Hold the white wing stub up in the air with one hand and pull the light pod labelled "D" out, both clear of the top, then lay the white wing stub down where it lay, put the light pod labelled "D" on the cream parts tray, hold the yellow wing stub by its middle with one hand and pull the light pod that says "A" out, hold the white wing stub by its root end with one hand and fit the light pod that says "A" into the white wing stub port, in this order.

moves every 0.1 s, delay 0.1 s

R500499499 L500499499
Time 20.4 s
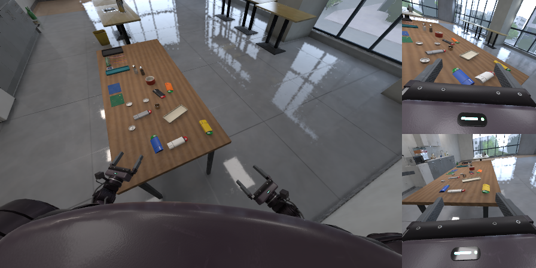C556 R557663302439507579579503561110e621590213 L413663327523507597597487478110e393595213

B503499503
R500500499 B510496511
B520493523
B530489534
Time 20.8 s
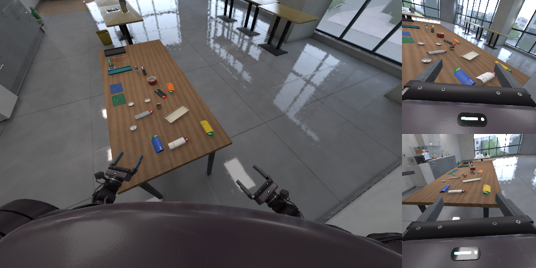C556 R557662302439507579579503561110e621590213 L413662328523507597597487478110e393595215

B539486543
B546484550
B552483557
B556482562
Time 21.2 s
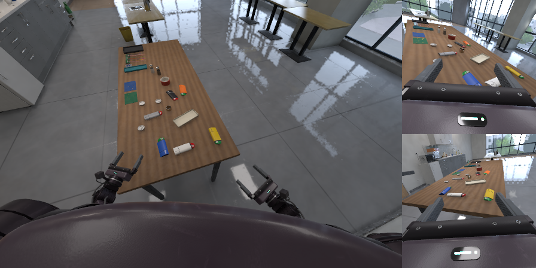C556 R556663302439507579579503561110e619590208 L413662328523507597597487478110e391595214

B557482565
B558482565
B557482563
B554482560
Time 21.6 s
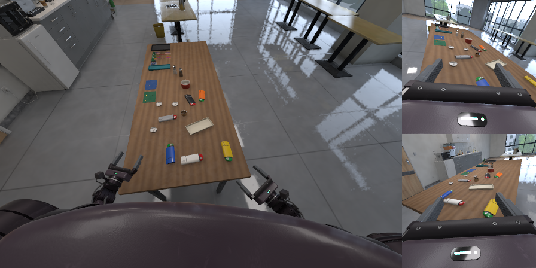C556 R556663302439507579579503561110e619590207 L413662327523507597597487478110e391595213

B548484554
B542486547
B534488538
B524491528
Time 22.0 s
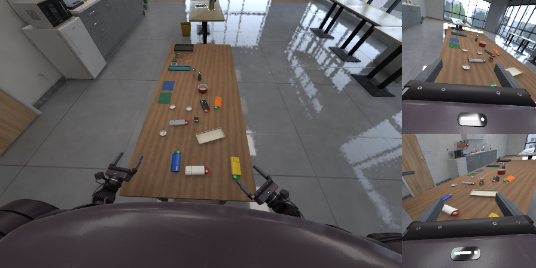C556 R556663301439507579579503561110e619589208 L412662326523507597597487478110e391595212

B515495517
B506498507
hold
hold
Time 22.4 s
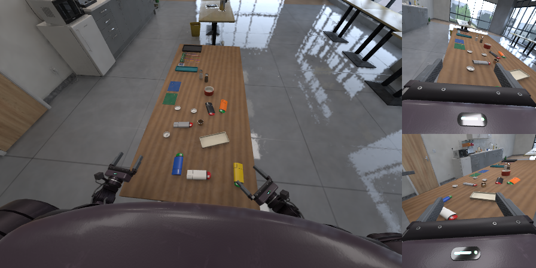C556 R556663301439507579579503561110e620589212 L413662326523507597597487478110e393595212

hold
hold
R500501501500500500460 L502500501500501500468
R498501501499498499460 L509501499499504502500
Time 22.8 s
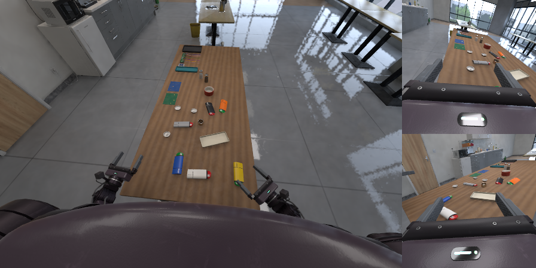C556 R557663302439507579579503561110e621590213 L413662327523507597597487478110e393595213

R496500501499495497460 L519503497498508504500
R492501504498491494500 L535506496496516507500
R488502506496486492500 L549508495495523510500
R486503508495483491469 L556509495494526511500
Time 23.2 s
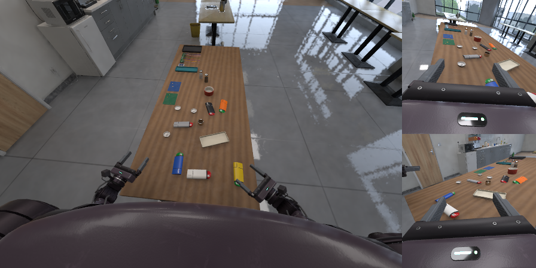C556 R554663304432513572573500569092e623588216 L424664326539514591592494461095e389593217

R486504509495482490500 L558511494494527512500
R486504509495482489500 L558511492494528512500
R486504508496481489500 L557510491494529513500
R486503507496481489500 L556510490493529513500
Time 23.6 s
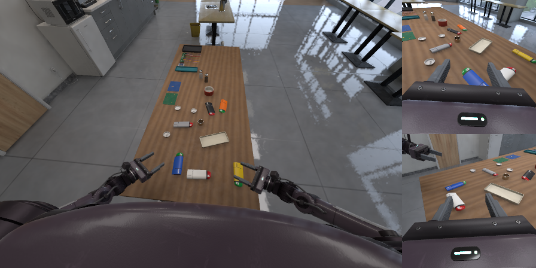C556 R547665307419529550552496586068e626584226 L450669323568530567569503428078e382588230

R487503507495482489500 L556510489493528512500
R487504507495482489500 L555510489494528512500
R487503507495481489500 L554510490494528513500
R489503507495482489500 L551509491493528513500
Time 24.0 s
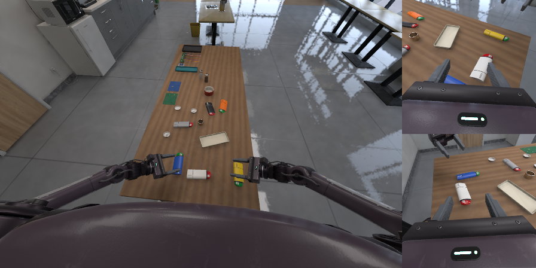C556 R541667311414545524525496597068e626586237 L474674319581549532533506406078e383591245

R490502506496485490500 L548508491494526512500
R493501504497489493500 L536505493496520509500
R496500501498493496500 L523503494497513506500
R498500498499497498500 L510501496498506503500
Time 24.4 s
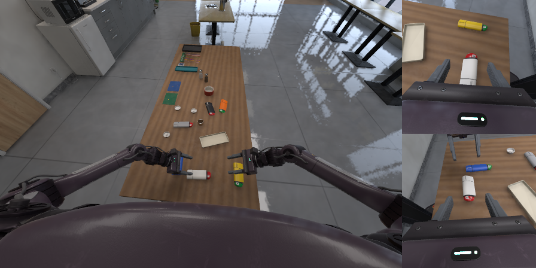C556 R538668313418556505505499600068e621588249 L491678316578562501500501400078e393599262

L503499497
hold
hold
hold
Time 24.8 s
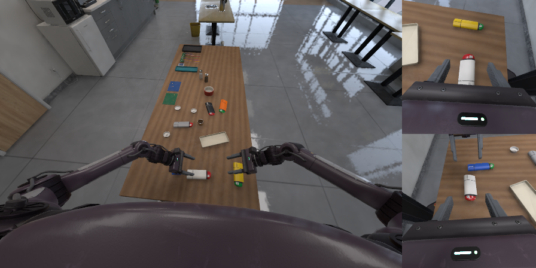C556 R537668313418557503504500600068e621589251 L493678315577564497497500400078e396600266

R500499500
R500501500 L500501500e503505499
R500507499e498510502 L500507499e503512499
R500516498e498518502 L500516498e502518501
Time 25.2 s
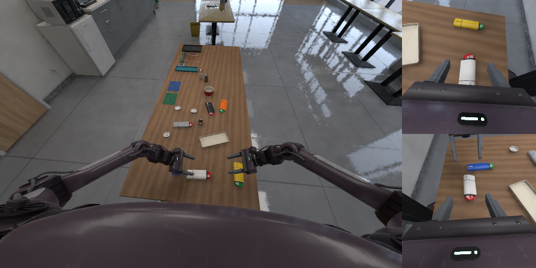C556 R537668313418557503504500600068e621588251 L493678315577564497497500400078e396600265

R499523498e498522503 L500522499e502522502
R499526500e497524504 L500526500e503523502
R500522500e498523503 L500523500e502522502
R500520499e499522502 L500520499e501521501
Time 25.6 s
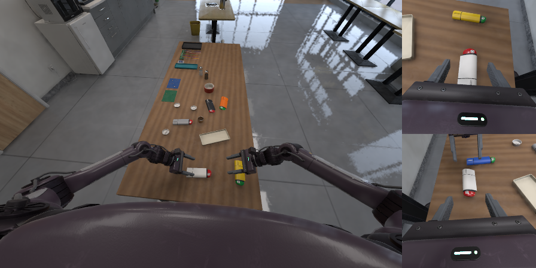C556 R537670314418557503504500600068e620588252 L493680315577564497497499400078e397600265

R500518498e499521501 L499518499e500520501
R499514498e500519501 L499514498e499519501
Re501511501 Le499512501
L500500499
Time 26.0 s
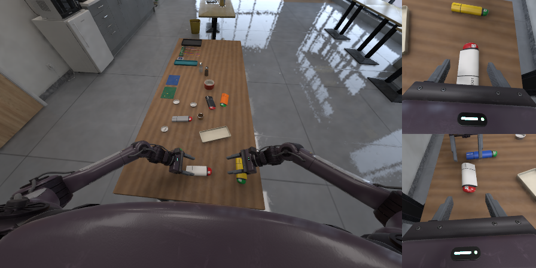C556 R537668313418557503504500600068e620588251 L493678315577564497497499400078e397600265

hold
hold
hold
R500500499 L502504499
L505509498
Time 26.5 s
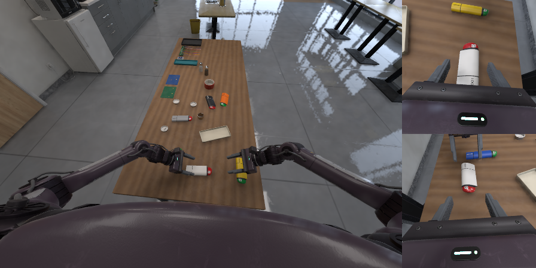C556 R537668313418557503504500600068e621589251 L493678315577564497497499400078e396601265

L509516497
L512522497499500500500e515509508
L512524497e515507512
L509523498e513504512
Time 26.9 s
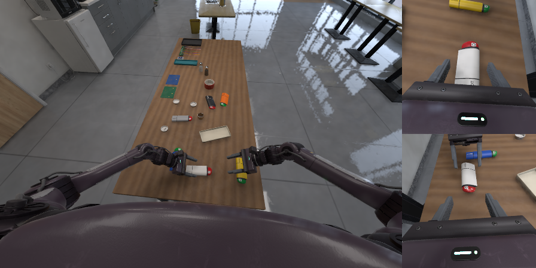C556 R537668313418557503504500600068e621589251 L497685315577564497497499400078e401604267

L505516499e509502510
L502508499e505501507
L499503499e502500504
L499502498499500500500
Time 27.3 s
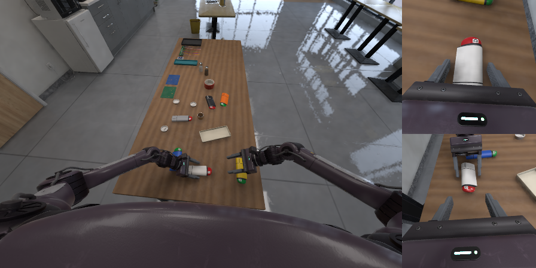C556 R537668313418557503504500600068e621589251 L500692315577563497497499400078e404605270

hold
hold
L499503498499500501471
hold
hold
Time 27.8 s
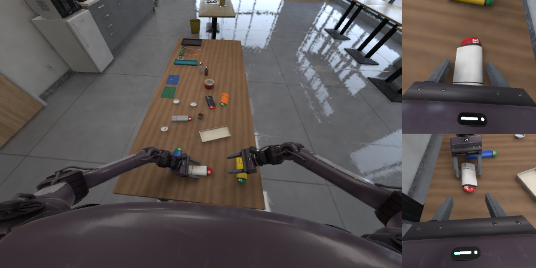C556 R537668314418557503504500600068e621589252 L500692315578563497497499400078e404605271

hold
hold
hold
L499499494499500500500
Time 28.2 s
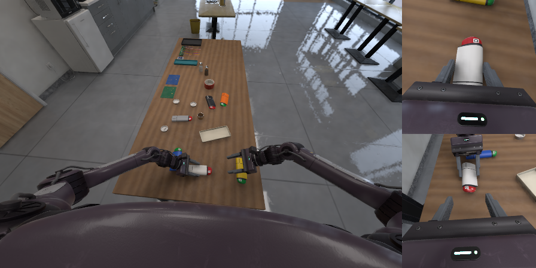C556 R537668313418557503504500600068e621589251 L500692315578563497497499400059e404605271

L499494495
L500484499
L500472501500500499500
R497500499 L500466500501501498500
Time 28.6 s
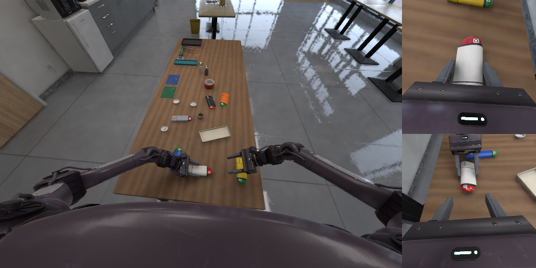C556 R537668313418557503504500600068e621589251 L500689314577563497497498400059e402604270

R491500498500499499500 L500464499501501498500
R480501498 L500469499500500498500
R467502499500499498500 L499479499500500498500
R468503498 L499489499
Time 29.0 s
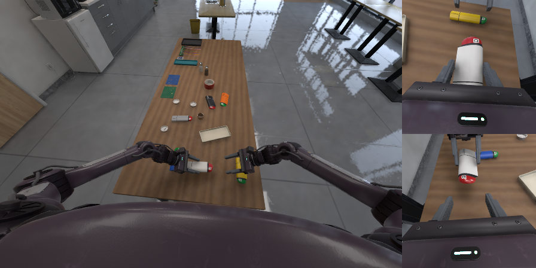C556 R533668313419558502503500600068e619590253 L500675315579562497497499400059e396599269

R483501499
L501498499
hold
hold
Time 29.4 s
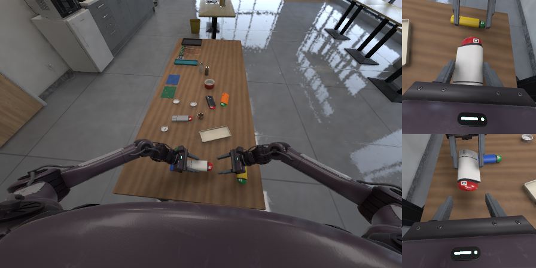C556 R525669313419559502502500600068e617593255 L500672315579561497496499400059e396598269

hold
hold
R499499498 L499499499
L499499498
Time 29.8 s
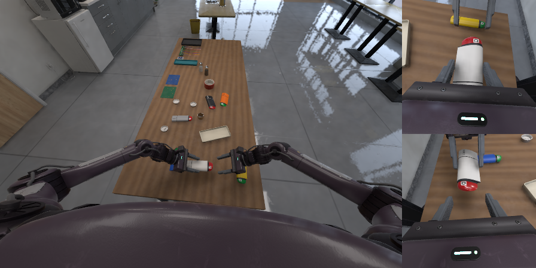C556 R525669313419559502502500600068e617593255 L500672315579561497496499400059e396598269

hold
hold
hold
R487502498500501499500
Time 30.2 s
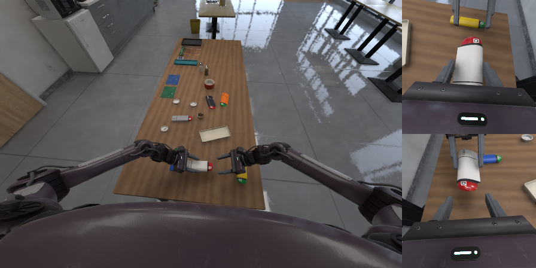C556 R525669313419559502502500600068e617593255 L500672314579561497496499400059e395598269

R475504498500502499500
R473504498
R478504499500501499500
R485502500
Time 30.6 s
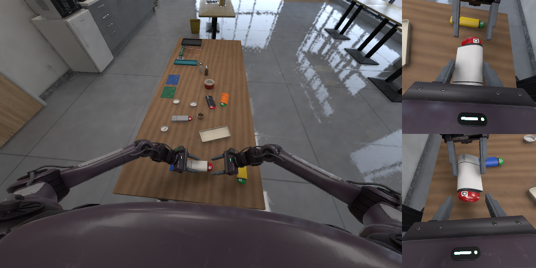C556 R516671313420560503504500600068e614596256 L500672314579561497496499400059e396598269

R492501499
hold
hold
hold
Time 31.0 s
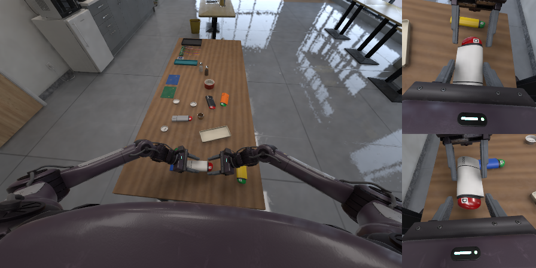C556 R512672313420560503504500600068e611598257 L500672314579561497496499400059e395598269

R500499499500500500470
hold
hold
hold
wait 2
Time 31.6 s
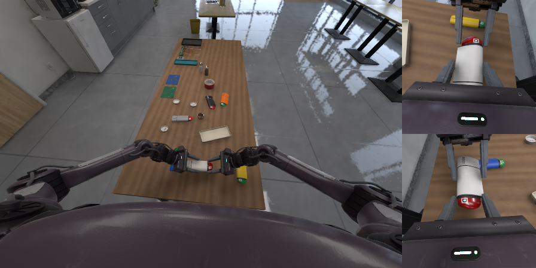C556 R513672313420560503504501600049e611598257 L500672314579561497496499400059e396598269

R501499499
R503499499
R506499499
R511500499
R515500498
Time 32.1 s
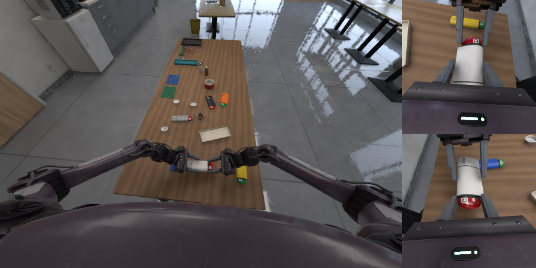C556 R513671313420560503504501600049e612598257 L500672314580560497496499400059e396598269

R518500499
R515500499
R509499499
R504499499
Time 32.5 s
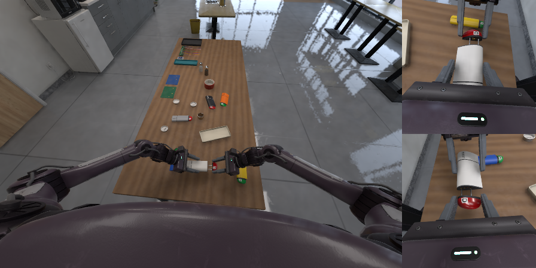C556 R519672312420560503504501600049e614596255 L500672314579561497497499400059e395598269

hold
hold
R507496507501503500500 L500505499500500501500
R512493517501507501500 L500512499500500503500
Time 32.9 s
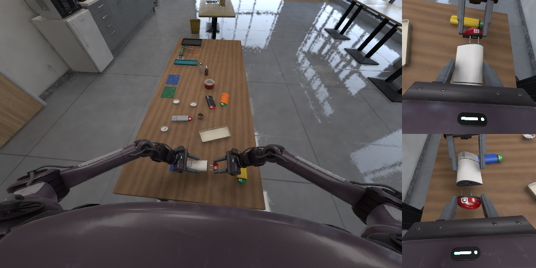C556 R520671312420560503504501600049e615595255 L500672314579561497496499400059e395598269

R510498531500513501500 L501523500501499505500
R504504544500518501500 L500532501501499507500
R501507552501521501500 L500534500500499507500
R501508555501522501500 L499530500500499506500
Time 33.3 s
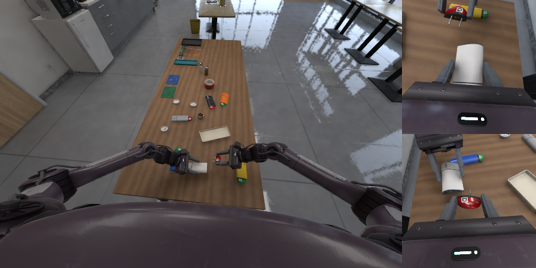C556 R524671326421559518522500597049e614596255 L500682315575566497497499400059e399601270

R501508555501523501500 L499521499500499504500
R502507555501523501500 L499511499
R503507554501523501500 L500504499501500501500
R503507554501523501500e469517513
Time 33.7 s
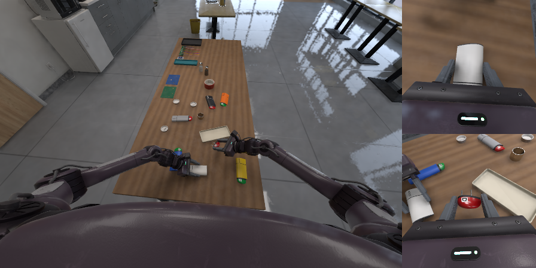C556 R524675350431558543553500585049e605603259 L500691315571570498498499400059e403604271

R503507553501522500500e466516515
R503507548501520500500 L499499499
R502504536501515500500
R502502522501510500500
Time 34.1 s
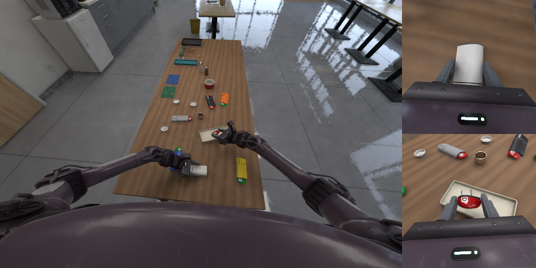C556 R526678373447556563577501564049e592609265 L500692315571571499498500400059e403604271

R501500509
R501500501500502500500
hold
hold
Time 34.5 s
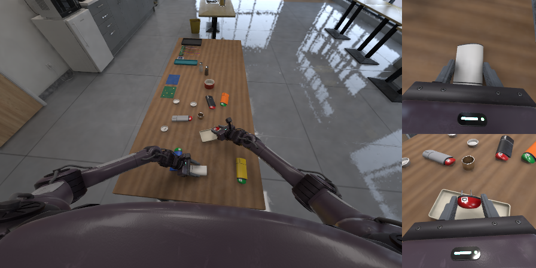C556 R527679380453556568583500556049e588610268 L500691315571571499498500400059e403604271

L500500499500500500519
hold
hold
hold
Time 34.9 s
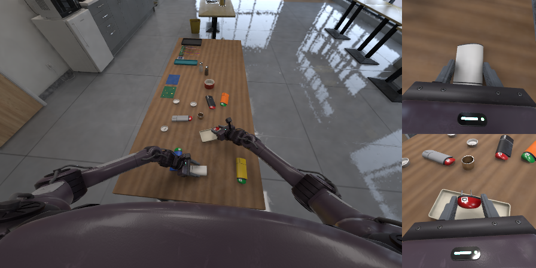C556 R526679380453556568583500556049e588610268 L500692315571571499498500400063e404604271

hold
hold
R500500499 L500498499
R500504499 L500491500
R500510498 L499483500499498501500
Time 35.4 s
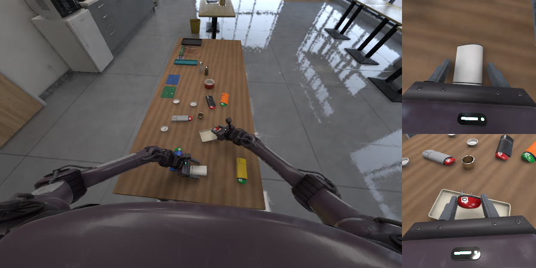C556 R526679380453556568583500556049e587610268 L500691315571571499498500400078e403604271

R500519497 L497476502498492502500
R499524496 L494474504498485504500
R499519497500501499500 L491479506497478505500
R500511498 L488485508496473507500
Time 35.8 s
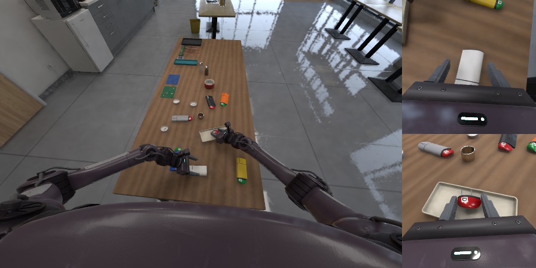C556 R526688379453556568583500556049e583611269 L498681316567574508515497401078e398600268

L487489509496470508500
R501500499 L487490510496470507500e498503487
L486490509495470507500
L486490508495470508500
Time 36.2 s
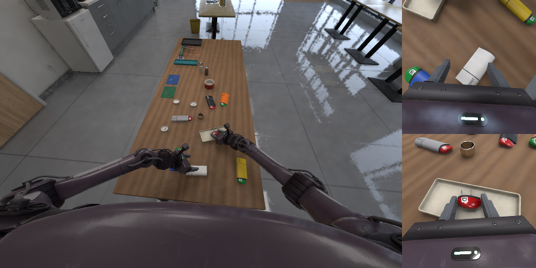C556 R526690379454556569583500556049e581612270 L492677321550582529557494418078e394600262

L485490507496470508500
R500499499 L485490507495470508500
L486492506494470506500
L486493505493470504500
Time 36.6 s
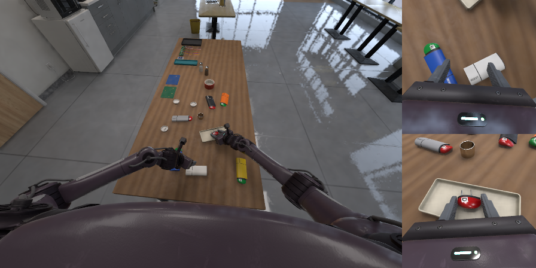C556 R526690379454556569583500556049e581611270 L485672325524589539588497452078e397603261

L486494504492470501500e531527491
L487494505491469500500
L488495504491470500500
L488495504491471499500
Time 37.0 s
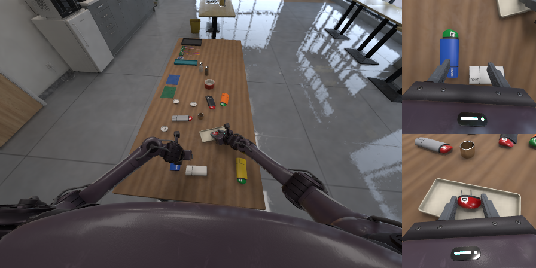C556 R526690379454556569583500556049e581611270 L479669327505594535600495497078e409613257

L489496503492474499500e583530478
L491498501492477499500e583520475
L492499499492477500500e565508481
L491497499492475500500e542501490
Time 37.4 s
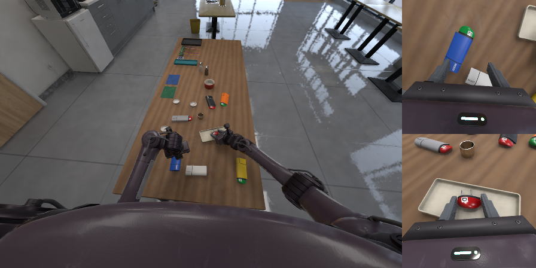C556 R526690379454556569583500556049e581611270 L474668329496597523593495536078e440625247

L490496500492476500500e525499498
L493496501494482499500
L496497501497489500500
hold
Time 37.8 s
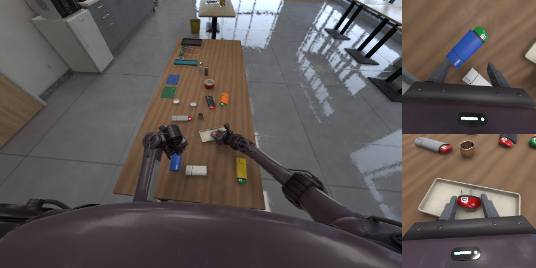C556 R526690379454556569583500556049e581611270 L470667329491599511578500563078e455625244

hold
hold
R500499499500500500513
hold
hold
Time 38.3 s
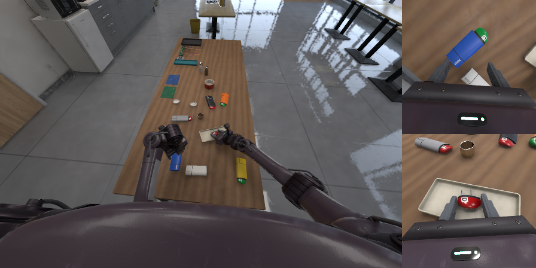C556 R526690379454556569583500556049e581611270 L470666330490599511576500565078e455625245

hold
hold
hold
R500497498
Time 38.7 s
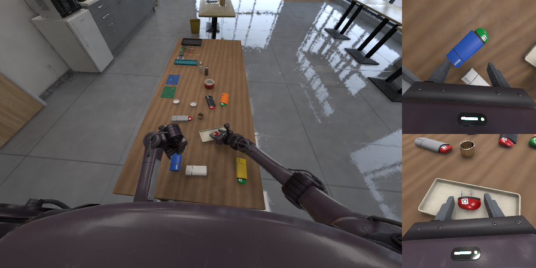C556 R526690379454556569583500556062e581611270 L470666330490599511576500565078e455625245

R499490497
R498481494
R495473485500499500500
R490472473501498500500
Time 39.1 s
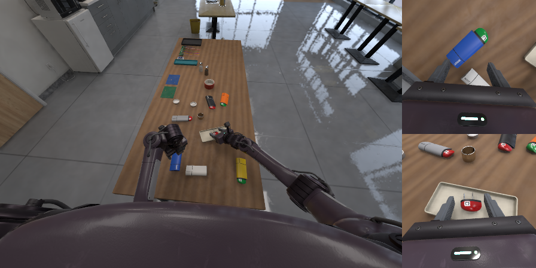C556 R525685377454556569583500556062e584611268 L470667329490599511576500565078e455625245

R486477462501498501500e520504472
R483483456501498501500
R482485454
R481486453501498501500
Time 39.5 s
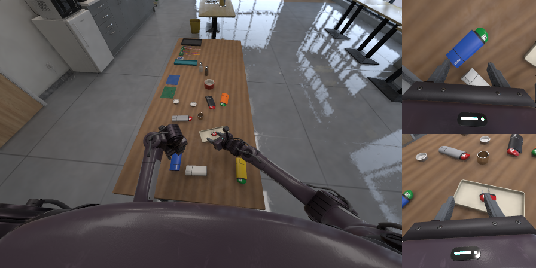C556 R519675361452555568582500558062e594612256 L470667330490599511576500565078e455625245

R482487453501498501500
R482487453501498501500
R481488453501498500500
R482490453501498500500
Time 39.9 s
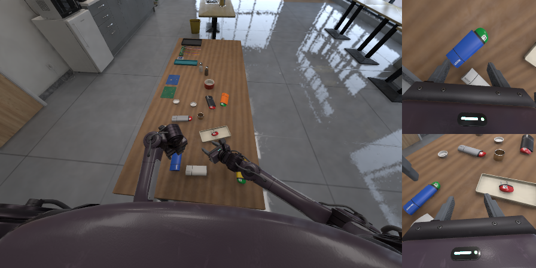C556 R511670340450554567580500560062e600612245 L470667330490599511576500565078e455625245

R482492452501498501500
R481493452501498501500e502501476
R481493452501498501500
R481493453501498501500
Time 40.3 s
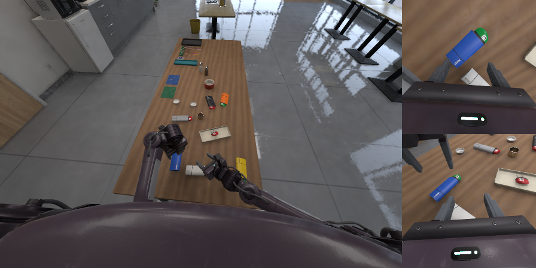C556 R503666320447553566578500562062e603611235 L470667330490599511576500565078e455625245

R483493455
R485494459501499500500
R488496470501498500500
R492497482
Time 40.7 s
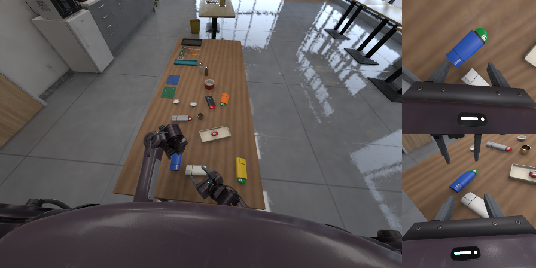C556 R497664301445552566577500564062e603611226 L470667330490599511576500565078e455625246

hold
hold
hold
hold
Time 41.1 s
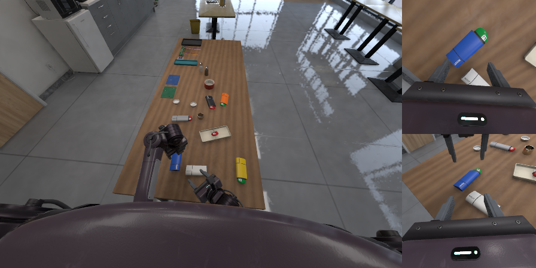C556 R496663299445552565576500565062e603612224 L470667330490599511576501565078e455625246

B500500499
B500500493
B499500482
B499500471
R500499498 B499500461
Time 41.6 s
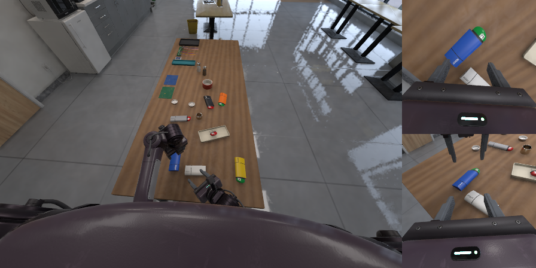C556 R496663299445552565576500565062e603612224 L470667330490599511576500565078e455625246

B500500452
B499499443
B499499436
B499500430
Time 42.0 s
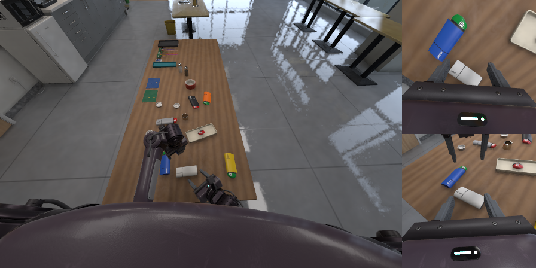C556 R496663299445552565576500565062e603612224 L470667330490599511576500565078e455625246

B499500426
B499499423
B499499422
B498500422
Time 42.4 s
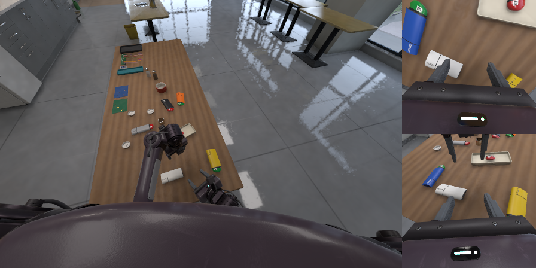C556 R496663299445552565576500565062e603612224 L470667330490599511576500565078e455625246

B498500424
B499499428
B499499433
B499500440
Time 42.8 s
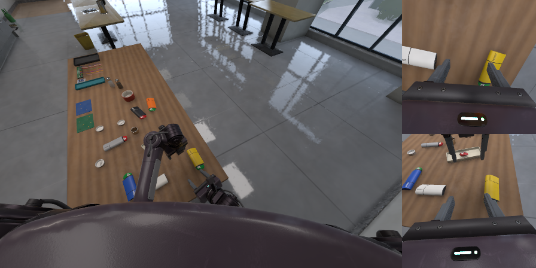C556 R495663299445552565576500565062e603612224 L470667330490599511576501565078e455625246

B499500448
B500500456
B500499466
B500500477
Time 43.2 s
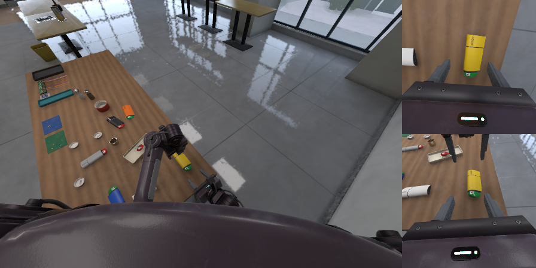C556 R495663299445552565576500565062e603612224 L470667330490599511576501565078e455625246

B499500488
hold
hold
hold
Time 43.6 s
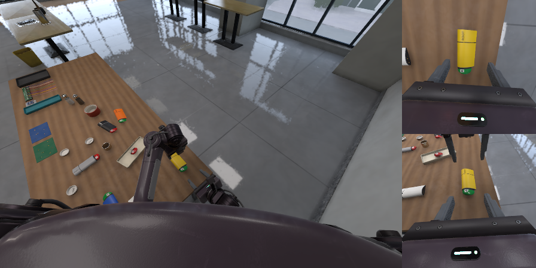C556 R495663299445552565576500565062e603612224 L470667330490599511576501565078e455625246

hold
hold
L499505499
L498512500
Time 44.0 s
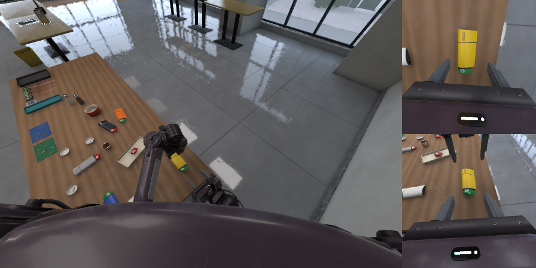C556 R495663299445552565576500565062e603612224 L470667330490599511576501565078e455625246

L496521501500499500500
L494530501
L493535501499499500500
L494536501499498500500
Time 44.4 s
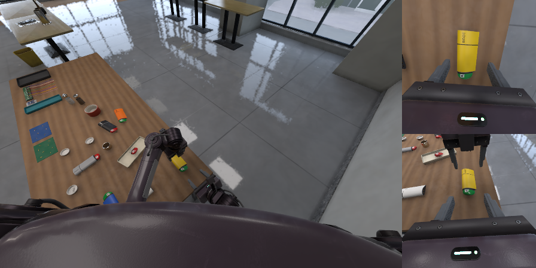C556 R495663299445552565576500565062e603612224 L469676331490599510576501565078e445626248

L495534501
L495529501500499500500
L497520500
L499511499
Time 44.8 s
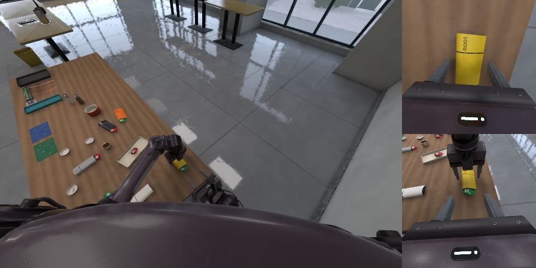C556 R496663299445552565576500565062e603612224 L467691332489599509574502567078e431623254

L500504499
hold
hold
hold
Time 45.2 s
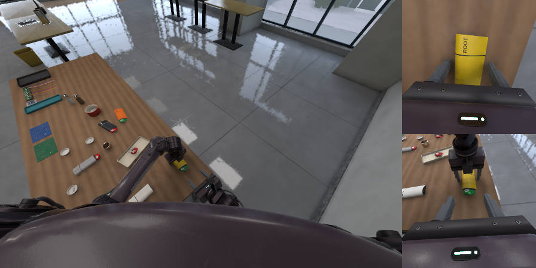C556 R495663299445552565576500565062e603612224 L466693332490599509574501567078e429622256

L500502499499500501472
hold
hold
hold
hold
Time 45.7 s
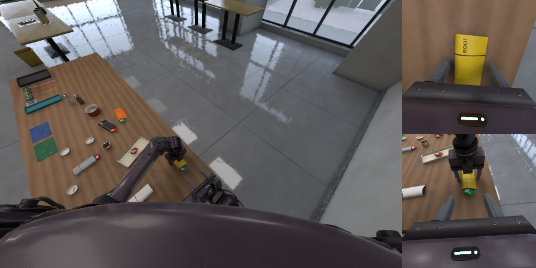C556 R496663299445552565576500565062e603612224 L466693332490599509574501567073e429622256

hold
hold
hold
R499502500 L498500498
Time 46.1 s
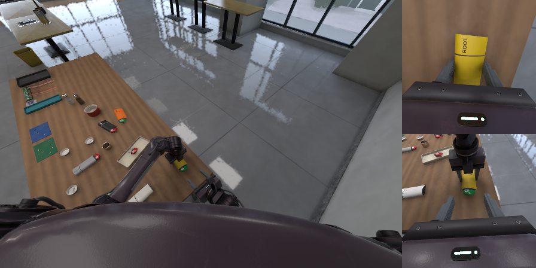C556 R495663299445552565576500565062e603612224 L466693332490599509574501567059e429622256

R497506503 L499495498
R493513506500499500500 L500487499500500500500
R490521510 L501478500
R487527513500499500500 L501477500
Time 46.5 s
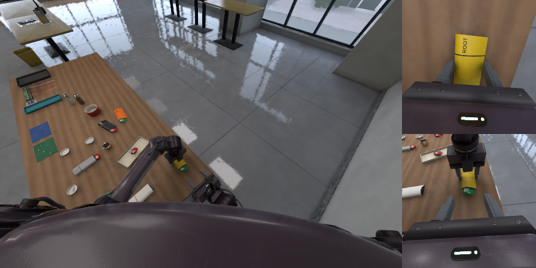C556 R494666300444552565576500565062e601613225 L466691332489599509574502567059e431623254

R485529515500499500500 L500482499
R485524515 L500489499
R487516514500499500500
R490508510
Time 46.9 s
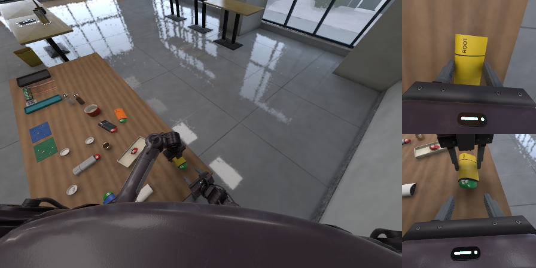C556 R488678307444552564575500566062e592618230 L466684332490599509574502567059e437625252

R496503504
hold
L500499499
hold
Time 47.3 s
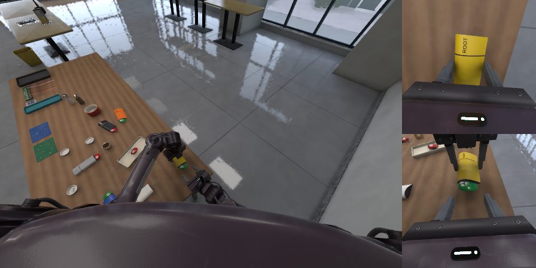C556 R485681310443552564575500567062e589620232 L467684332490599509574502567059e438625252

hold
hold
hold
hold
R491502508500500501506e493502514
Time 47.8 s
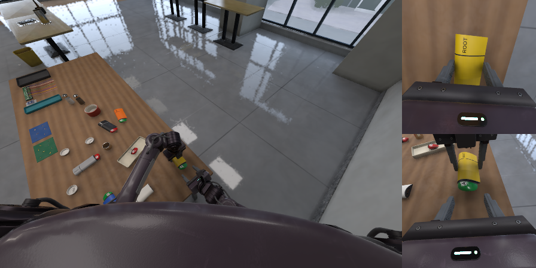C556 R485680310443552564575500567062e589620232 L467684332490599509574502567059e437625252

R483504517e485505523
R482503518500501501500e482505519
R485503514e484504512
R491501508e489503507
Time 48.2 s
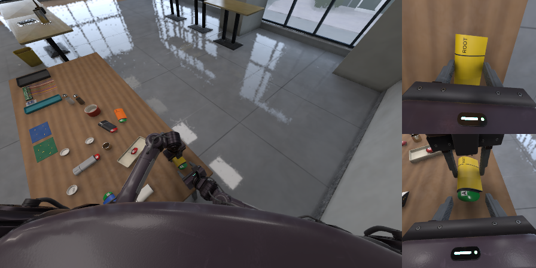C556 R479682316443551564575501566068e584621239 L467684332490599509574502567059e437625252

R496500504
R499500501
hold
hold
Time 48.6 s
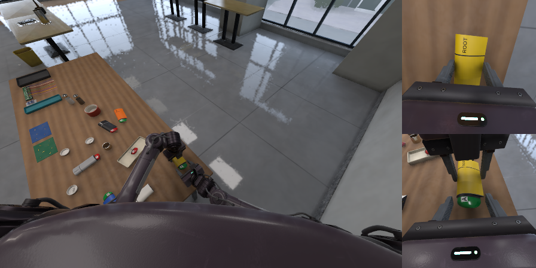C556 R477683318443551564575501566068e581622241 L466684332490599509574502567059e437625252

R500500499500500500470
hold
R500499499
hold
hold
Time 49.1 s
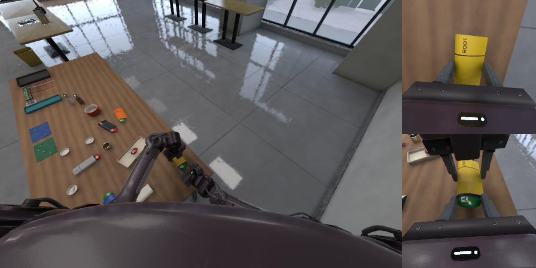C556 R477683318443551564575501566049e581622241 L467684332490599509574502567059e437625252

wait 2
R502499498
R503499496
R506499492
R509500489
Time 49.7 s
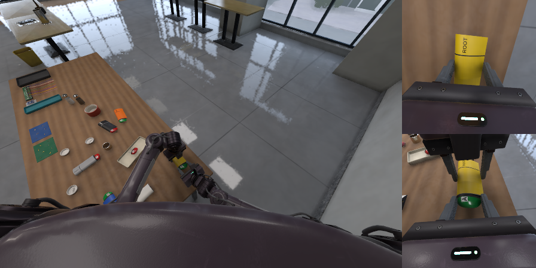C556 R478682318443551564575501566049e581622241 L467684331490599508574502567059e438625251

R511500487
R511501486
R507500490
R504499495
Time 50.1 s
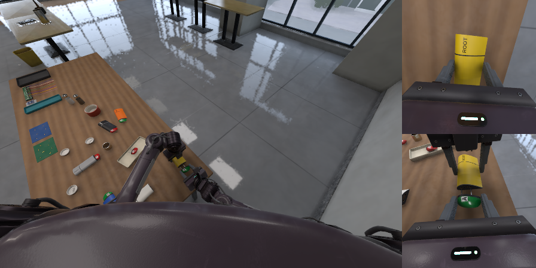C556 R481683314443551564575501566049e585621238 L466684332490599509574502567059e437625252

hold
hold
hold
R506493495500495499500 L500508499501500500500
R512487492500490499500 L500518500
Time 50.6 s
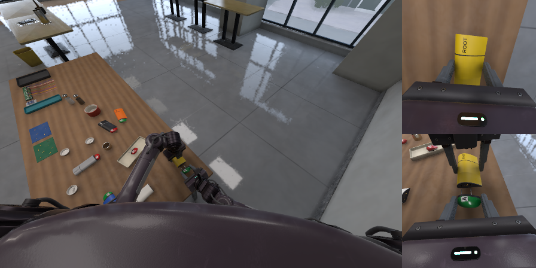C556 R482683313443551564575501566049e586621237 L466684332490599509574502567059e437625252

R513486498499482499500 L500521500501499500500
R511486505499474498500 L500519500
R512484508499470497500 L500512500501500500500
R514484508499468497500
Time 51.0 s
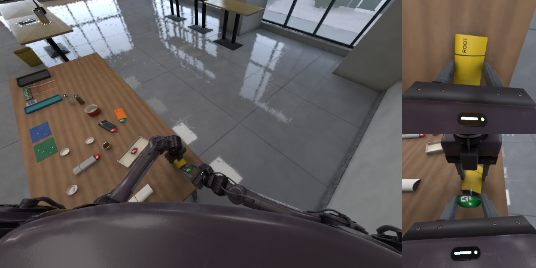C556 R487677313430553548556500583049e598614245 L466692332489599510573501568059e429622256

R515485507499467496500 L500499498
R516484506499468496500
R515484506499469497500
R514485506499471497500
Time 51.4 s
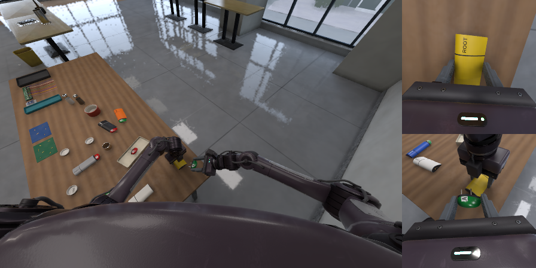C556 R493670316419557511512498599049e603603263 L466693332489599511574501568059e428622255

R512488505499478497500
R508492503499486498500
R503496500
R501498499500498500500
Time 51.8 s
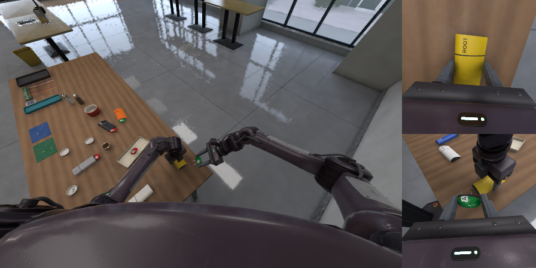C556 R498666318422560483479500598049e599595277 L466693331489599510574501568059e428622255

hold
hold
hold
hold
hold
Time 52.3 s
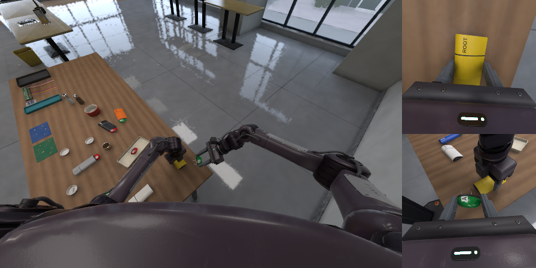C556 R499665318422560482477500597049e598594278 L466693332489599511574501568059e428622255

L501499500
hold
R500499499 L500499499
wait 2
L500500499500500500519
hold
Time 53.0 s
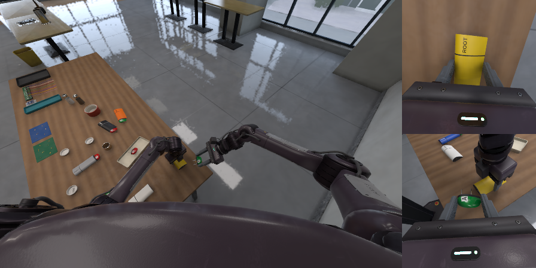C556 R499665318422560482477500597049e598594278 L466693332489599511574501568059e428622255

hold
hold
hold
hold
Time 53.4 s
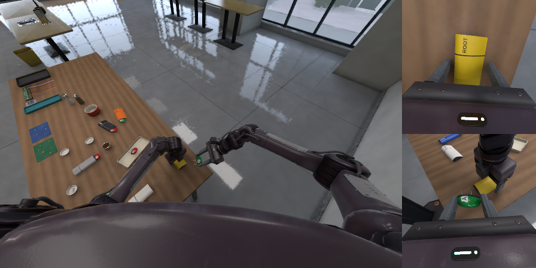C556 R499665318422560482477500597049e598594278 L466693332489599510574501568078e428622255

L500495499
L500487499
L499479497502505500500
L498472496503512501500
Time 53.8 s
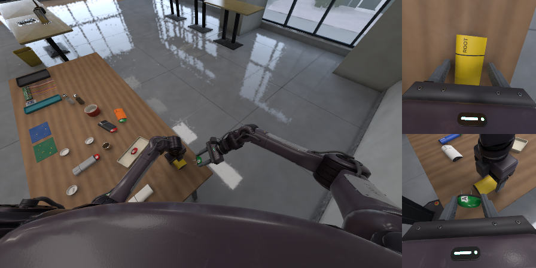C556 R499665318422560482477500597049e599594278 L466691332489599510574501568078e429622254

L496473494505519501500
L497480493507525501500
L496486491507530502500e459487498
L495487491507531502500e454481500
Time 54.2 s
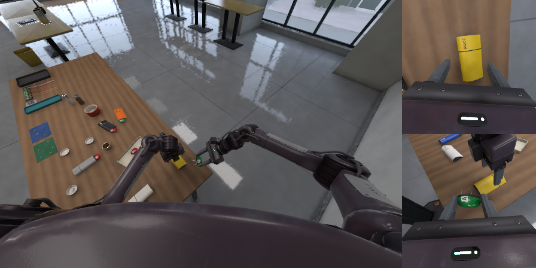C556 R498665318422560482477500597049e598594278 L465680330492598521589497545078e423622250

L496488490507531502500e452475501
L497488489507531502500
L498487489507531501500
L498488489507530499500
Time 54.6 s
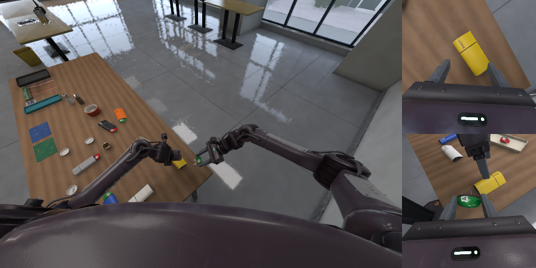C556 R499665318422560482477500597049e599594278 L464675326502594533600499499078e403611250

L499490488507530498500
L499491488506531496500
L499492488506531495500
L499492488506531494500
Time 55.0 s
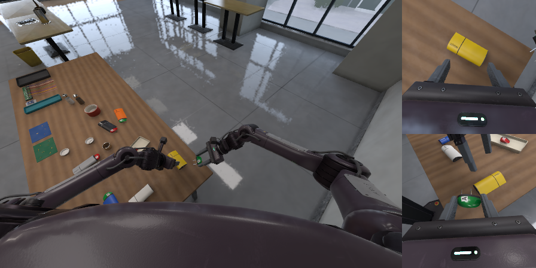C556 R499665318422560482477500597049e599594278 L463670321521591537589499454078e387595249

L500492487505531494500
L500493486505531494500
L499493486505530494500
L499493486505528495500
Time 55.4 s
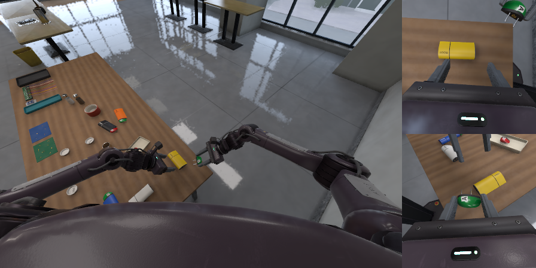C556 R499665318422560482477500597049e599594278 L463667316544585529557498418078e379581248

L499494488504524496500
L499496491502517497500
L500497495501509498500
hold
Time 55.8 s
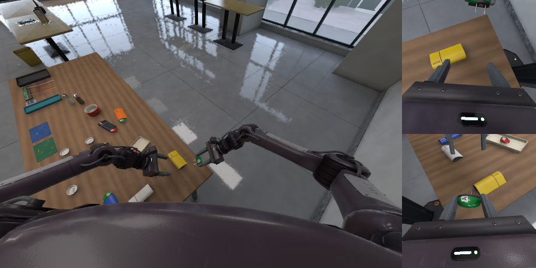C556 R499665318422560482477500597049e599594278 L462665311558580515525500403078e377576250

L501499498
L501499498500500500500
hold
B500500503
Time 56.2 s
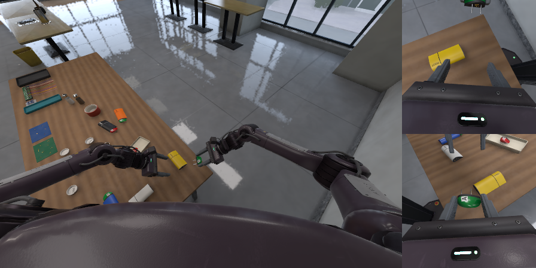C556 R499665318422560482477500597049e599594278 L462665311559580514523500403078e377576250

B500500512
B500500526
B500500540
B500500551
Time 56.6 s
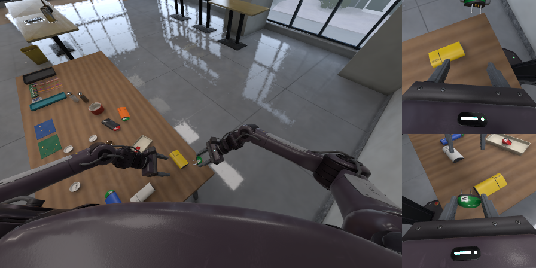C556 R499665318422560482477500597049e598594278 L462665311559580514523500403078e377576250

B500500560
B500500567
B500500572
B500500573
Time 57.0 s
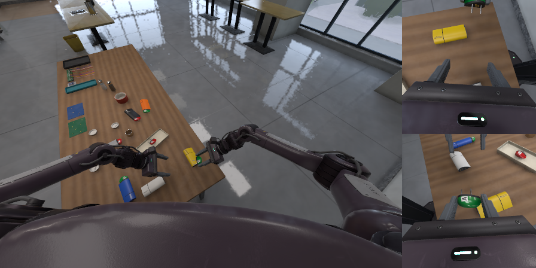C556 R499665318422560482477500597049e599594278 L462665310559580514523500403078e377576250

B500500572
B500500569
B500500563
B500500554
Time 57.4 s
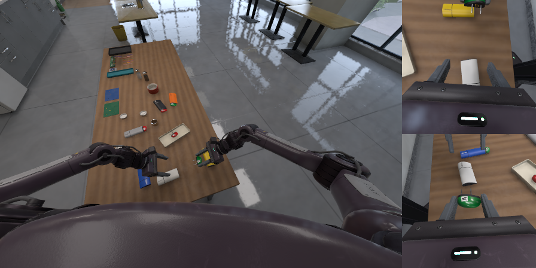C556 R499665318422560482477500597049e599594278 L462665310559580514523500403078e377576250

B500500543
B500500532
B500500519
hold
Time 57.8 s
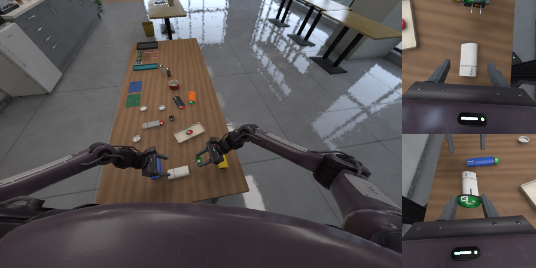C556 R499665318422560482477500597049e599594278 L462665311559580514523500403078e377576250

hold
hold
hold
hold
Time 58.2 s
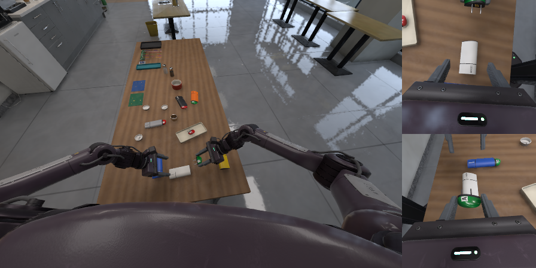C556 R499665318422560482477500597049e599594278 L462665311559580514523500403078e377576250

L501505499
L502512499
L504522499499500500500
L505530499
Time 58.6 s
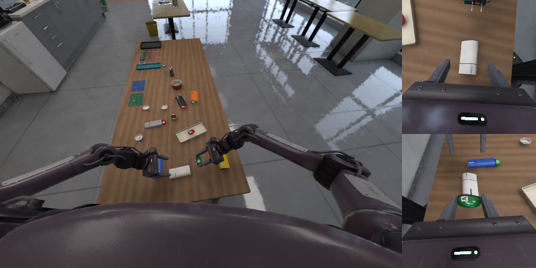C556 R499665318422560482477500597049e599594278 L462668311559580514523500403078e378578250

L506535498499500500500
L505536498
L504534499499500500500
L503530499
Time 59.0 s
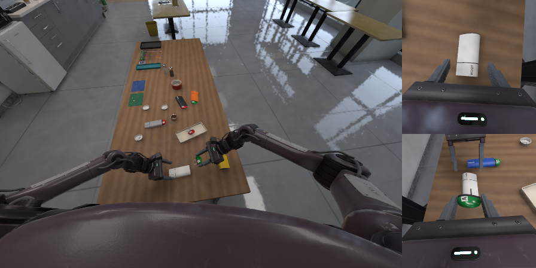C556 R499665318422560482477500597049e599594278 L464682310559580512522498403078e383589250

L503521499
L502512499
hold
L500502498
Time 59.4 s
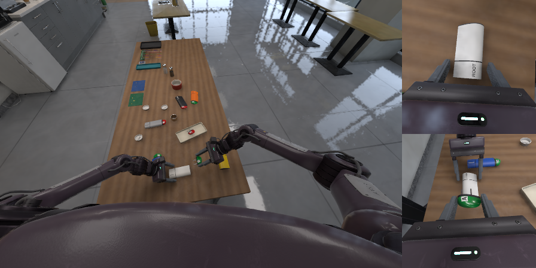C556 R499665318422560482477500597049e599594278 L465692311559580512522498403078e388595251

hold
hold
L500502498499501500471
hold
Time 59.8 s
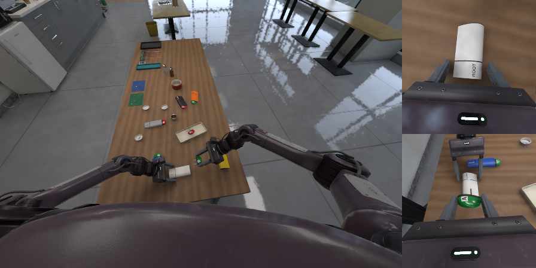C556 R499665318422560482477500597049e599595278 L465692311559580512522499402078e387595251

hold
hold
hold
R501499499
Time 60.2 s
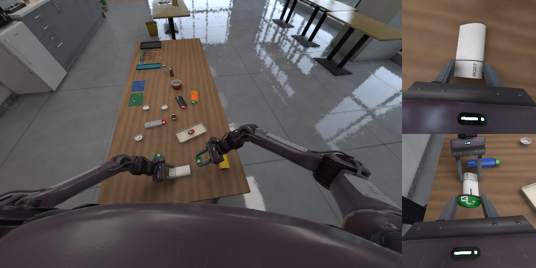C556 R499665318422560482477500597049e599594278 L465692312559579513522499402060e388595251

hold
hold
L501501497
R501500499 L501499497
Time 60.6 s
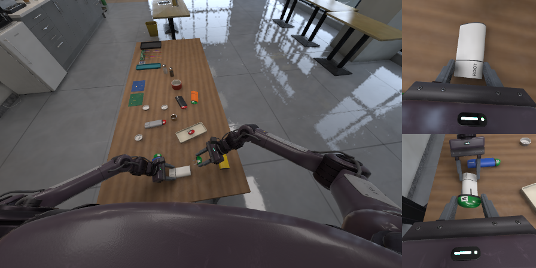C556 R499665318422560482477500597049e599594278 L465692311559579512522499402059e387595251

R501506499 L500498498499499498500
R502516499500500501500 L500497499501498496500
R502527498500500502500 L499497500502497495500
R502537498499500502500e483506507 L500497500502497494500
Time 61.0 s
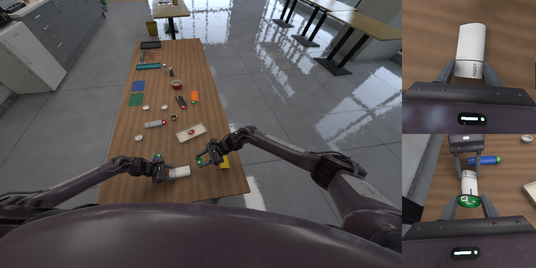C556 R499670318422559482477500597049e598595278 L465692311562577513523498403059e387595250

R499538497e481503511 L500498500501498495500
R495531499500501501500e482502510 L500498501501499497500
R494522498e484503507
R495513498501500500500e488502505
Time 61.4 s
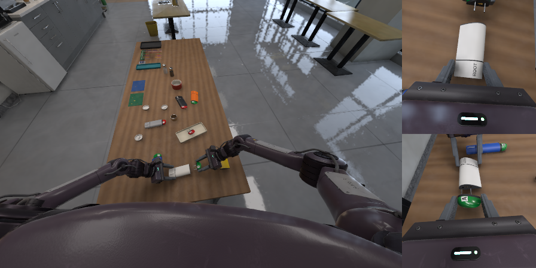C556 R498685318420557481477501597049e590597281 L465691311566573516526498403059e387594249

R498507497e493501503
hold
hold
hold
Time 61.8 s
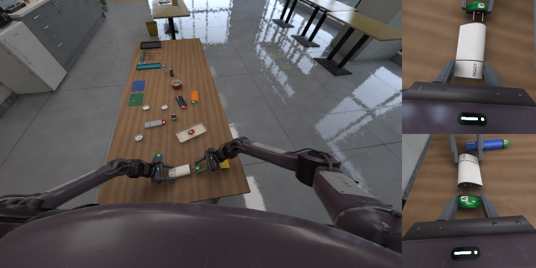C556 R497688317420557481477500597049e588598283 L465691311566573516526498403059e387594249

hold
R500499499
hold
R499499499
R498500499e496496505
R497500498499500499500e495495507
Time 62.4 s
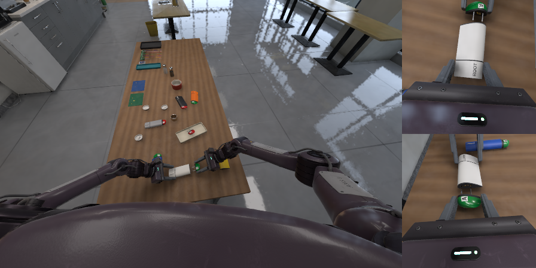C556 R496688317420557481477500597049e587598283 L465691311566573516526498403059e387594249

R496499498e495497506
R496499498e496498505
R497499498e496498504
R497499498e496498505
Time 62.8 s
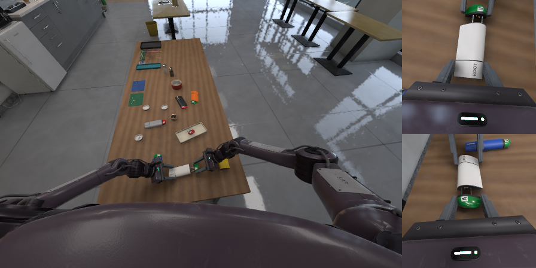C556 R494688317421558481477502597049e586596285 L465691311566573516526498403059e387595249

R497500498e495500503
R496500498e495502501
R497500498
hold
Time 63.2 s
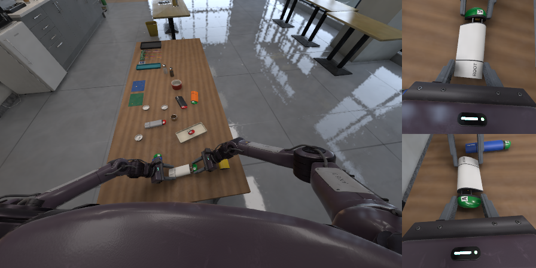C556 R492689317421558481477502597049e585596285 L465691311566573516526498403059e387595249

hold
R498499498 L502500499
R496499498 L502501499
R492499497 L502501499
R488500496 L502501499
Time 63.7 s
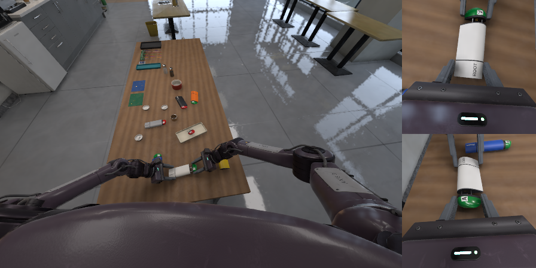C556 R492689317421559481477501597049e585596285 L464692311566573516526498403059e387595249

R485500495
R486500495
R484499494
R482499494
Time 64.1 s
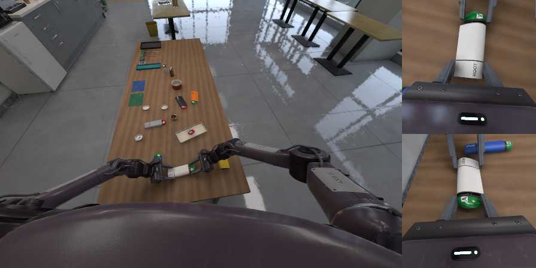C556 R488690316422559481478501597049e583597286 L463692311565574516526499403059e386594249

R485499494 L507501499
R486497494
hold
R489496495
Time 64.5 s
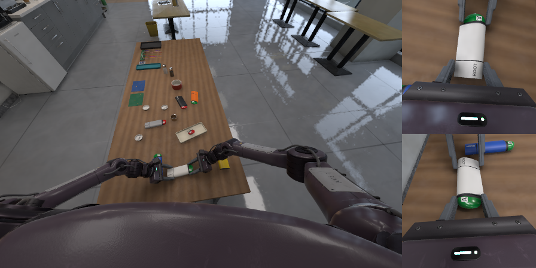C556 R486690316422560481477501597049e581598286 L462692311565574516525499403059e386594249

R492496496
R496496497
R502496498 L510500499
R506496499 L509499499
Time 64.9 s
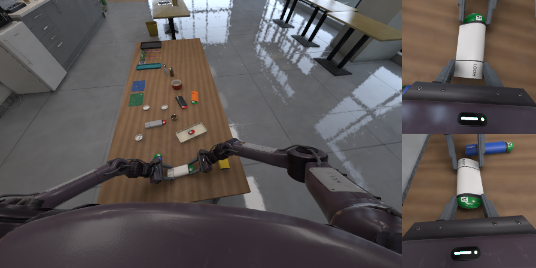C556 R487690316422559481477501597049e582597286 L463692311565574516525499403059e387594249

R507497499
R506498500 L503499499
hold
hold
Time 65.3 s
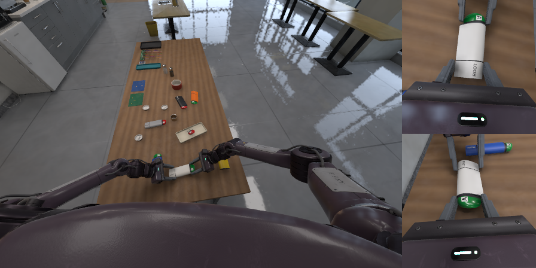C556 R489689316421558481477501597049e583597286 L465691311567573516526498403059e387595249

R502499499500500500500
hold
R503499500500500500515
hold
hold
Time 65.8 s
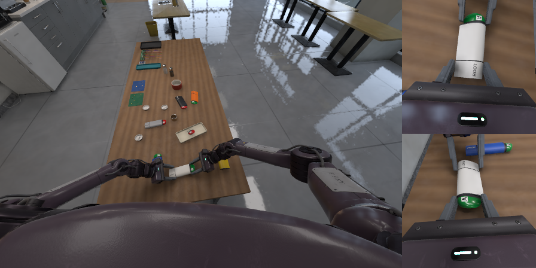C556 R489689316421558481477501597049e583597286 L465692311567573516526498403059e387595249

hold
hold
hold
R502499499
R507496500
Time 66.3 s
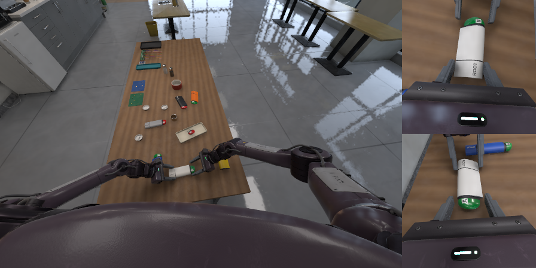C556 R490689316421558481477501597064e584597286 L465692311566573516526498403059e387595249

R513491502
R522485504
R529482506
R524485505
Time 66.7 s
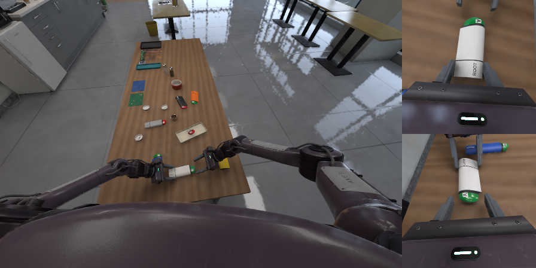C556 R497684318421558481477501597064e589594285 L465692311566573516526498403059e387595249

R514491502 L501499499500500501500
R506496500 L501500499500500502500
L500500499499501504500
L501500499499501505500
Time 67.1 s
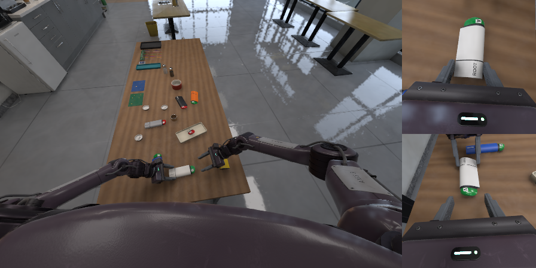C556 R502681319421558481477501597064e594591285 L465692311565575516526498403059e387595249

L501501499499501506500
L502501499499501505500
L501500499500501503500
hold
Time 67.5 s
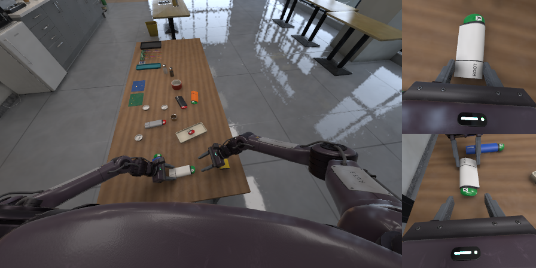C556 R502681319421558481477501597064e594591285 L465692311559579514524499403059e387595250

L501499498500500501500
hold
hold
L500499500500500500523
R501499499
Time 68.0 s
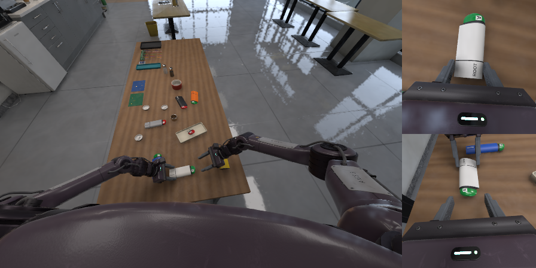C556 R502681319421558481477501597064e594591285 L465692311558580514524499403059e387595250

hold
L501499499
hold
hold
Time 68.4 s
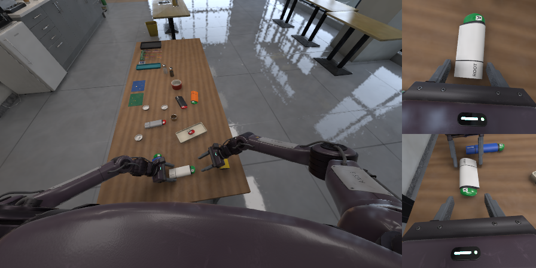C556 R502681319421558480477501597064e594591285 L465692311558580514524499403081e387595251

R501499499 L501498499
R502495499 L500491499
R504489499 L499481499
R506481500 L496466497
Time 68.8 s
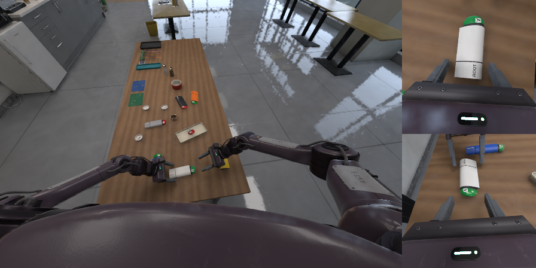C556 R502680319421558481477501597064e594590285 L465690311558580514524499403082e387594250

R508474501 L493454496
R509470501 L491454496
R509471500 L491461497
R506478501 L494475498
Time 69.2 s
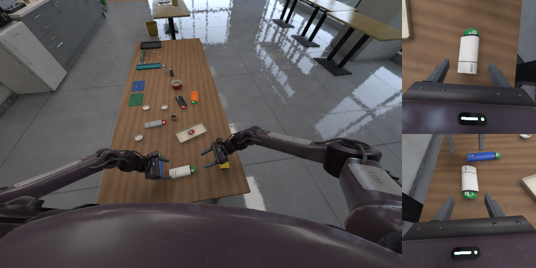C556 R506669320421558481477501597064e601585284 L462672310558580514524499403082e379582250

R504487500 L497487498
R502494500
hold
hold
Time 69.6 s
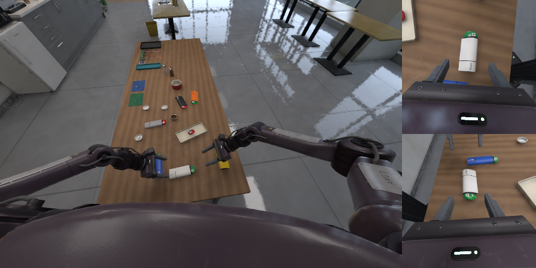C556 R507664321421558481477501597064e604582283 L460667310558580514524499403082e377575250

R501499498
hold
hold
L500499499
hold
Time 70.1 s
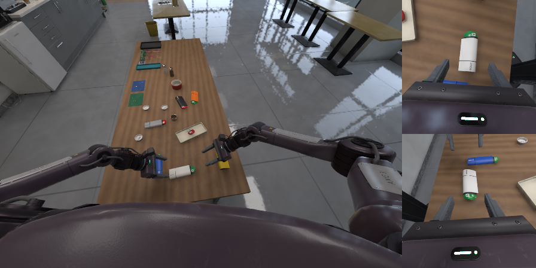C556 R507664320421558481477501597064e604582283 L460667310558580514524499403082e377575250

hold
hold
hold
hold
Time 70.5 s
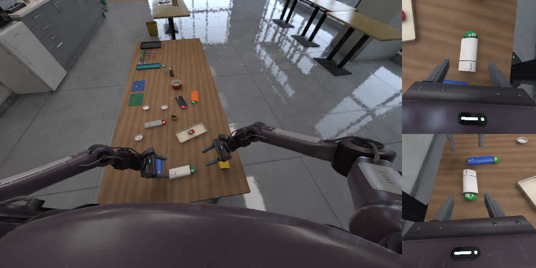C556 R507664320421558481477501597064e604582283 L460667310558580514524499403082e377575249

hold
hold
hold
hold
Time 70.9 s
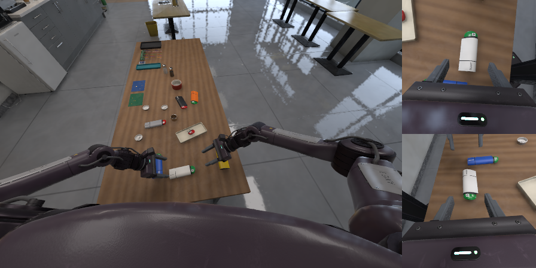C556 R507664320421558481477501597064e604582283 L460667310558580514524499403082e377575249

done
